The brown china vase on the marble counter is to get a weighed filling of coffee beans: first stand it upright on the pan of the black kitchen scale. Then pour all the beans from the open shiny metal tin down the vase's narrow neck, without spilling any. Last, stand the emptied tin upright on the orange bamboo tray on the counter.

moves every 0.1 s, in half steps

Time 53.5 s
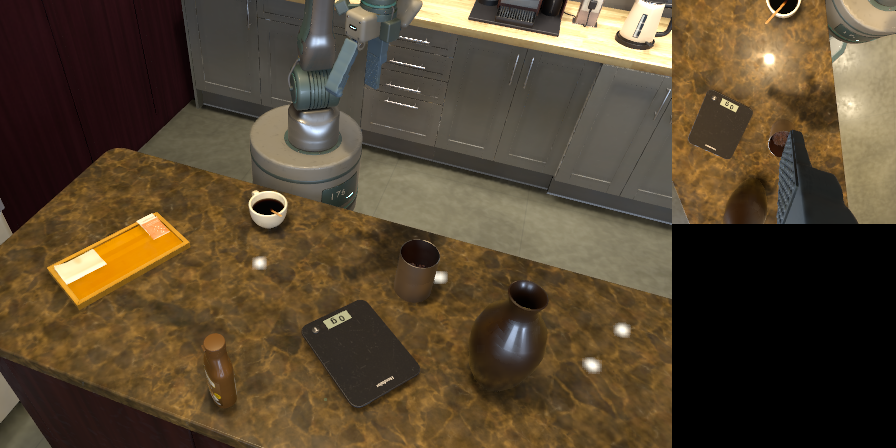C544 R523638491500600499573501568090e499597579

R500498504
R503502501499500498500
R507508496497498495500
R515520485492498490500
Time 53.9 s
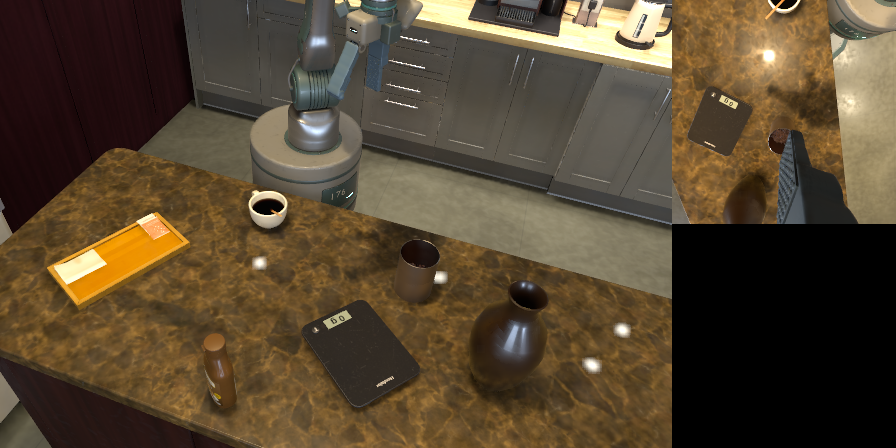C544 R524639490502600498573500569090e499597579

R522532474485496485500
R531546462479494479500
R540556453475492475500
R548564446473492472500
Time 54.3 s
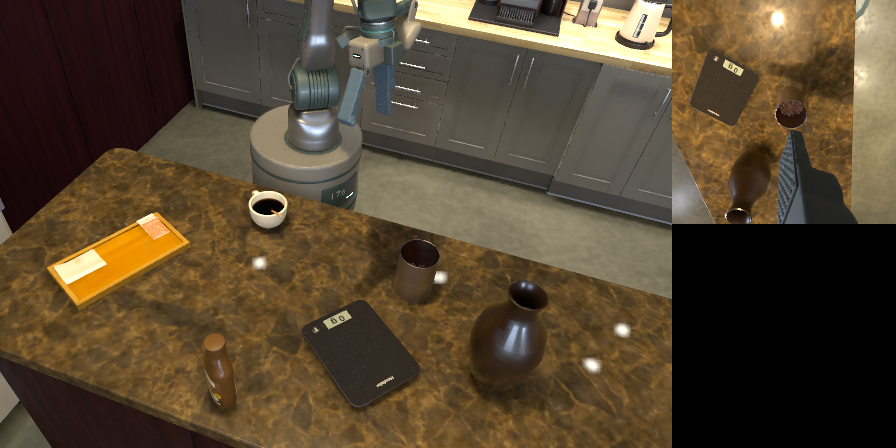C544 R531649481516597485569500572090e498597581

R550566442470492471500
R550566442471494468500
R549564445471494468500
R549562445471492468500
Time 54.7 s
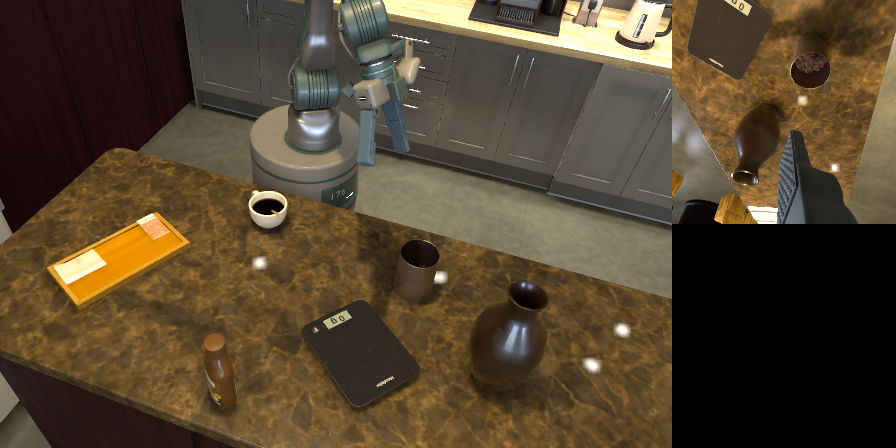C544 R542663468537588469565500576090e498597581

R551562444471492468500
R553562443473492467500
R551560444474492466500
R551560444474492466500
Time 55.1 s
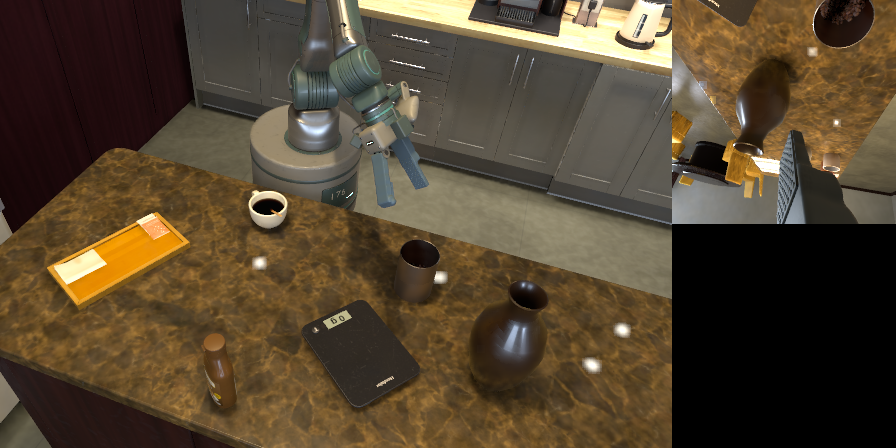C544 R552676456557571458560499580090e499598573

R552560446474494466500
R555558447474494466500
R555556447476494465500
R557554446476492465500
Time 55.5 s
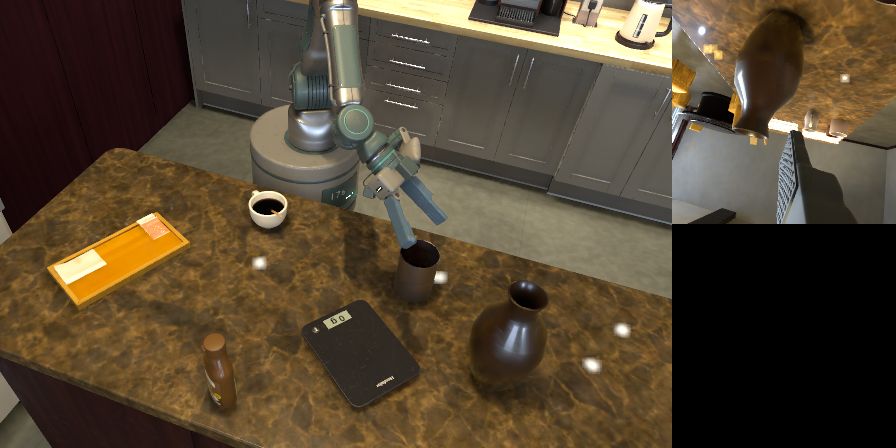C544 R563688445573548452555499583090e502603556

R557552446475492464500
R558546447476494465500
R556540453479494466500
R553528464482494471500
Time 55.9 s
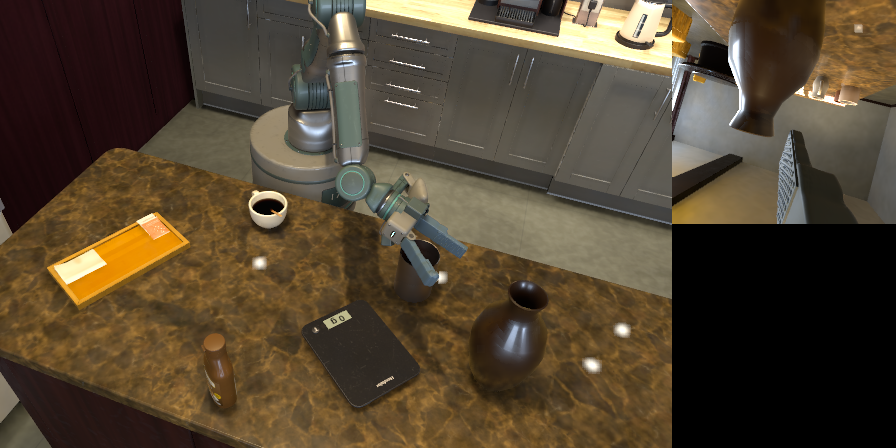C544 R575698434584523451551499586090e507615535

R544520473485496477500
R534510483489498484500
R523504492493498488500
R514498497496498493500
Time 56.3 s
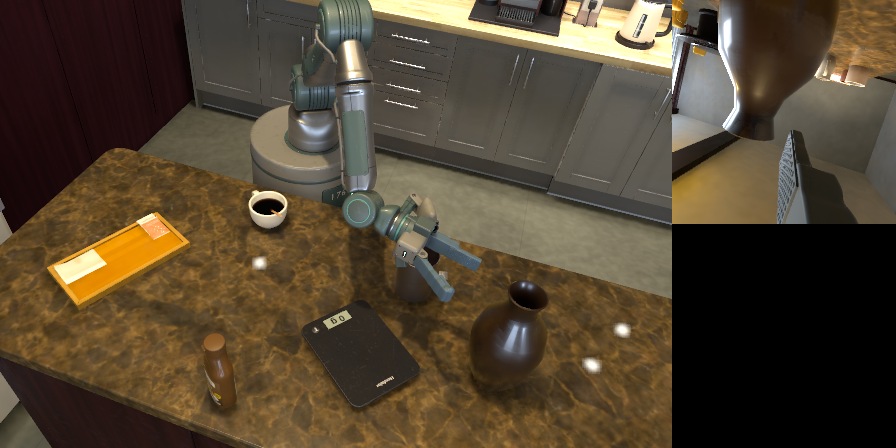C544 R581700430587511452549500587090e510623525

hold
hold
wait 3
R500494504
R501494506
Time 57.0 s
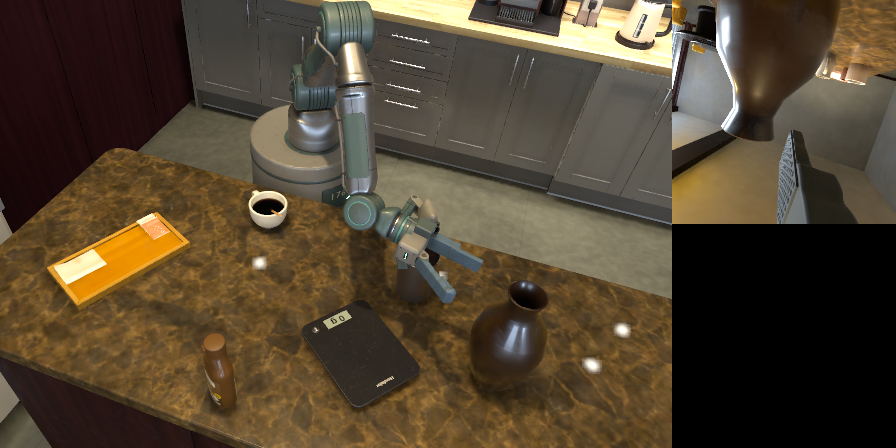C544 R581700430587511452548500587090e511624524

R499494507
hold
hold
hold
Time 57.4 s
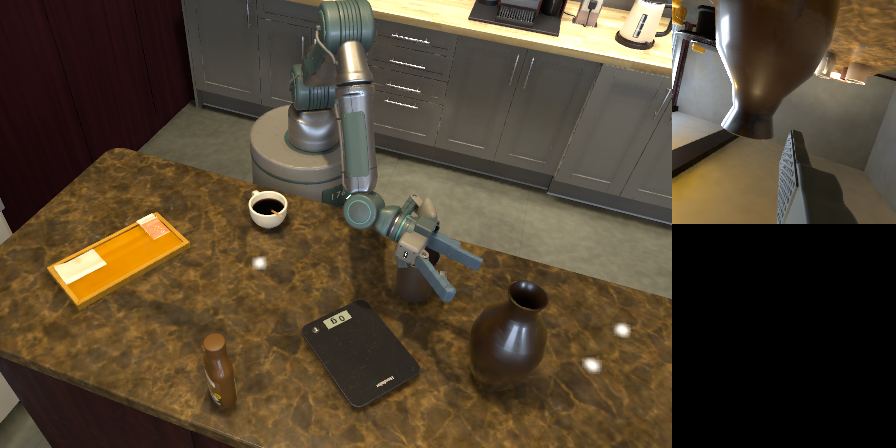C544 R581700430587511452549500587090e511624524

R507498501
R516500496
R530502488
R539504480
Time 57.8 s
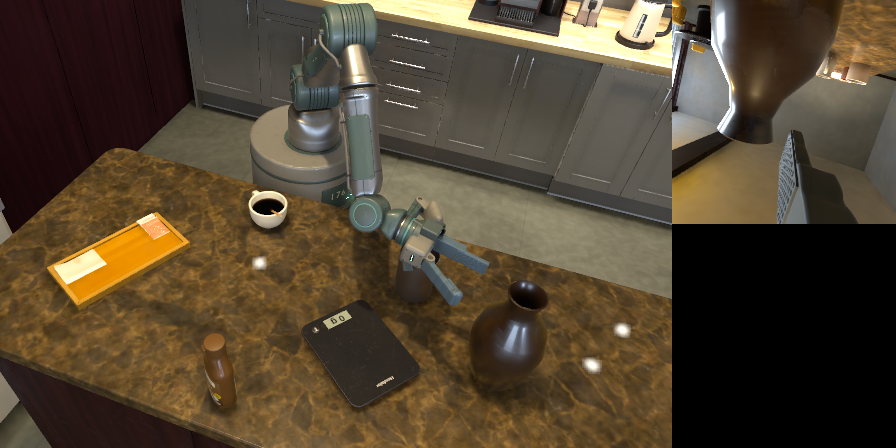C544 R585700428587511452548500588090e512625523

R550506474
R553504473
R553502473
R552500474
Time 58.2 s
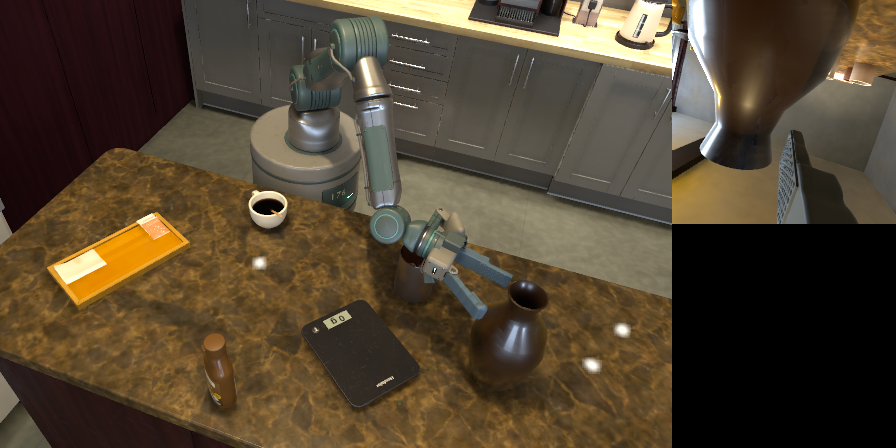C544 R596702421587511452548500588090e518630520

R546500476
R541498479
R532496484
R525496488
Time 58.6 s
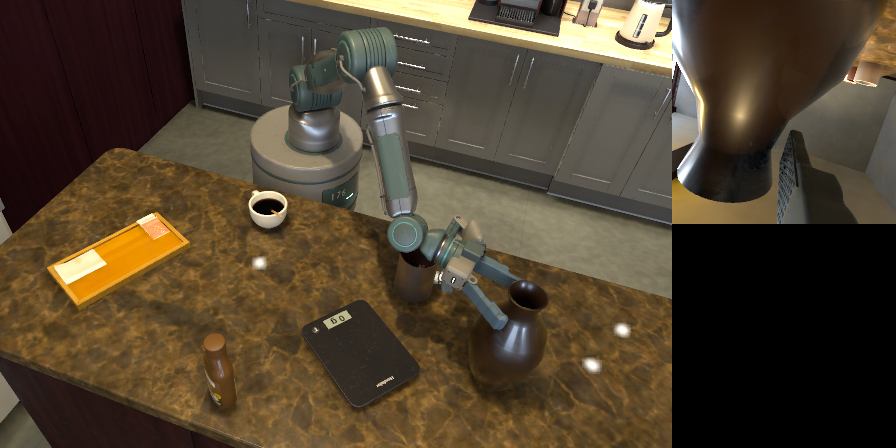C544 R604702416587511452548500588090e522635517

R518496495
R510496497
R504496500
hold
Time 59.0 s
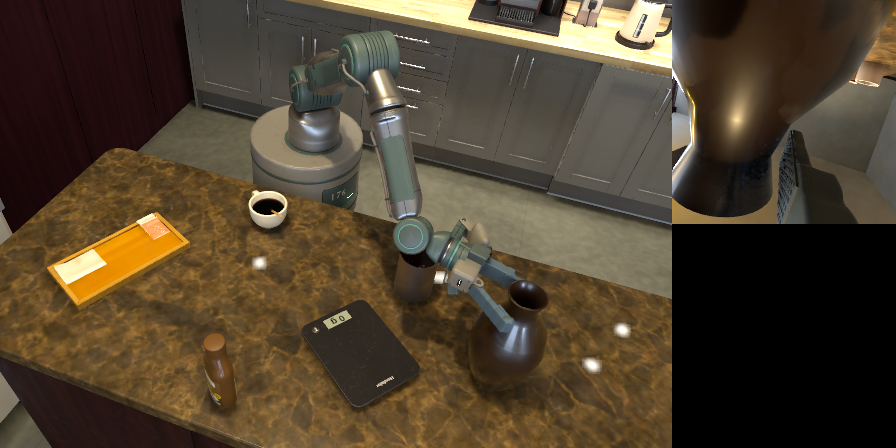C544 R606702415587511452548500587090e524636516

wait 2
R500498504500500500460
R500498504500500500460
R500496504500500500460
R500496504500500500460
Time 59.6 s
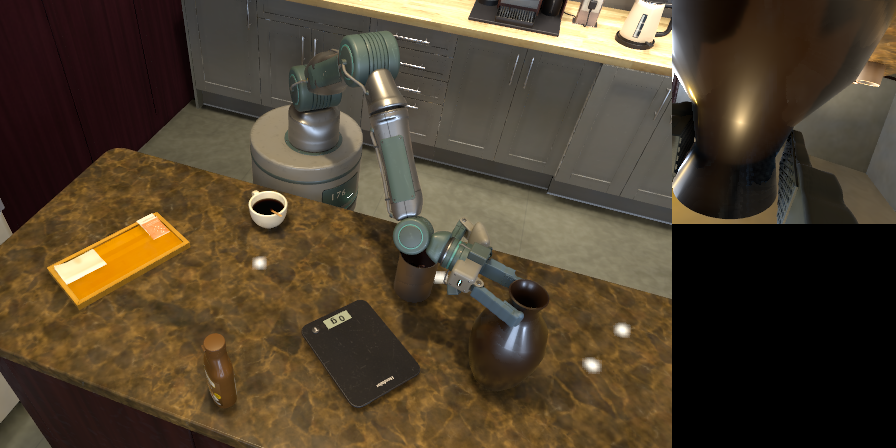C544 R606702415587511452549500587064e524636516

R500498504500500500490
R501498506500500500490
R501494506500500500490
R501486506
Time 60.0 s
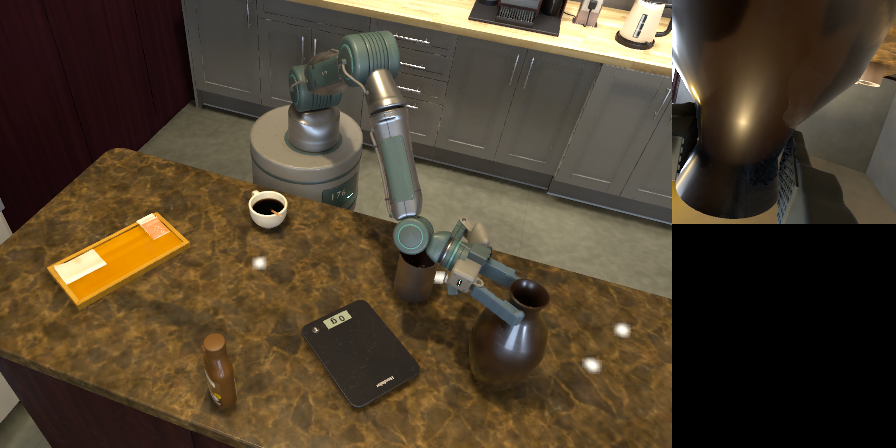C544 R606702415587510452549500587064e524636516

R498470505
R492448507
R479424507
R461412508496502500500
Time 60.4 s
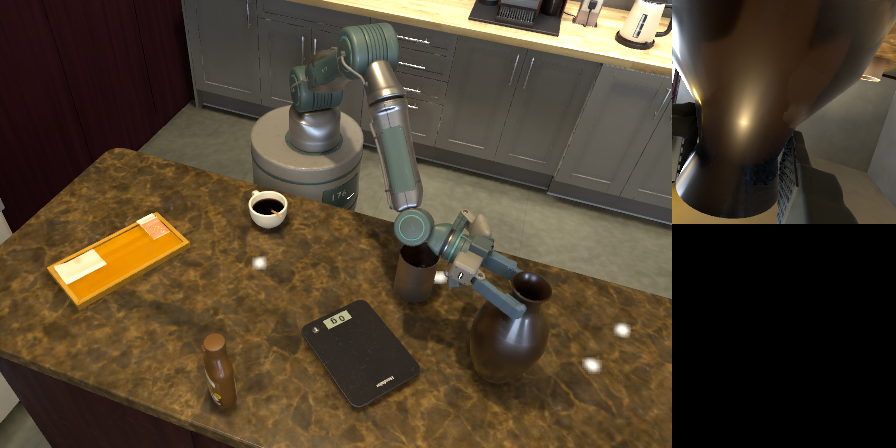C544 R605695415587511452549498587063e522632520

R439412509496504500500
R419420511495504498500
R400440514495504498500
R390456516496504500500
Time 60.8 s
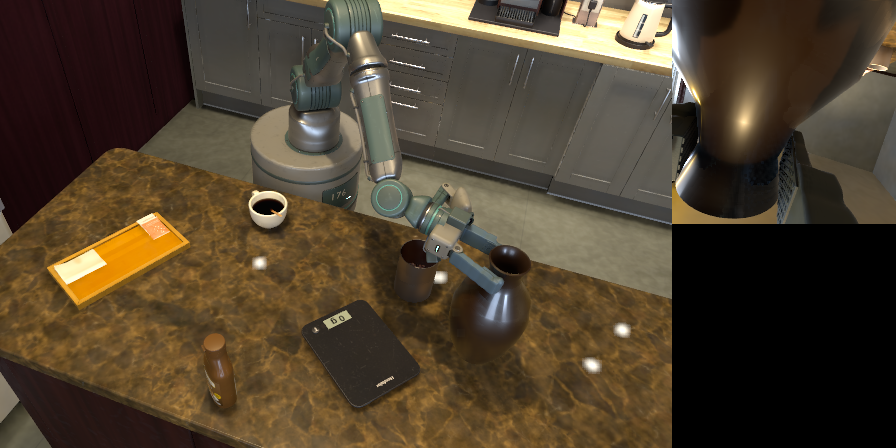C544 R589681417585511449551499586063e513622527

R384470514496504500500
R382480515497504499500
R382492515497504499500
R383498517497506499500
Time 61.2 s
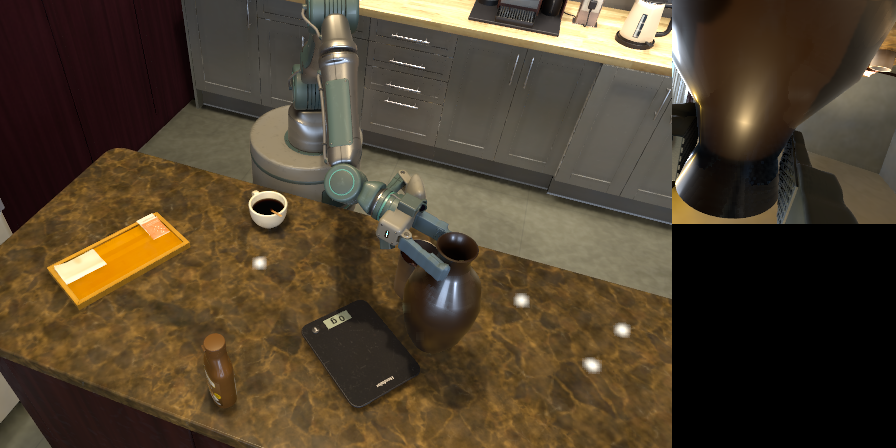C544 R566678420584511447554498584063e502616532

R385508516496506500500
R388518517496504500500
R400532514497504499500
R422544512
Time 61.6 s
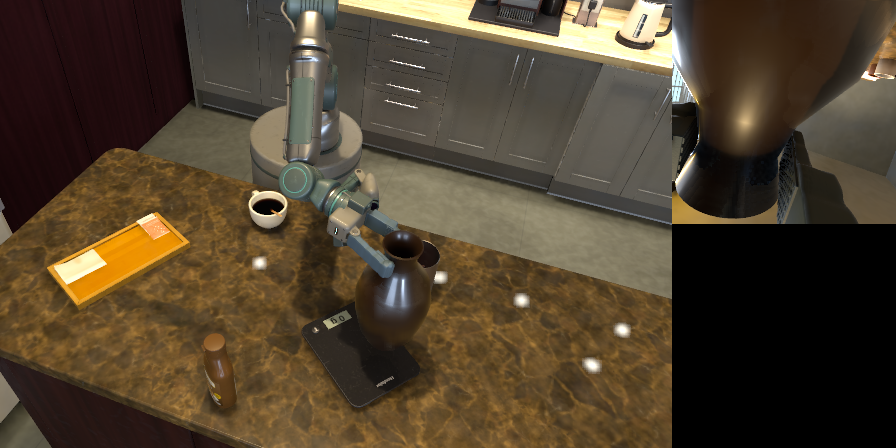C544 R543682423582511444557499582063e493615533

R448548509
R470546508
R485538506
R494524506
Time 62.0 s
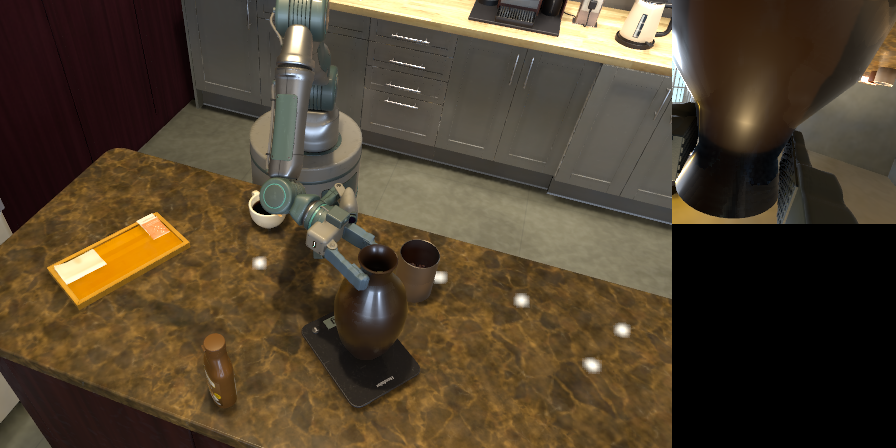C544 R536692423582510443557499582063e489619528

R497510506
R498498505
hold
hold
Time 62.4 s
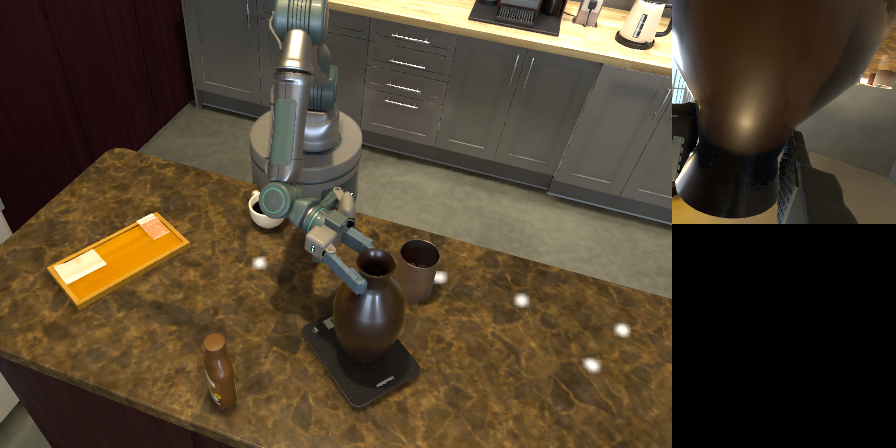C544 R535694424582511443557499582063e489620527

R500494504497500502500
hold
hold
hold
R500492504496500500500
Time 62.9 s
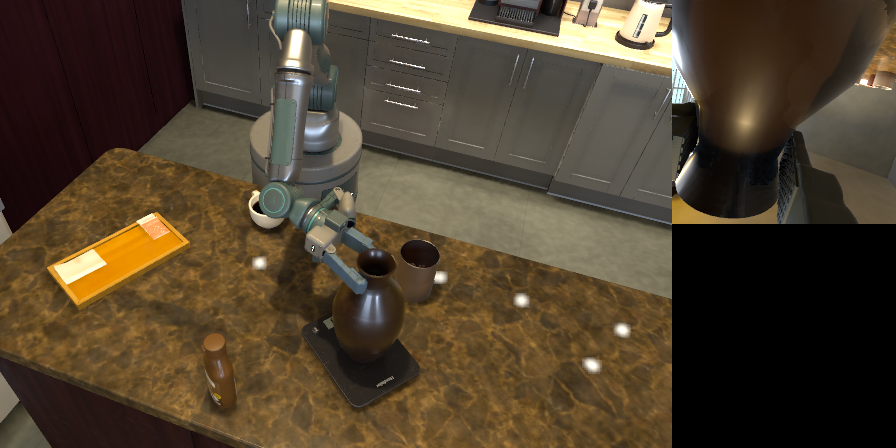C544 R535694424582511443557499582063e489620527

R499494503
R499498503
R500502504
R500504504
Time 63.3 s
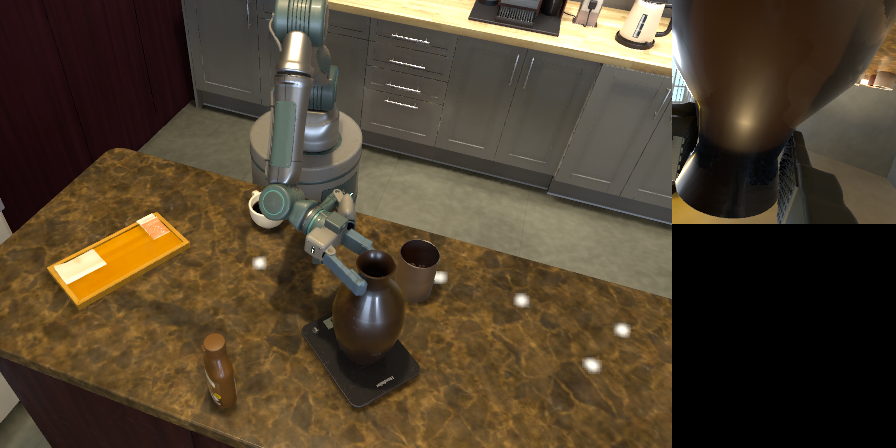C544 R535696423582510443557500582063e489621526

R501504506
R498504505
R498502505
R498502505
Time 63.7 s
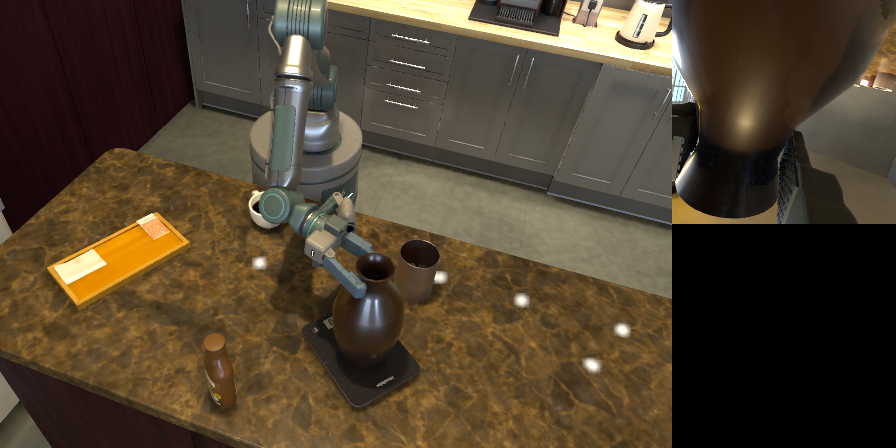C544 R535697423582510443557500582063e489622525

R500504504
R500494504
hold
hold
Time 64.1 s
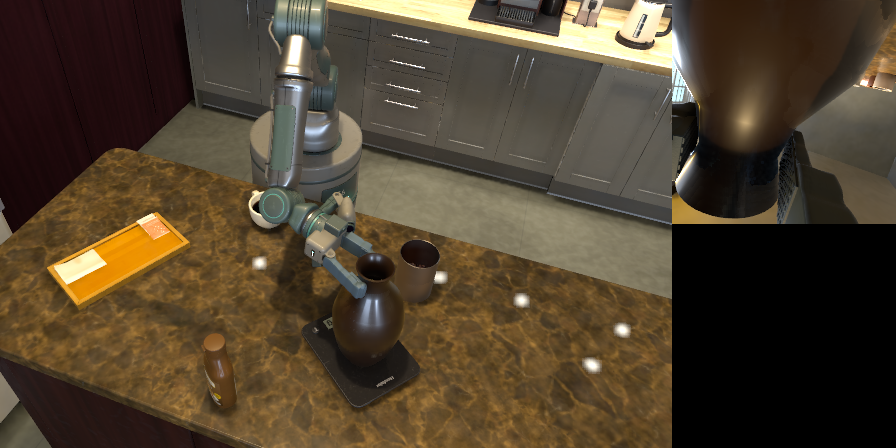C544 R535697423582510443557500582063e489622525

hold
hold
hold
R500496504500500500526
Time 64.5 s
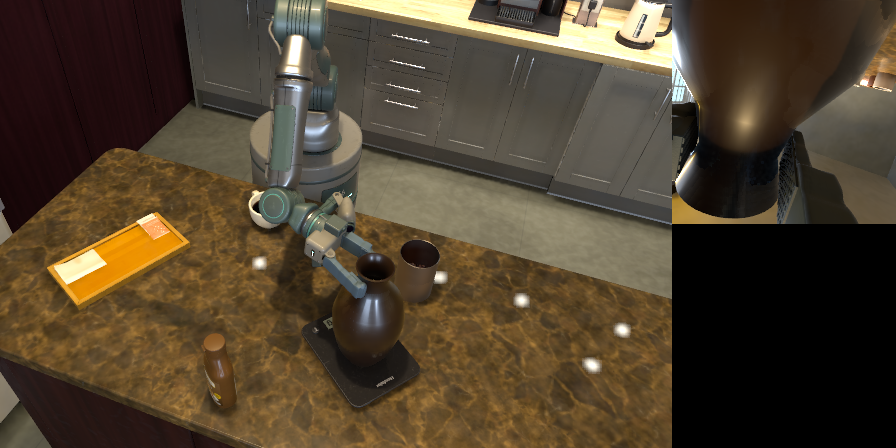C544 R535697423582510443557500582063e489622525

hold
hold
hold
hold
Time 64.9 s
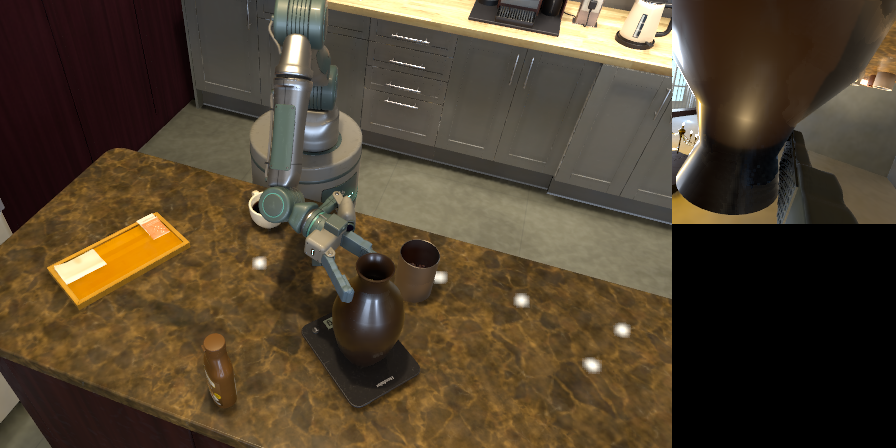C544 R535697424582510443557500582090e489622525

hold
hold
R503498505
R503498510
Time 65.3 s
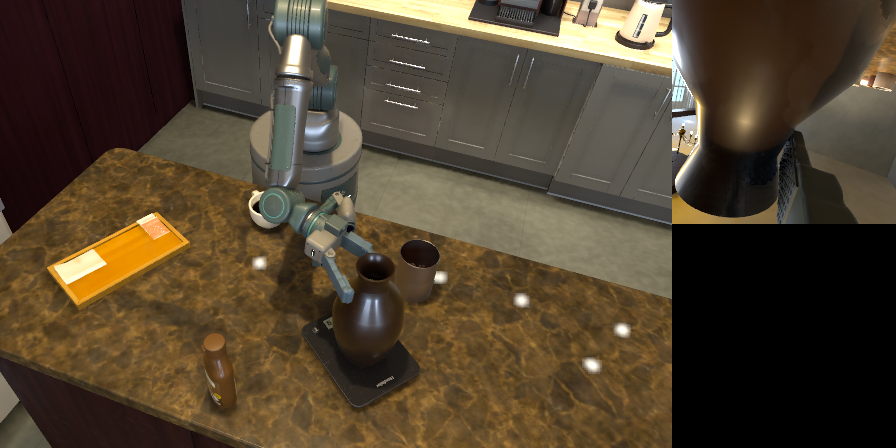C544 R535697424582510443557500582090e489622525

R503498514
R501496518
R493496520
R484494520
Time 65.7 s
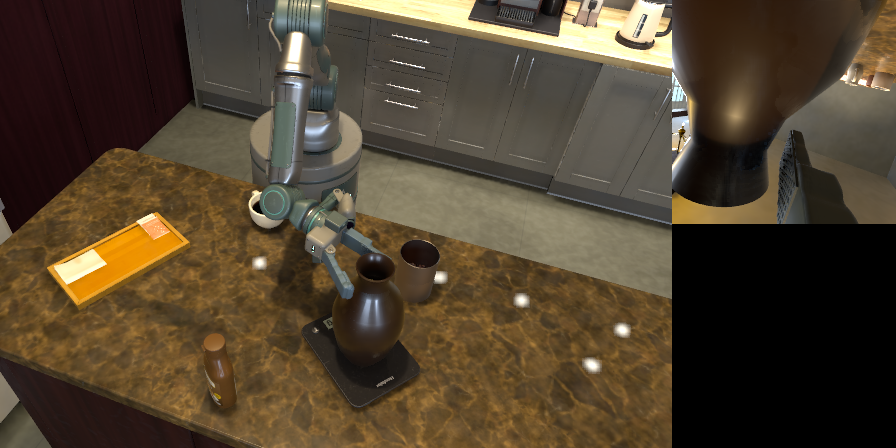C544 R535697426582510443557500582090e489621526

R471492523
R461492529501500502500
R449490540503498505500
R442486553506496510500
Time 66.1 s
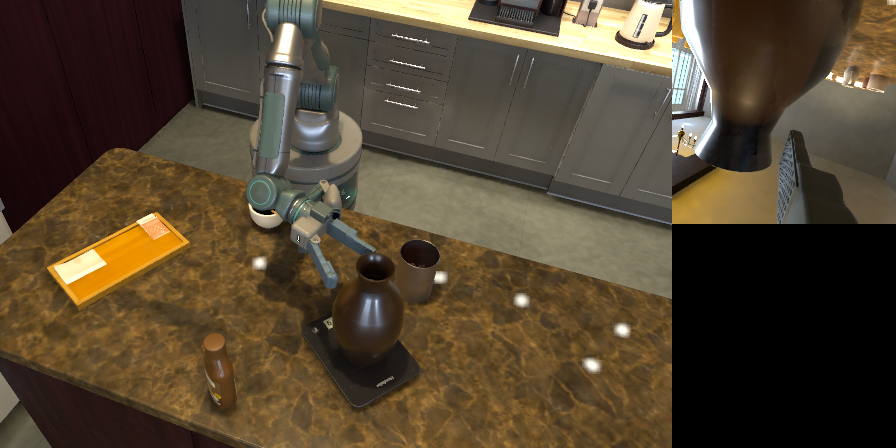C544 R526696432582513444557500582090e485618530

R453490567512492518500
R476494580517490527500
R505502582520488532500
R528506578520486537500
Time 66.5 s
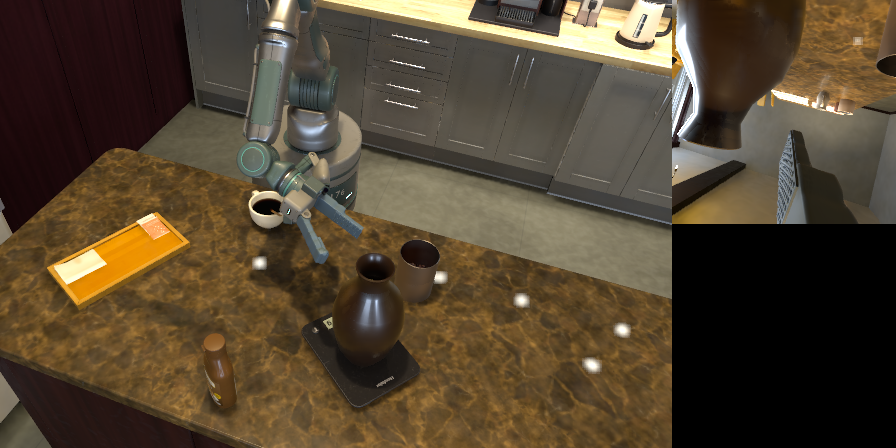C544 R523696447581534452552500586090e484609543

R541510573520484537500
R545508569518486536500
R547510568518486536500
R549510567518486536500
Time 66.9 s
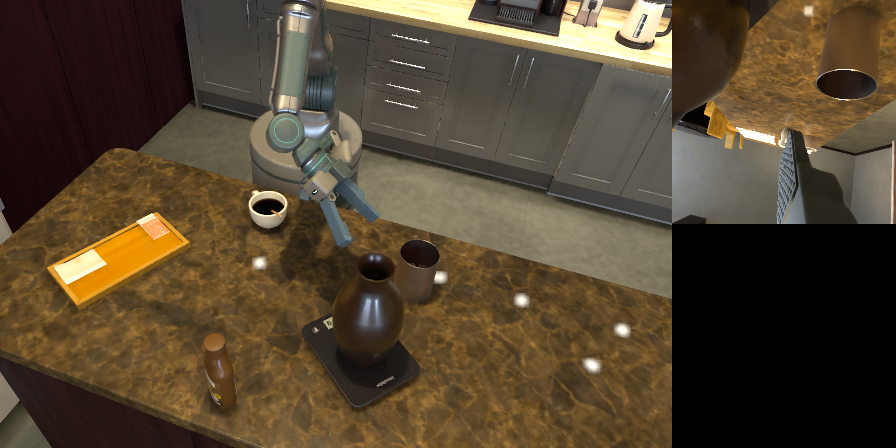C544 R532699460573559465543500590090e491603556

R549510564518486536500
R548512562516486537500
R547516561514486538500
R547522561514486538500
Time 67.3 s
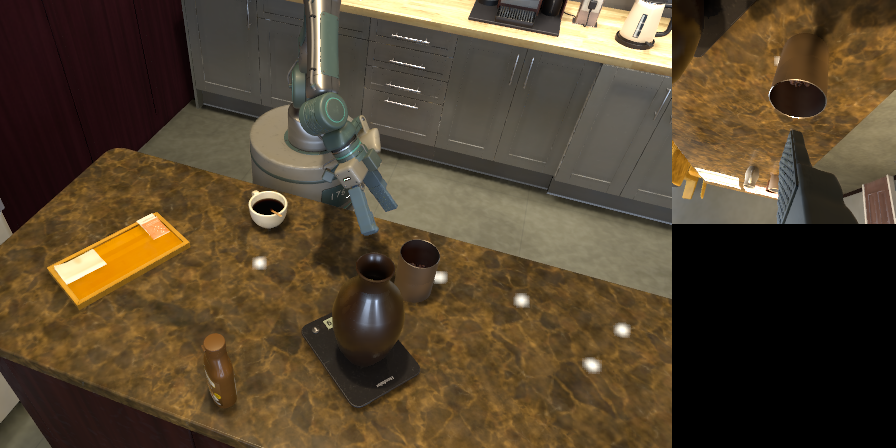C544 R542702472558579478535500594090e497600565

R545528560513488536500
R541536557513488536500
R533542548511488535500
R525546536510488534500
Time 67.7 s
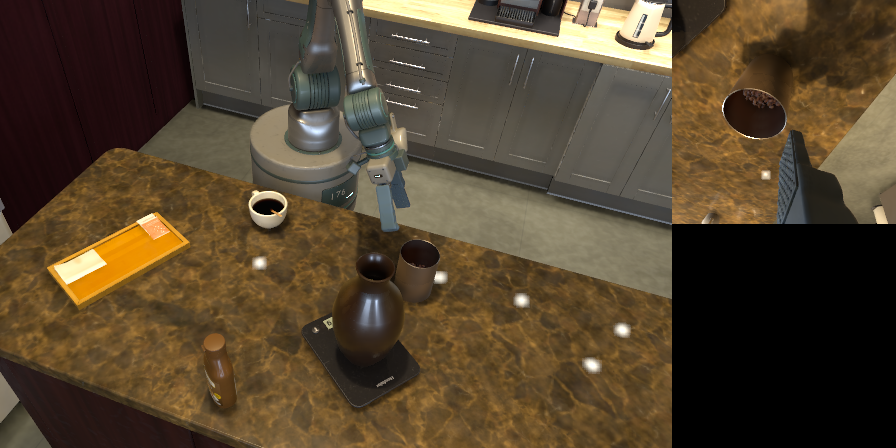C544 R550710482537592489528500596090e503600566

R515546526508490527500
R505538518505492522500
R499528510503494514500
R498516505502496508500
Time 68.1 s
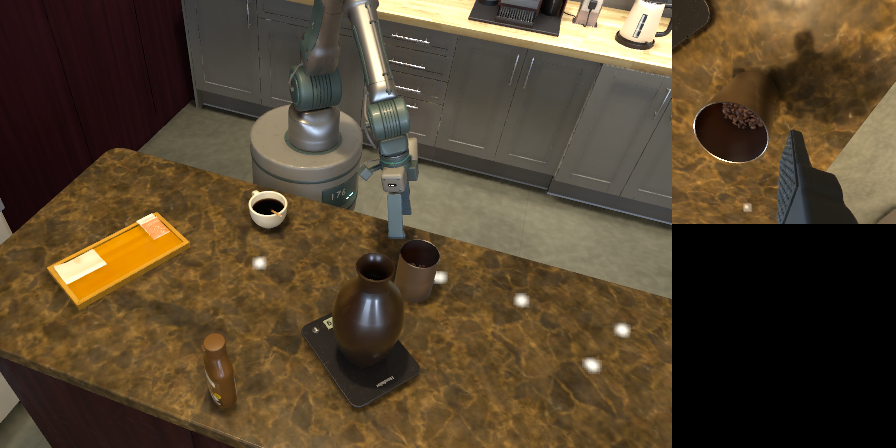C544 R551718484525597494523500597090e507601562

R497506504
hold
hold
R506498503500500500460
R516500500500500500460
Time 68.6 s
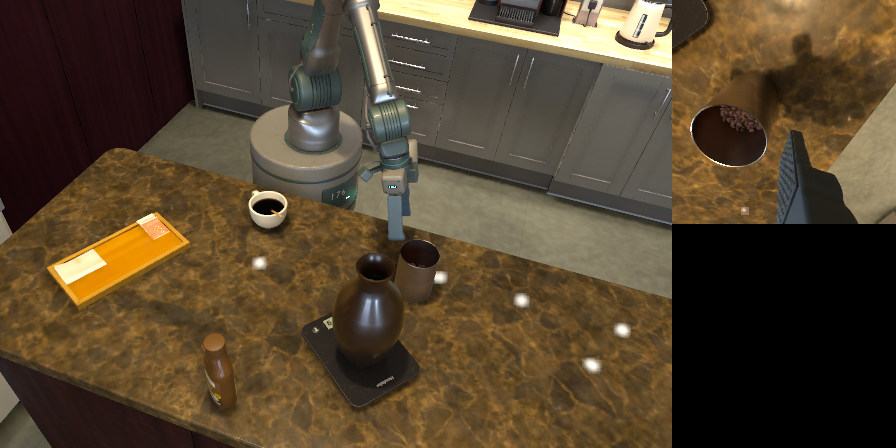C544 R551718484524597495522500597090e508602560

R532506496500500500460
R544510492500500500460
R551524490500500500475
R549536489
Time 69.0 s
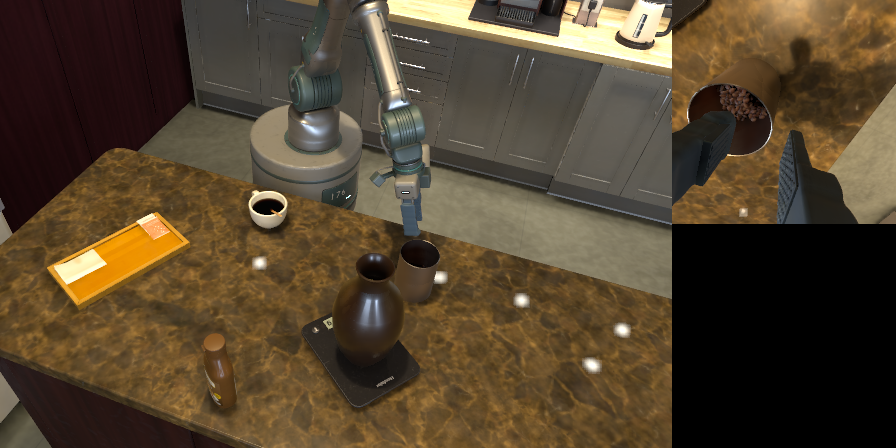C544 R559721482524597495522500598030e512604556

R533552493
R515560498
R503558501
R497550499
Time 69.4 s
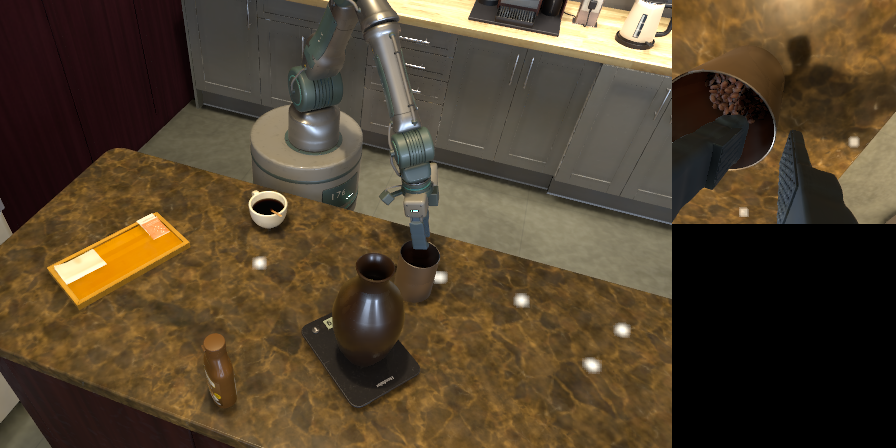C544 R564733480524597495522499598030e517608548

R496542497
R496532497
R497520499
R498510501
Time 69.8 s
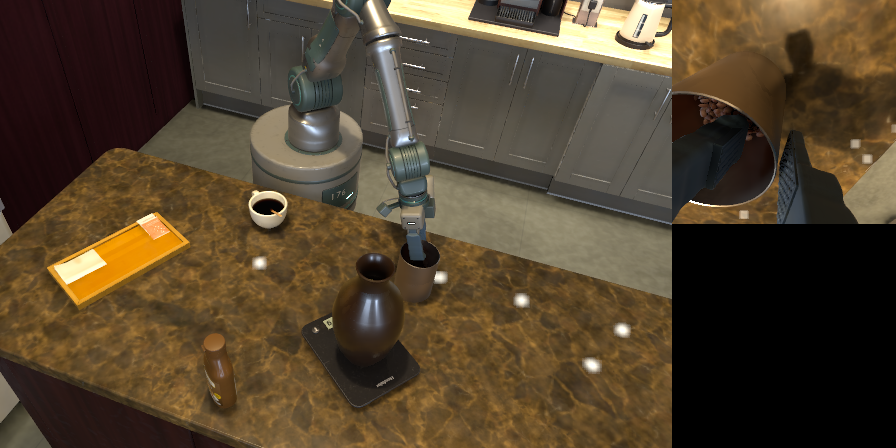C544 R564740479524597495522499598030e519611544

R499504503
hold
hold
hold
R499496503498500501470
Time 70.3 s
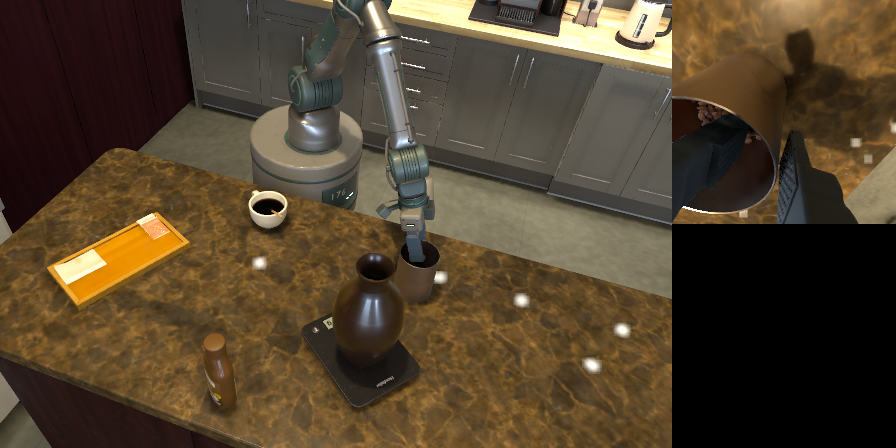C544 R564741479524597495522500598030e519612543

hold
R500498504
hold
hold
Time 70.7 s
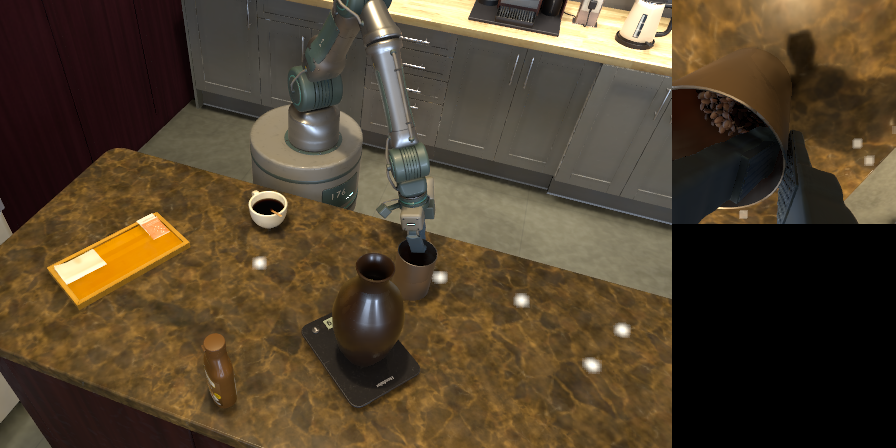C544 R564741479524597494522500598004e519611544

hold
R499494503
R499486503
R501472502
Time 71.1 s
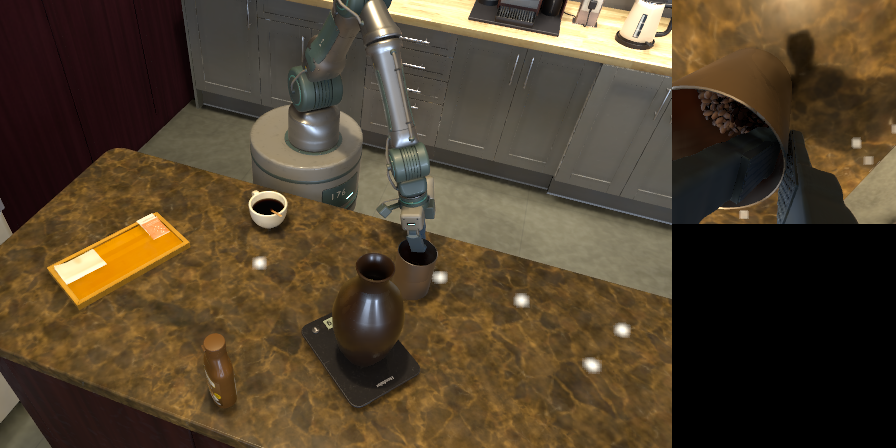C544 R564740479524597495522500598004e519611544

R499454503
R498432501
R496414500499498503500
R492400498502496508500
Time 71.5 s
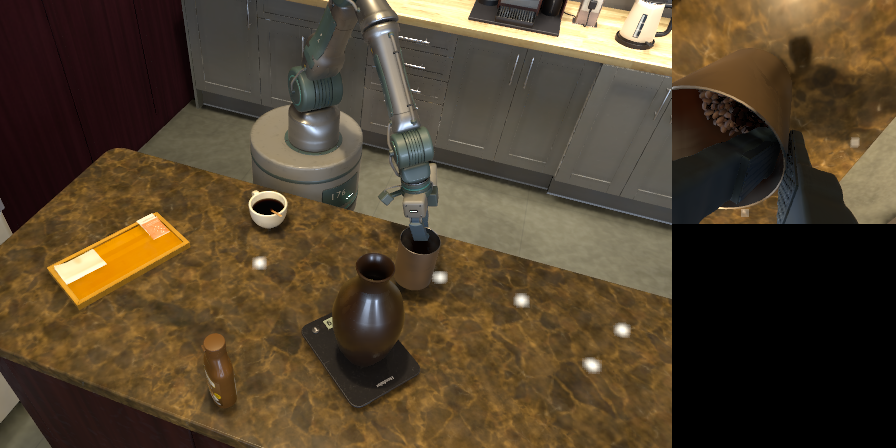C544 R563728479523597495522500598004e516607550

R486390496503492514500
R481384490503488521500
R477382488503484526500
R472384483503482530500
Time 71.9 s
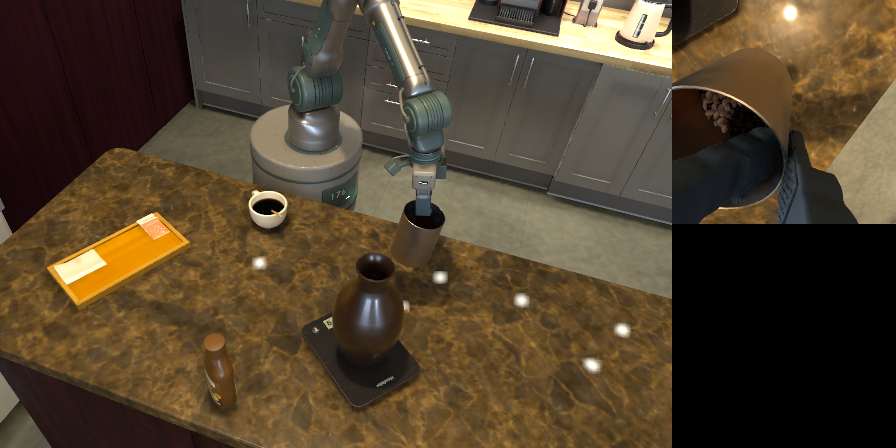C544 R559706477511599498515500599004e514604556

R469386481504482532500
R464388477502482533500
R460388470501482531500
R454392462500482532500
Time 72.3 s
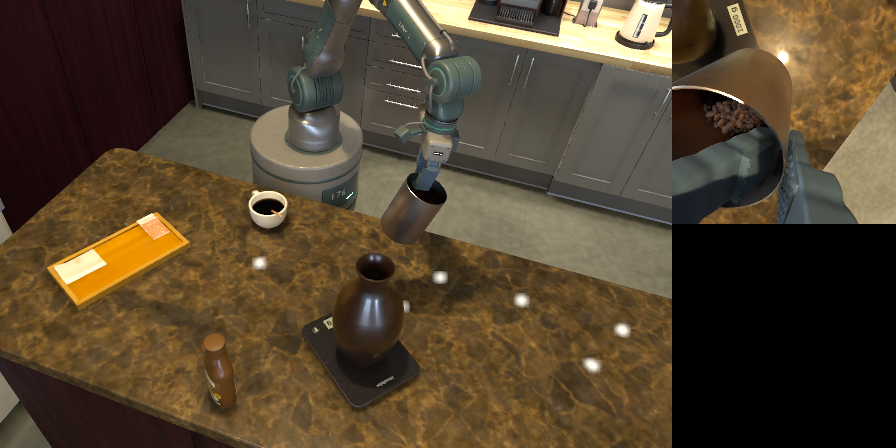C544 R552684472489599500503500600004e516605555

R447400454498480533500
R442412445498480533500
R434422436497480531500
R428434428495482532500
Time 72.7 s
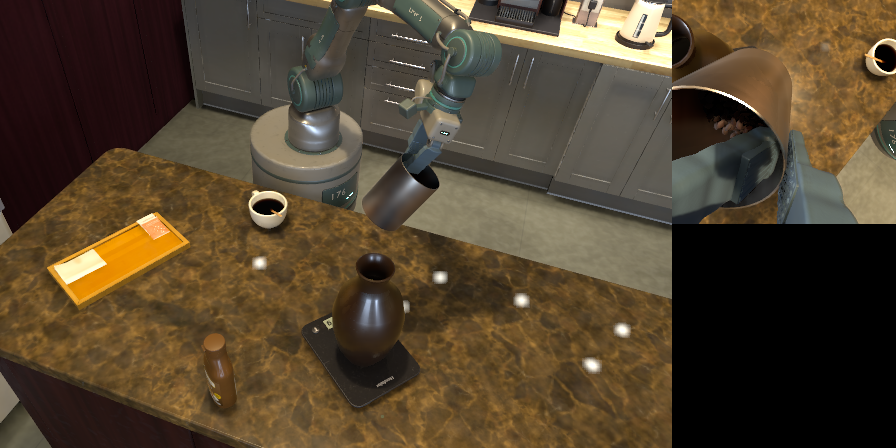C544 R541665461468595497490500599004e519609547

R422442422493482533500
R420454419492480534500
R417464416492480534500
R417480416490480535500
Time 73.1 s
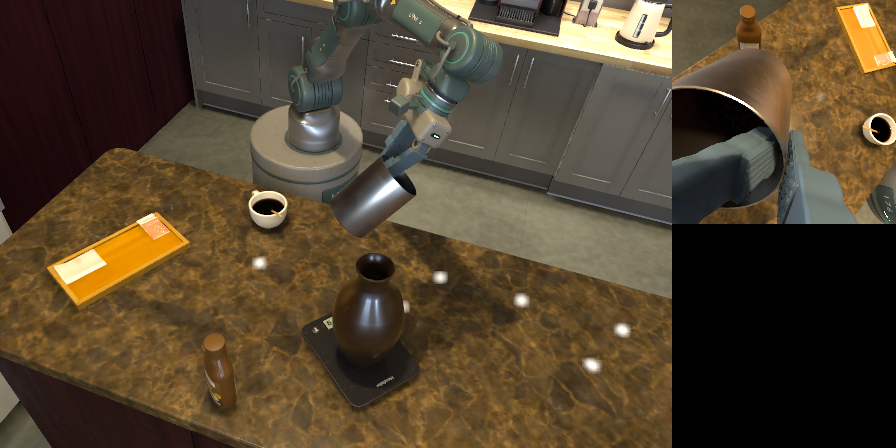C544 R525656445449585489477500597004e520615538

R417496413488480536500
R425516416487478535500
R434534422486478533500
R450552439485480531500
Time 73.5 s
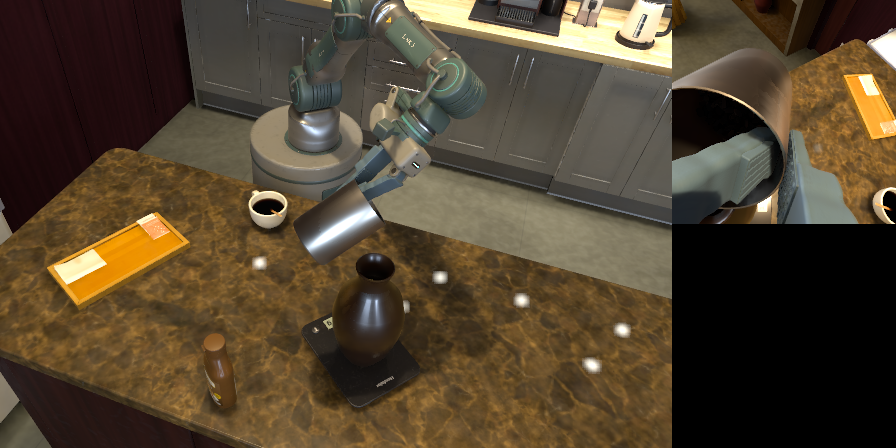C544 R509658427433570475465499594004e519619532

R470564459486480528500
R489566476487482526500
R501560490488484520500
R506550499491488517500
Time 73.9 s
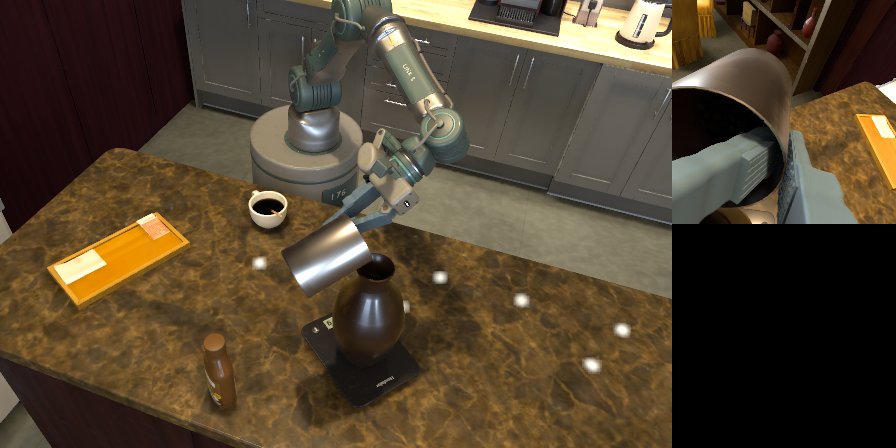C544 R505671420425555462454500589004e519619532

R506540503493492513500
R505528504493494508500
R505516504496496505500
R503506505497498504500
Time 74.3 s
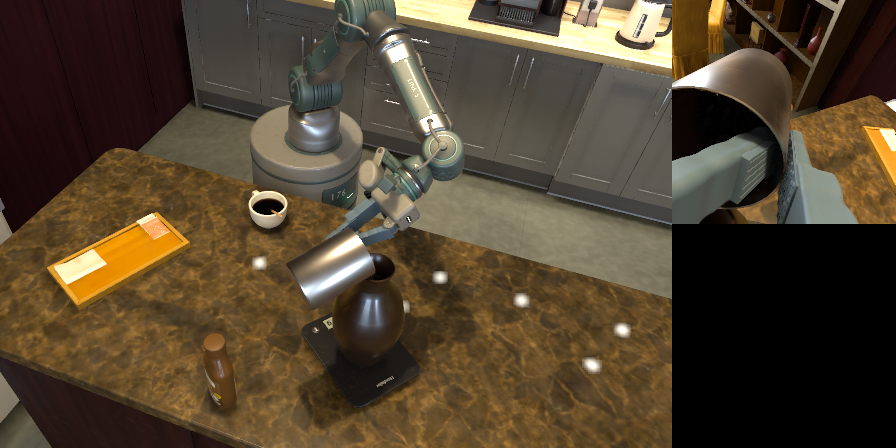C544 R506678420424548456450500587004e521619532

hold
hold
hold
hold
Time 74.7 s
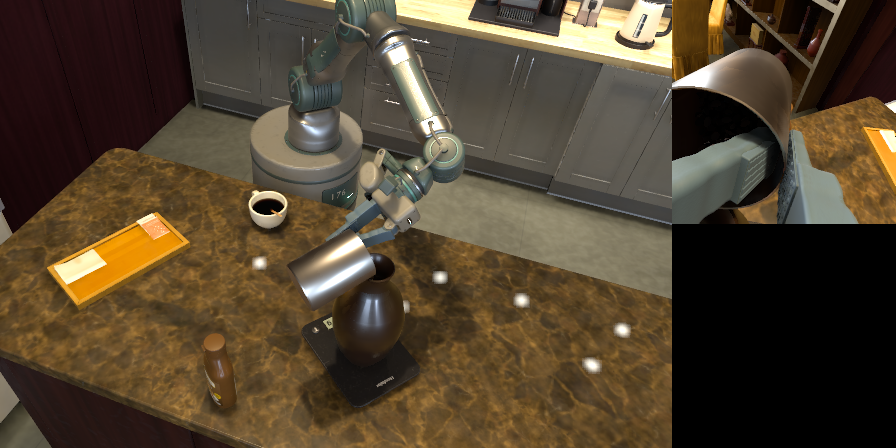C544 R506678420423547456450499587004e521620532

hold
hold
hold
hold
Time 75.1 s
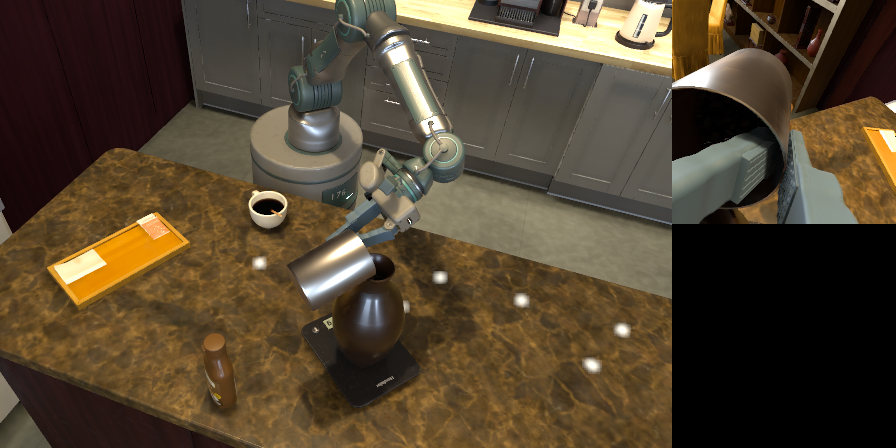C544 R506678420423547456450499587004e521620532

hold
hold
R501496506496500505500
R504496507493500508500
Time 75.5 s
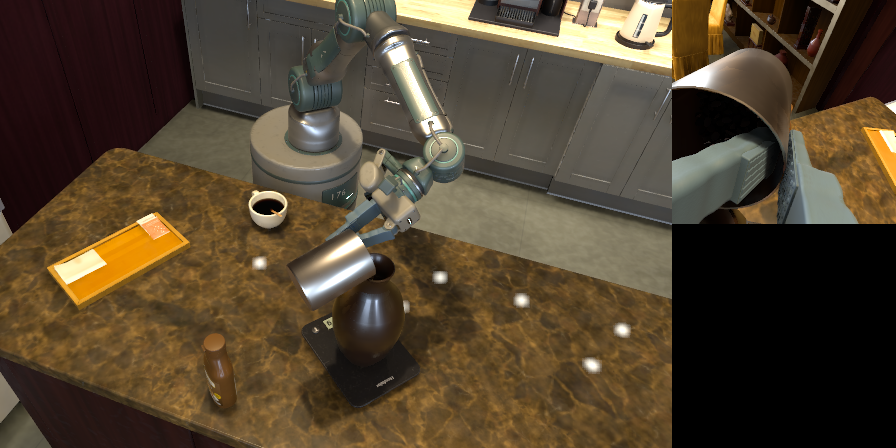C544 R506678420423546456450500587004e521620532

R507498508492500511500
R509498509492500514500
R509498509490500515500
R509498509490500515500
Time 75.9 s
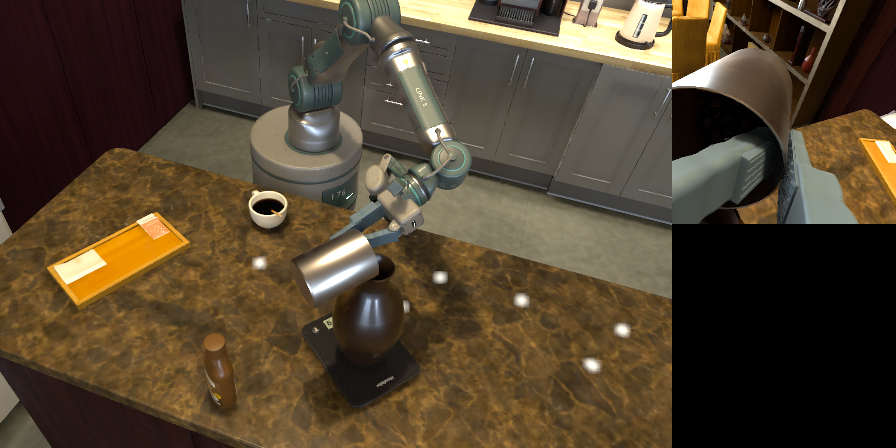C544 R508679421419537454450500587004e523621532

R507498508492500514500
R507498508492500511500
R504496507494500510500
R503496505495500507500
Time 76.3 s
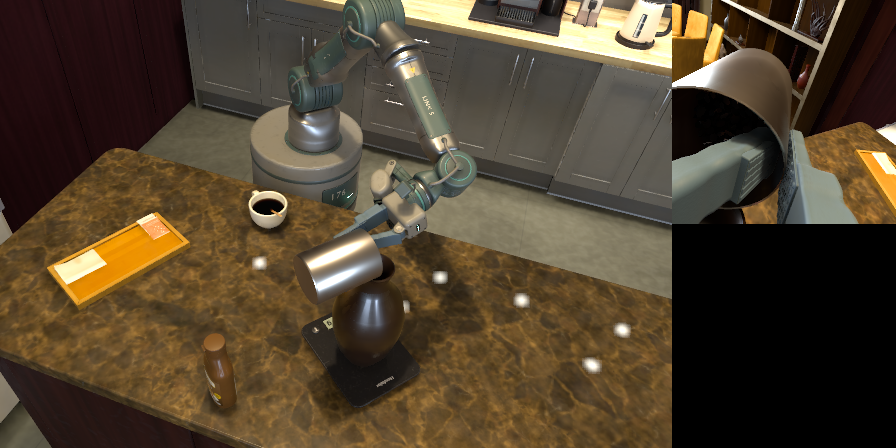C544 R509679421417528452450500587004e526622531

R501498506497500506500
hold
R501498506498500505500
R503498505497500506500
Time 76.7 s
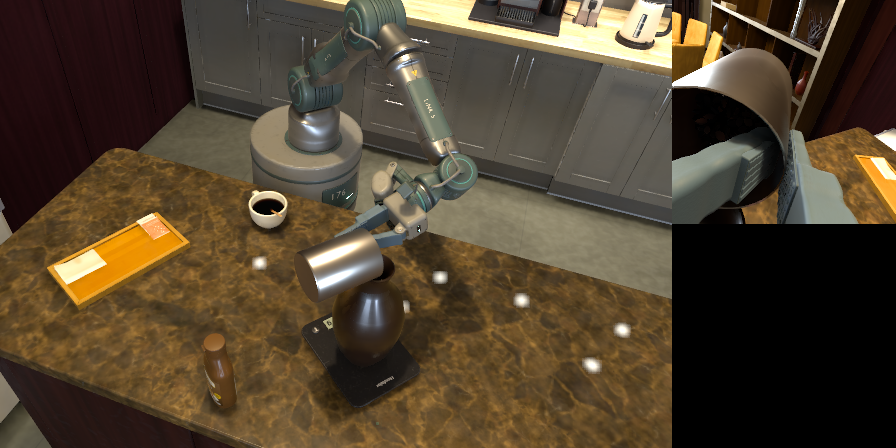C544 R510679422416525452450500587004e526623530

R503498505497500506500
R502498503497500506500
R502498503498500505500
R503498505498500505500
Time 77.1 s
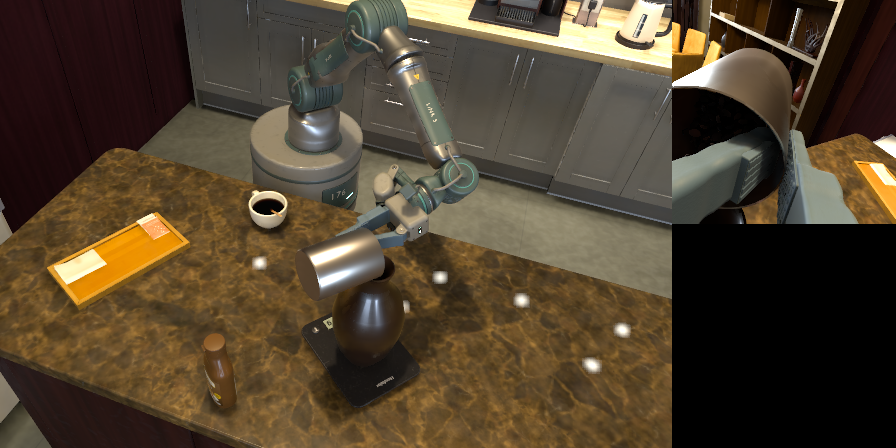C544 R510678422415520451450501587004e527624530

R501498506497500506500
R501498506498498508500
R501500506499500507500
R501500506498500505500
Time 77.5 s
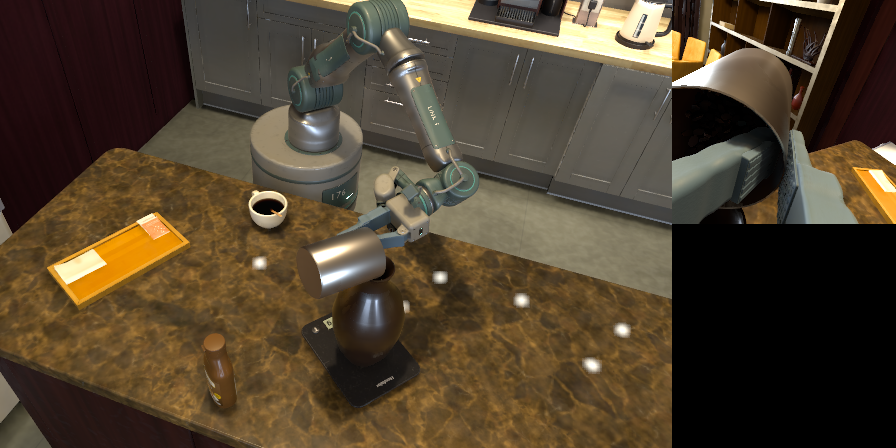C544 R511678422415516451450501587004e528625529

R503500505498500505500
R503500505499500507500
R503500505499500507500
R500500504497500506500
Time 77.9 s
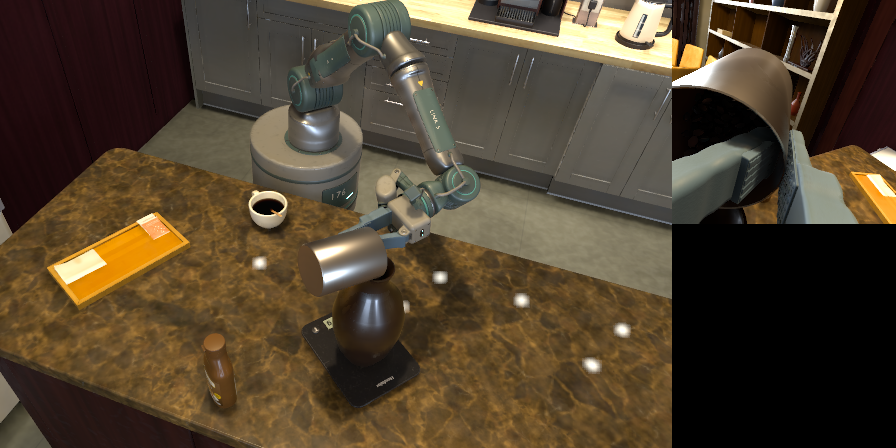C544 R511678422414512450450501587004e529626529

R500500504498500505500
R500500504499500507500
R500500504499500507500
R500500504498500505500
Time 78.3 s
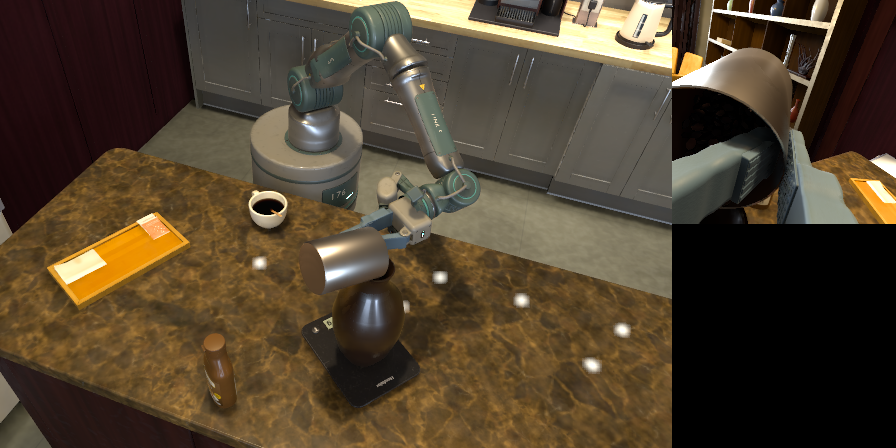C544 R512678423414507450450501587004e529626528

R500500504498500505500
R500500504499500507500
R500500504498500508500
R500500504
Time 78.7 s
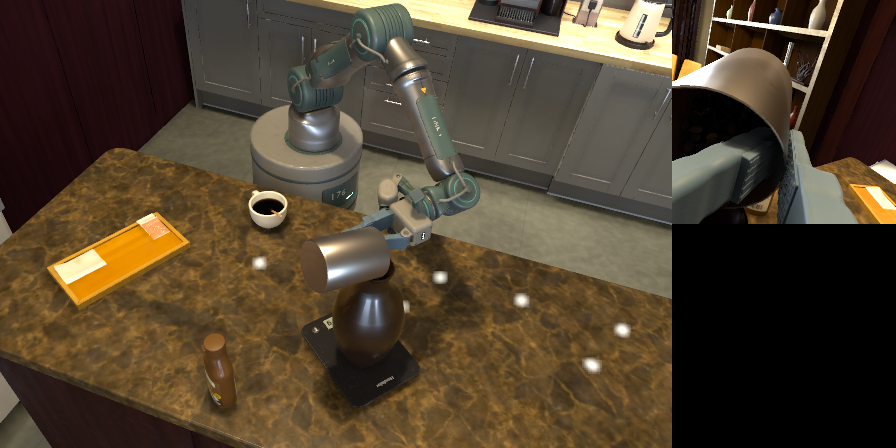C544 R512678423414503450450501586004e530627527

R500500504498500505500
R501500506498500505500
R501500506498500508500
R501500506499502507500
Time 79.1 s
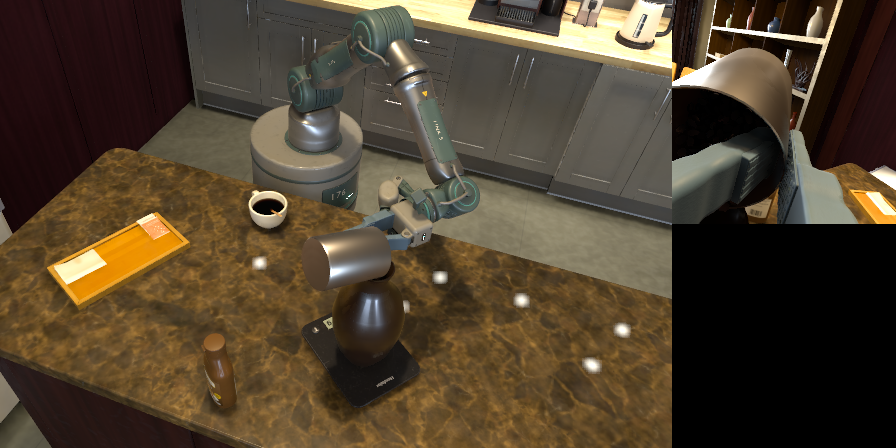C544 R512678423414499450449501586004e531628527

R500500504498502505500
R500500504498500505500
R500498504499500507500
R500498504499500507500
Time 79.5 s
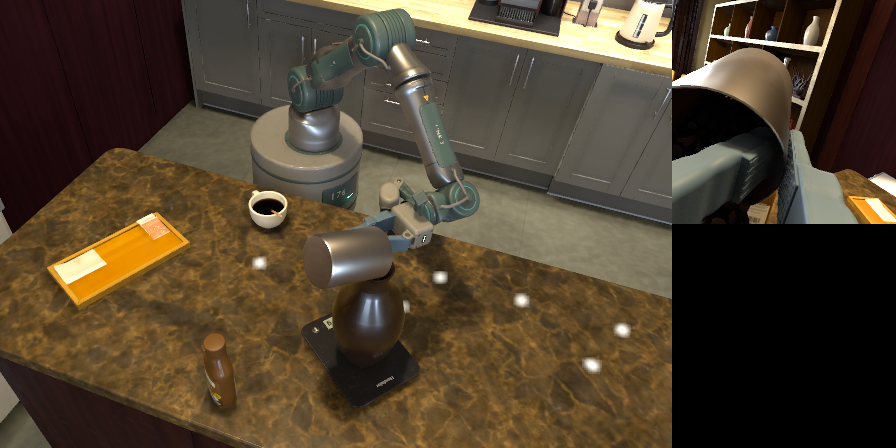C544 R513677423414495450450501586004e531629526

R500498504498500505500
R500498504497500506500
R501498506
R501498506498502505500
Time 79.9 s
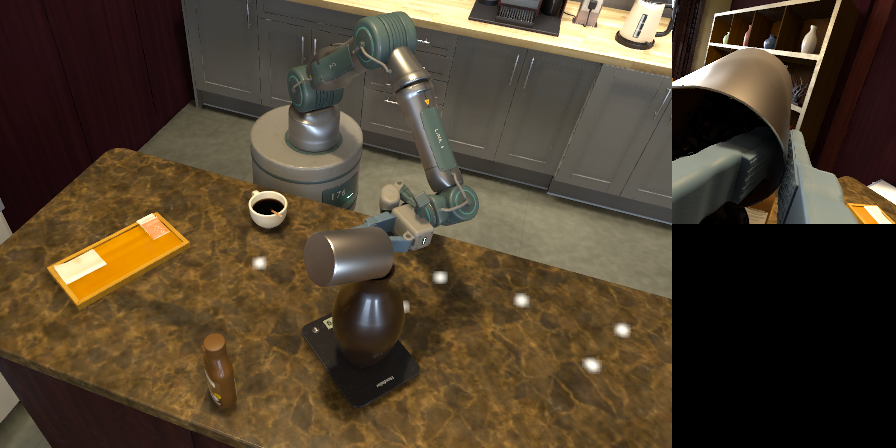C544 R513677424414491450450501586004e532630525

R501498506498502505500
R500498504497500506500
hold
hold
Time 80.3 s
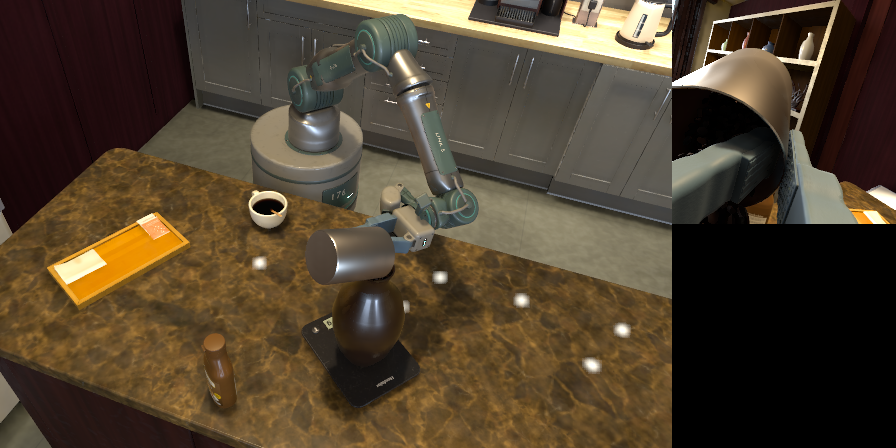C544 R514677424414487450450501586004e532631525

hold
hold
R500498504499500503500
R500498504498500505500
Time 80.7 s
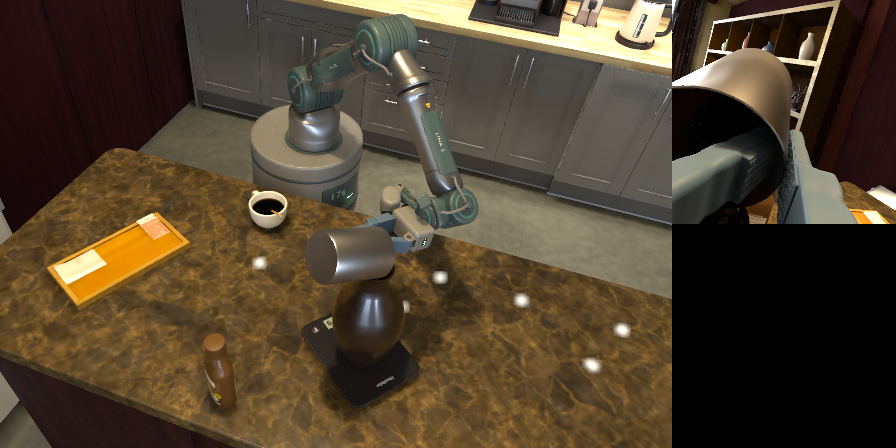C544 R514677424414487450450501586004e532631525

R500496504497502506500
R500496504497502506500
R500496504497500506500
R501496506498500505500
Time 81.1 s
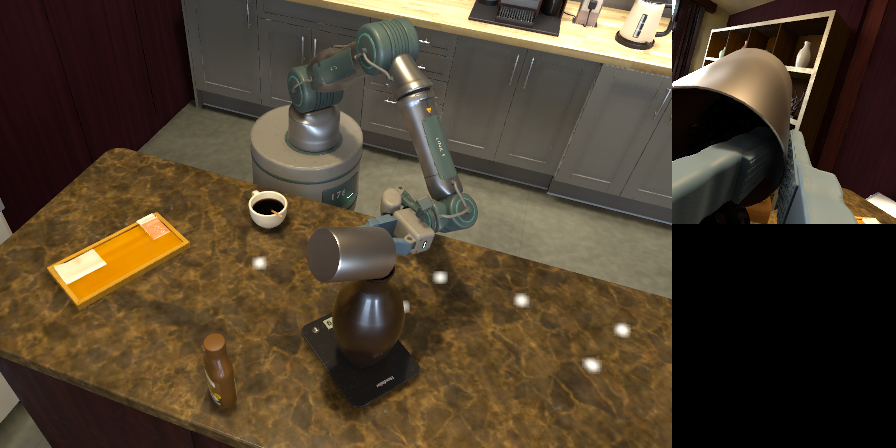C544 R514677424415482451450500587004e533633524

R501496506498500505500
R503498505497500506500
R503498505
R503496505497500506500
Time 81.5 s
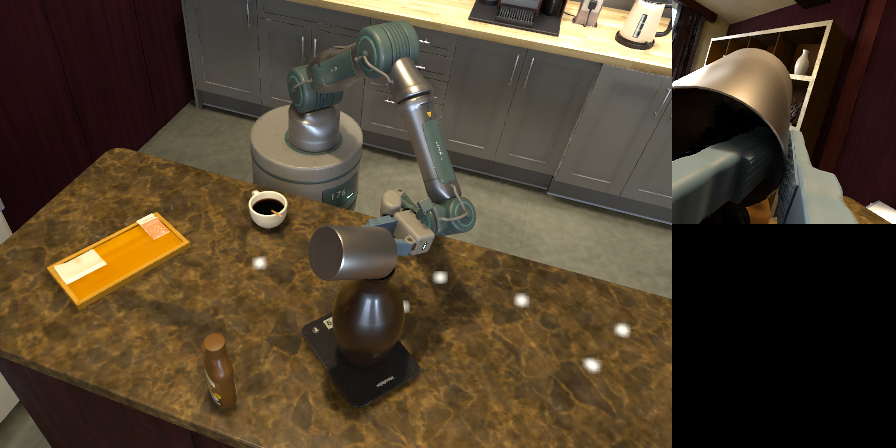C544 R515677425416478451450500586004e534634523

R503496505497500506500
R503496505493500508500
R504496507494500510500
R505494509494500510500
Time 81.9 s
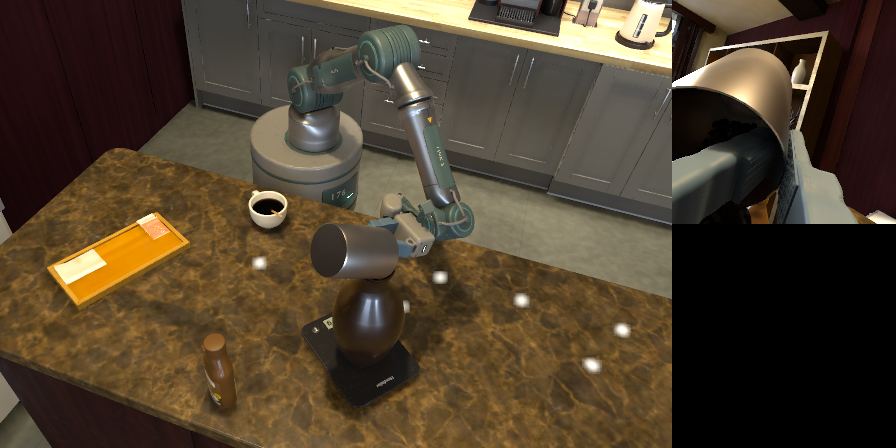C544 R516677425417472452450500586004e534636521

R505494509494500510500
R504494507493500508500
R503496505495500507500
R501496506496502505500
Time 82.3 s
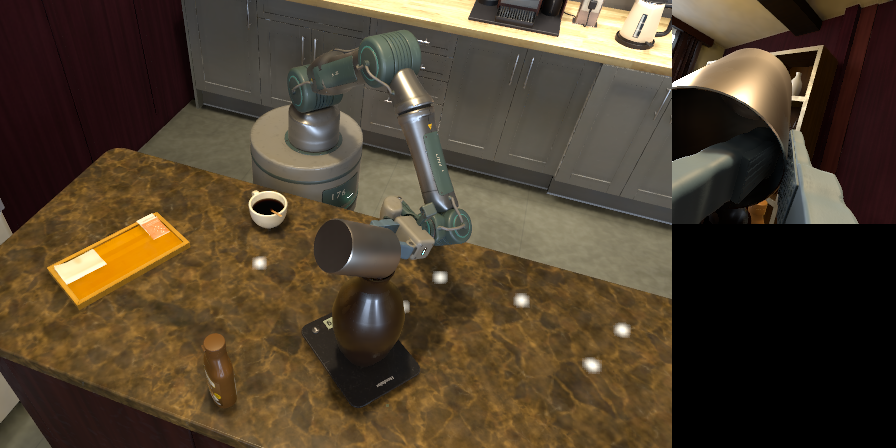C544 R516677425419466453450500586004e535638520

R501496506
hold
hold
hold
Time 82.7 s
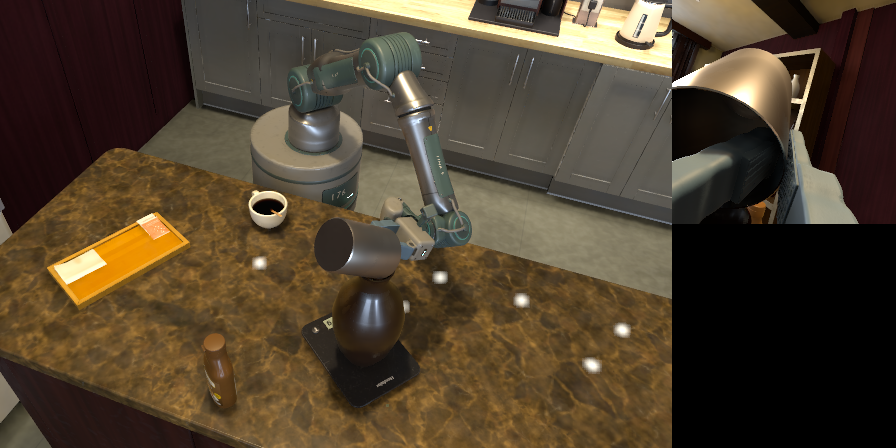C544 R517677426419464454450500587004e535639520

hold
hold
hold
hold
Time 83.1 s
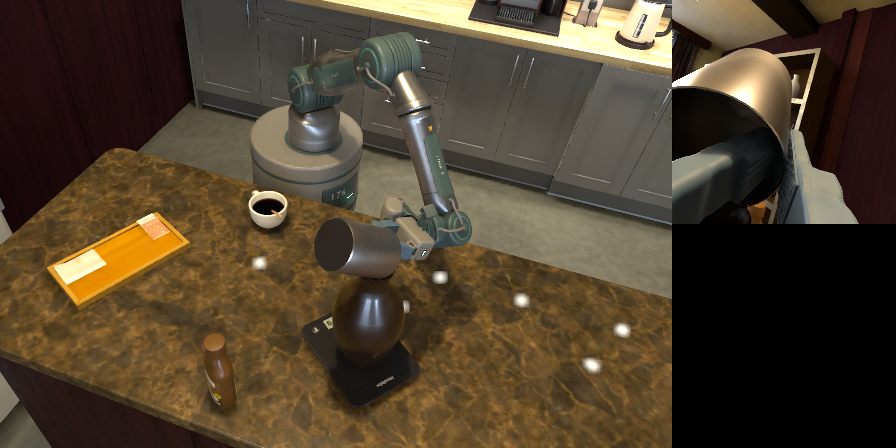C544 R517677426419464454450500587004e535639520

R499490503502500499500
R497480504503502494500
R490462506507504487500
R483448510510506481500
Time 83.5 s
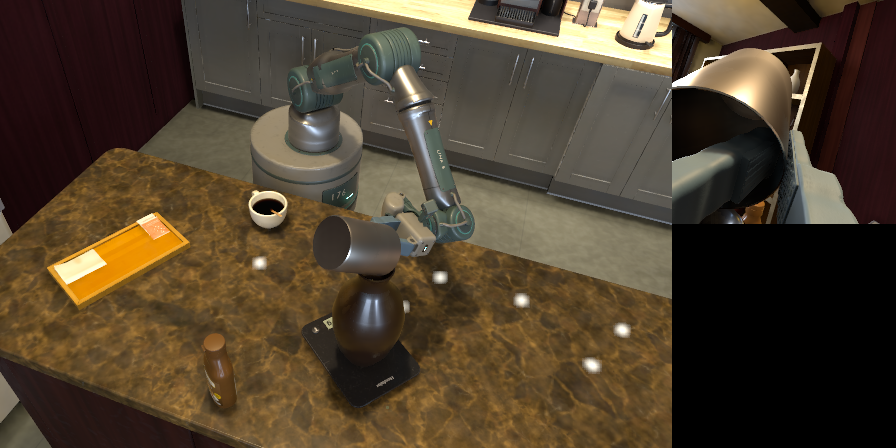C544 R516674425417469454452500587004e534635522

R466436517513510474500
R449432524515512469500
R432440531515514466500
R421456539515514466500
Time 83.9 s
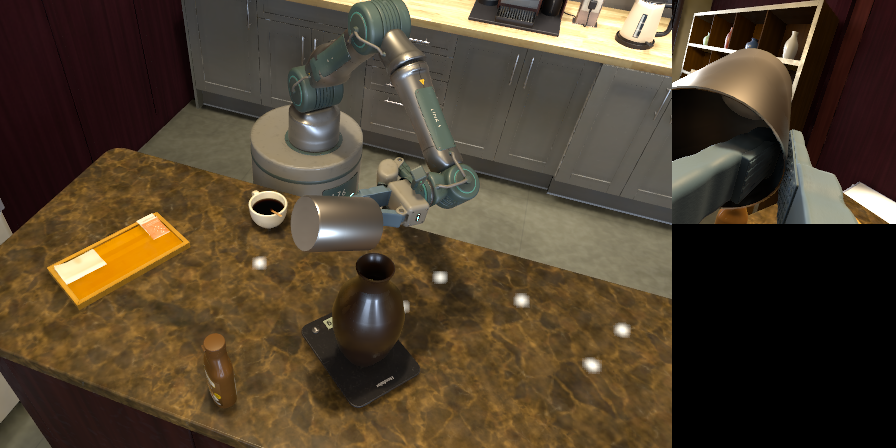C544 R506662429409491458458500591004e527623531

R414472543513512465500
R412484547513512465500
R409492551512514464500
R410500552512514464500
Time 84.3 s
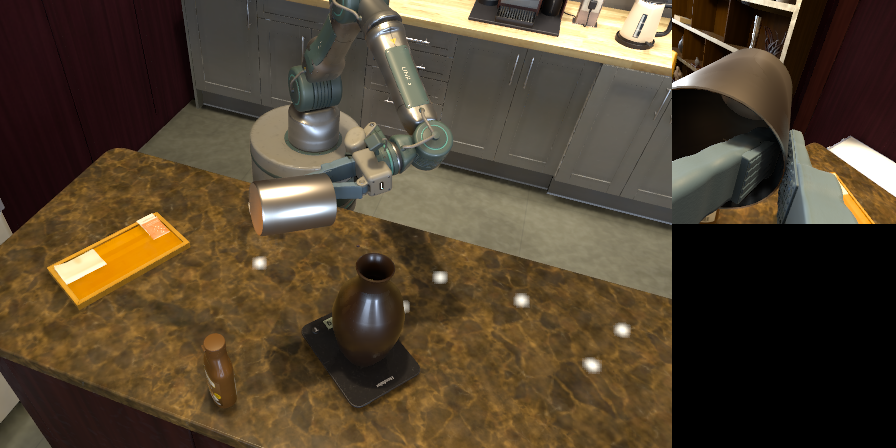C544 R488658438407518467466500594004e516612541

R410506552512514464500
R410512552512514464500
R413516553509514463500
R415520552509514463500
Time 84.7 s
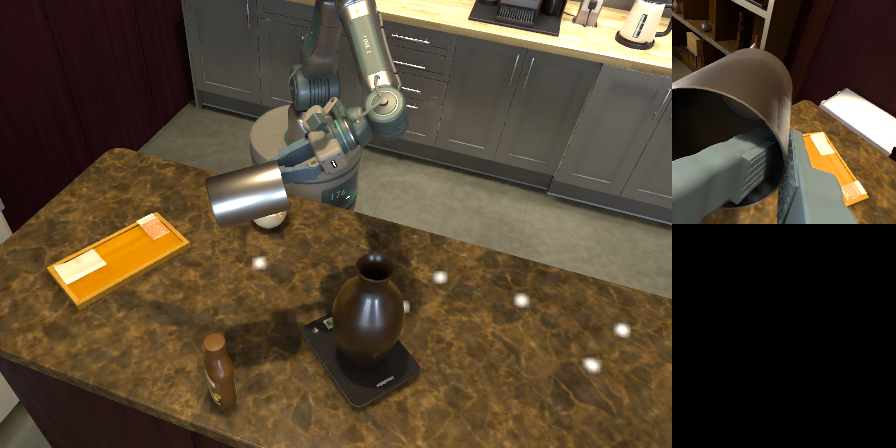C544 R470661448413543477475500597004e506606550

R416524554507514464500
R416526554507514464500
R417526556506514462500
R419528556506512462500
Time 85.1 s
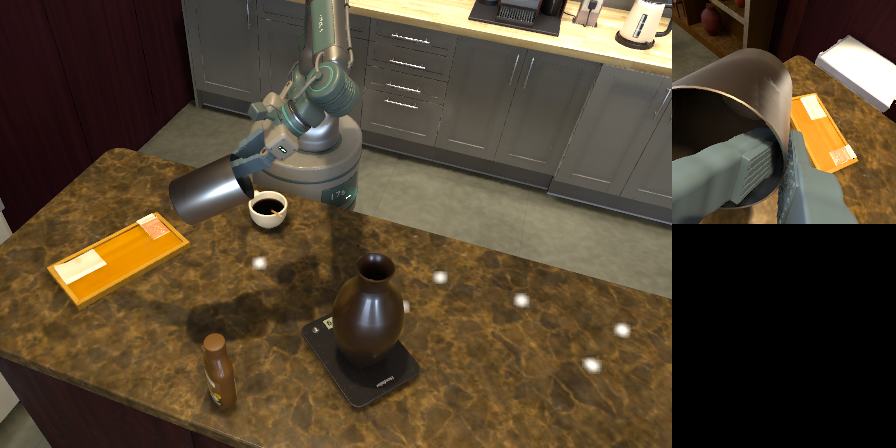C544 R453667458426566488484500599004e497602557

R421530555505512463500
R423532554503514464500
R425534554502514462500
R425536554502514462500
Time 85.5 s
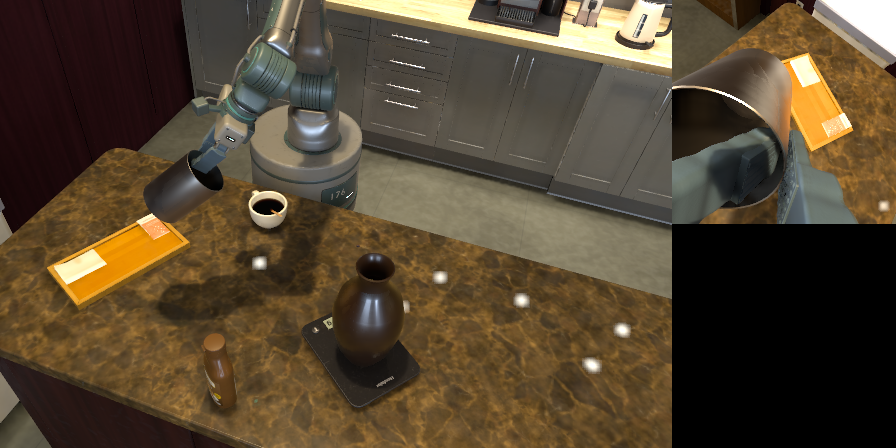C544 R437674468445583496493500600004e490601562

R427538554502514462500
R427540554500514463500
R431542552500512463500
R432544551498512464500
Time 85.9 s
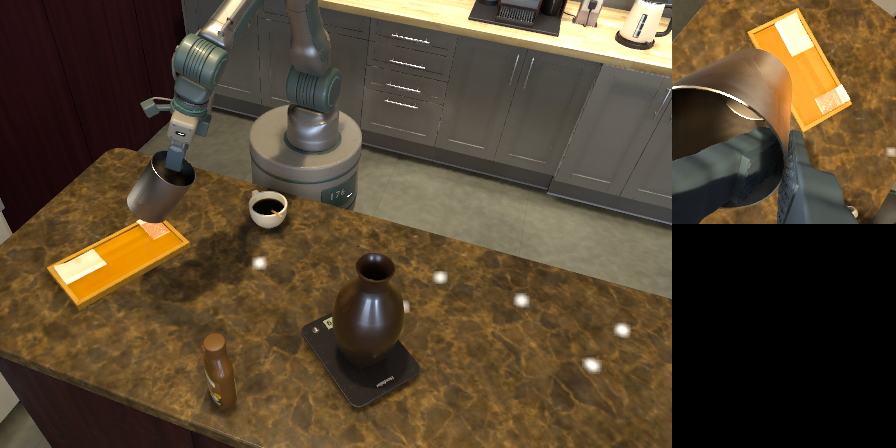C544 R422683478469595500502500600004e481602562

R435548552498514464500
R437552551498514464500
R440556549497514463500
R443560546496514463500
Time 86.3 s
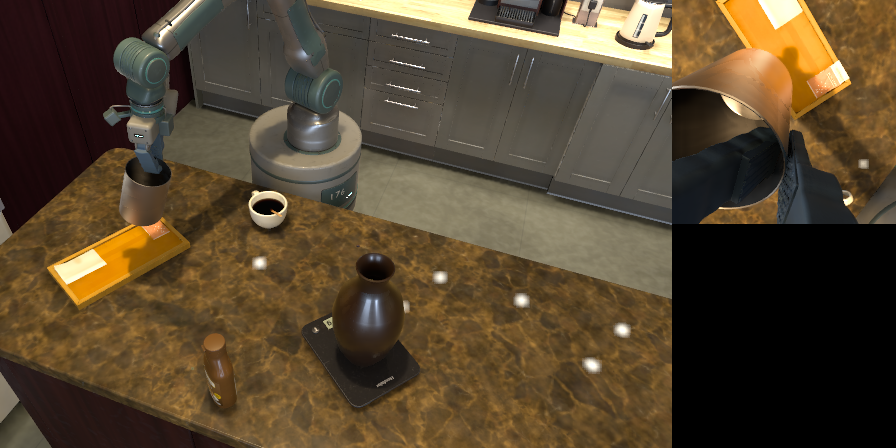C544 R410694488495600501511500599004e469605559

R443566546495512466500
R444574547494512469500
R446584544494510473500
R451590539496508480500
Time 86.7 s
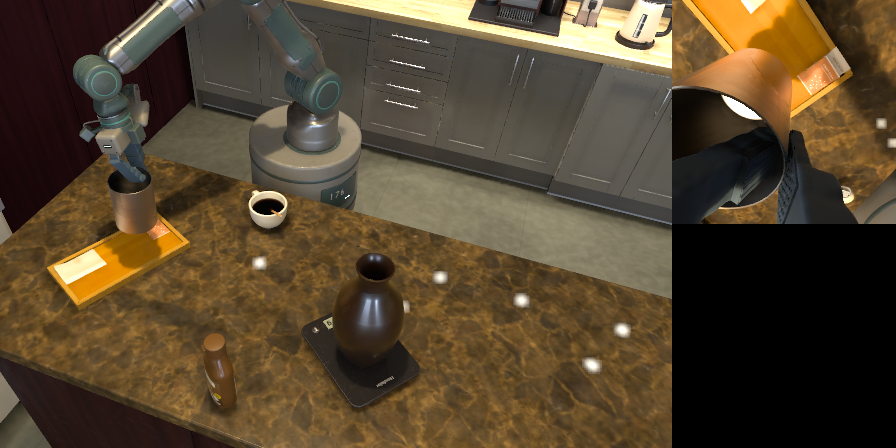C544 R398710496518598496519500598004e453612556

R461590529499504489500
R472584520498502497500
R484572513
R493558508
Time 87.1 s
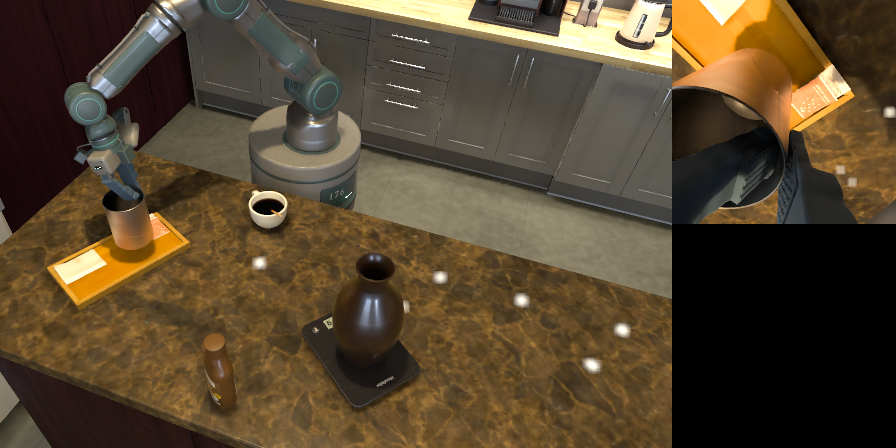C544 R391727501524597495521500598004e443620554

R498538505
R501522502
R501508502500500500500
hold
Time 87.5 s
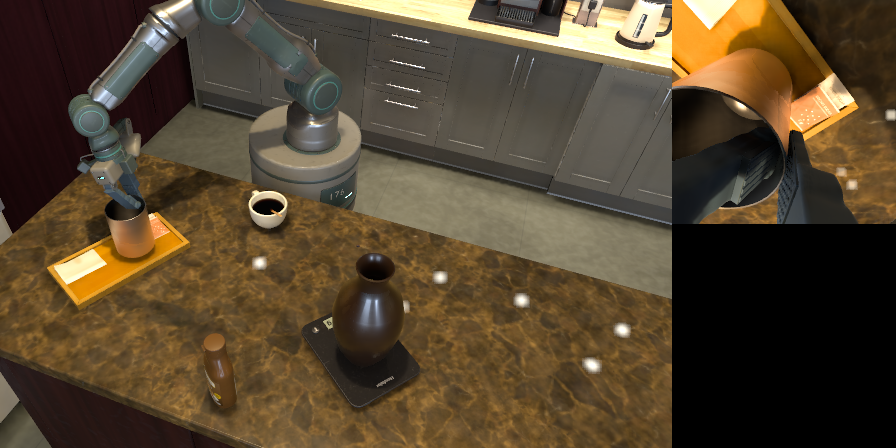C544 R391734501523597495521500598004e441622552

hold
hold
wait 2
R503498498
hold
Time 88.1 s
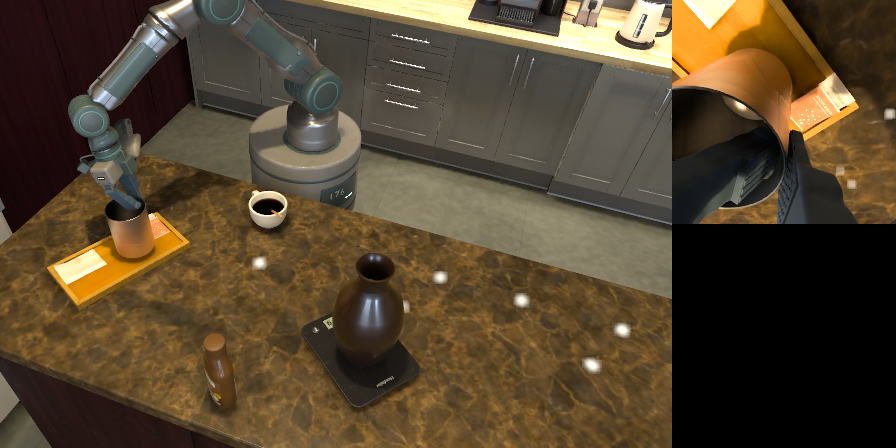C544 R391734501524597495521500598004e441622552

hold
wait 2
R501498502
R498500501
R495502498
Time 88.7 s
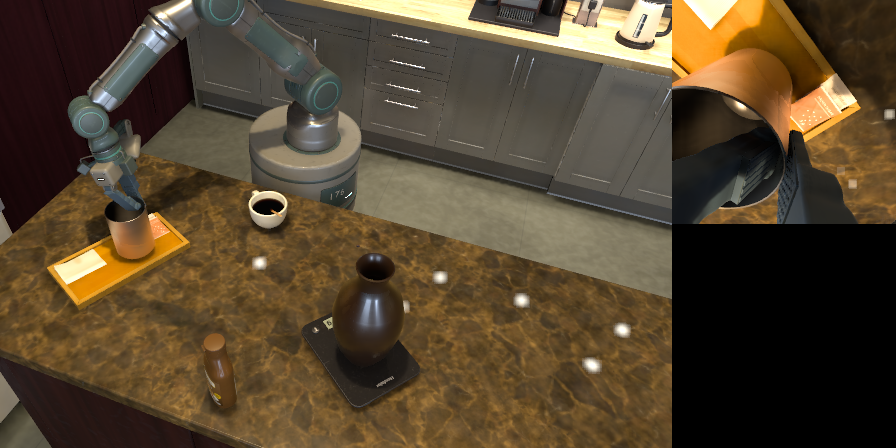C544 R390734500523597495521500598004e441622552

R494504497
R495506498
R497508499
R497508499
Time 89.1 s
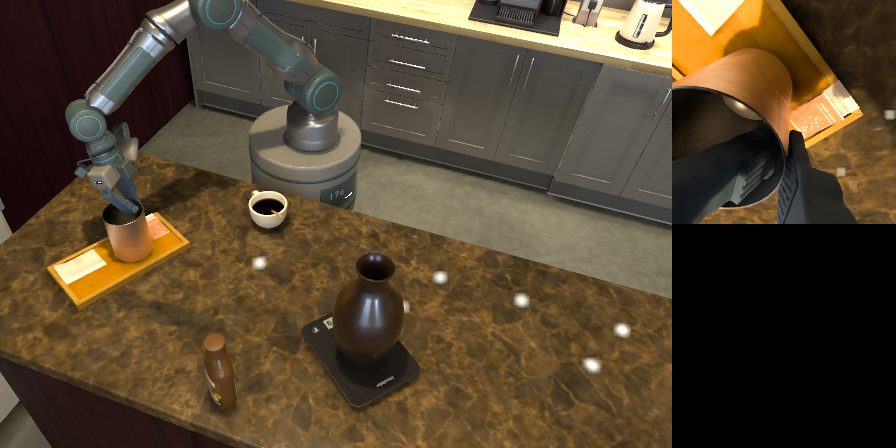C544 R389736500524597495521500598004e439624551

R497508499
R498508501
R498508501
R501496502
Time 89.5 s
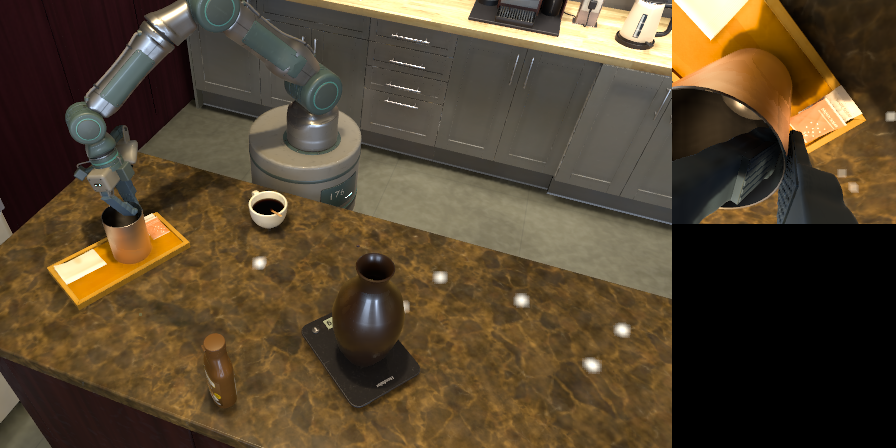C544 R388737499523597495521501598004e438625551

hold
hold
hold
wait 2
R502498503500500500539
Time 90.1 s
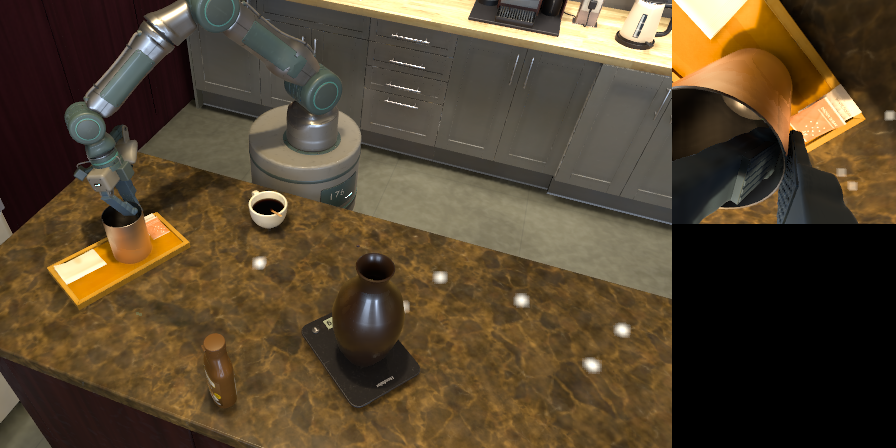C544 R388737499524597495521500598004e438625551

hold
R501498502
hold
hold
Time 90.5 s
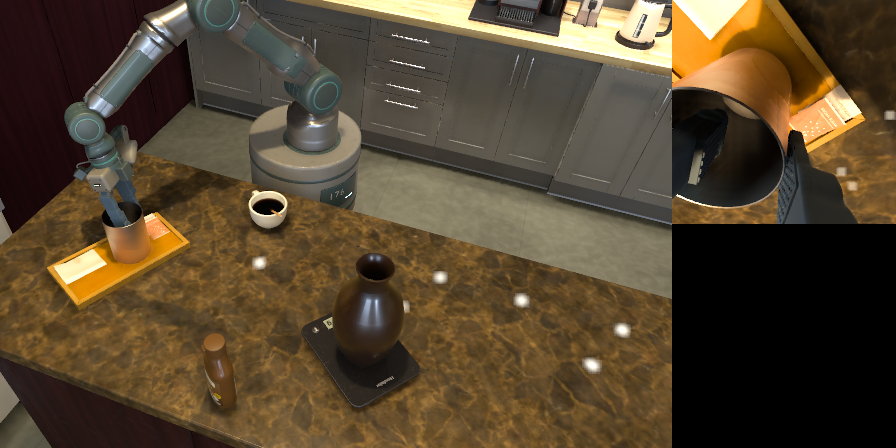C544 R388737499524597495521500598045e438625550

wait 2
R502498503
R504496507
R505494509
R503490510
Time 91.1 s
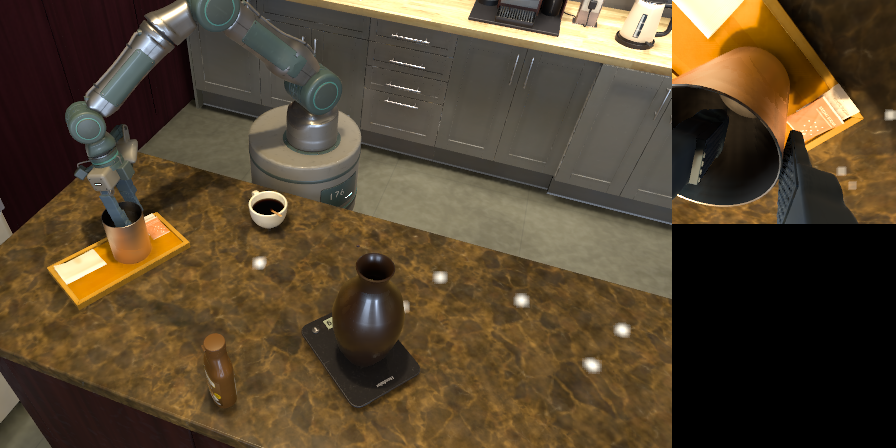C544 R389737500524597495521500598045e439624551

R502484508
R503476505
R502468503
R502458503
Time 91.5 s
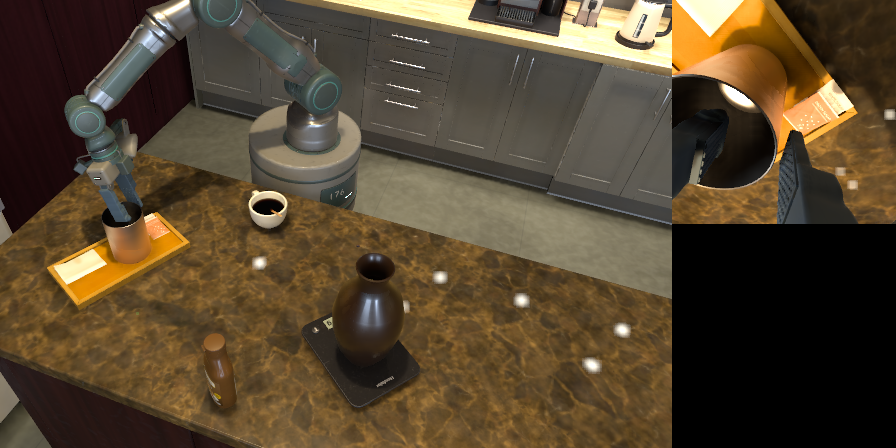C544 R389733501524597495521500598045e440623552

R499446503
R496430505
R481422506
R465422511
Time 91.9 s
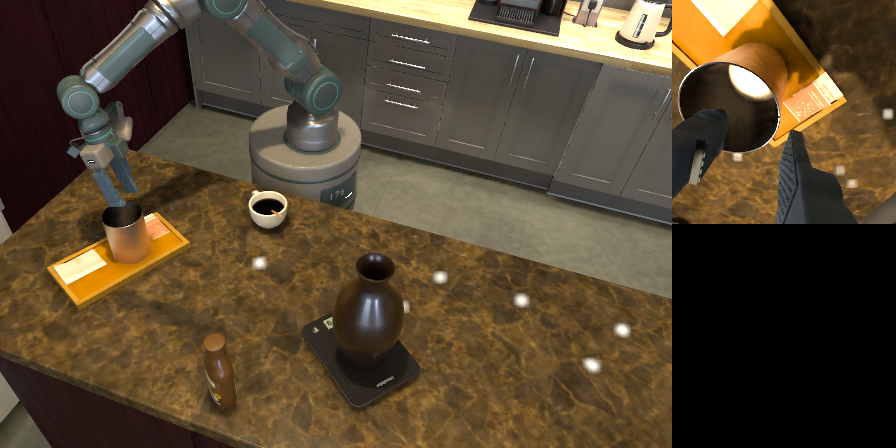C544 R387720502523597495521500598045e443619555

R454432512
R454448512
R465466508
R478478505
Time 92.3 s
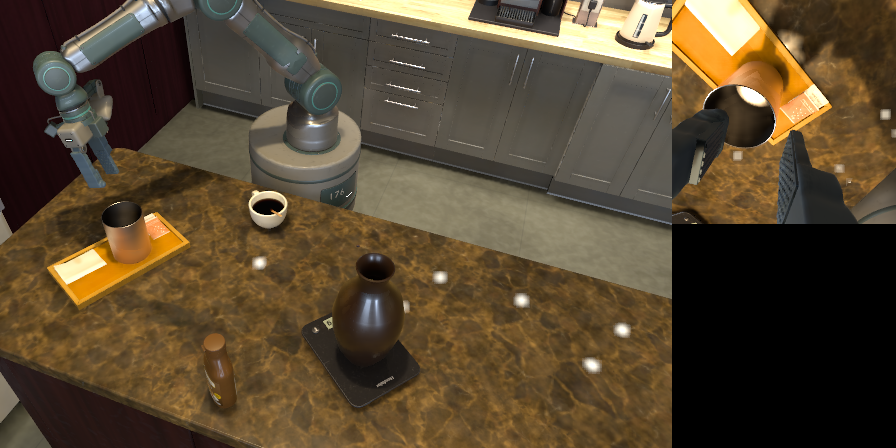C544 R378709504524597495521500598045e440621556

R491488505
hold
hold
R501498502
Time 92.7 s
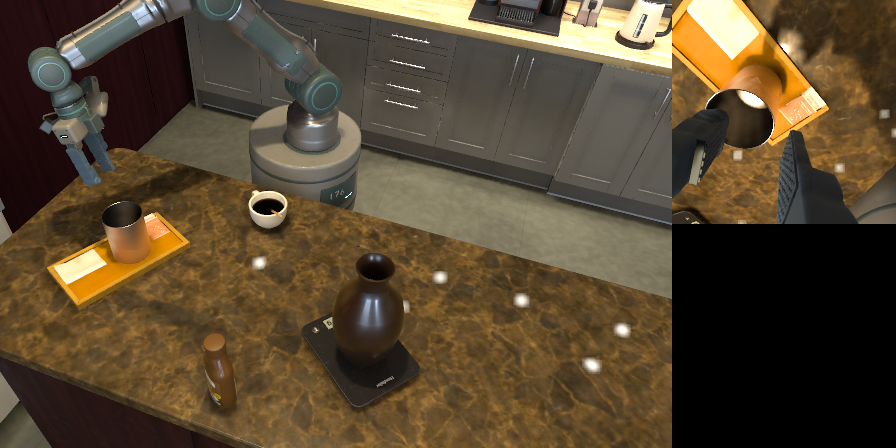C544 R377708504524597495521500598045e439621556

hold
hold
hold
hold
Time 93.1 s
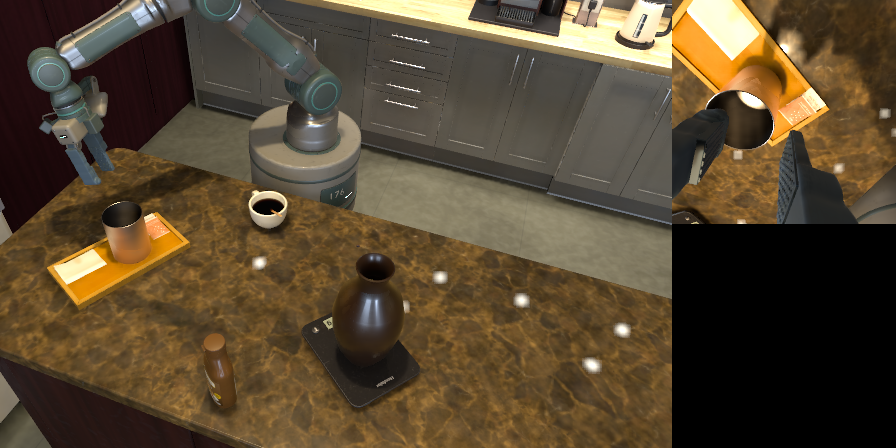C544 R376708504524597495521500598045e439622556

hold
hold
hold
hold
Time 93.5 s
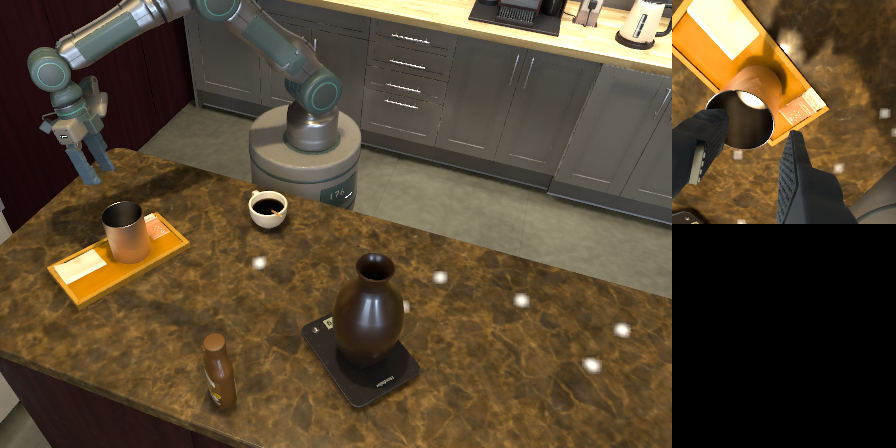C544 R376708504524597495521500598045e439621556

done
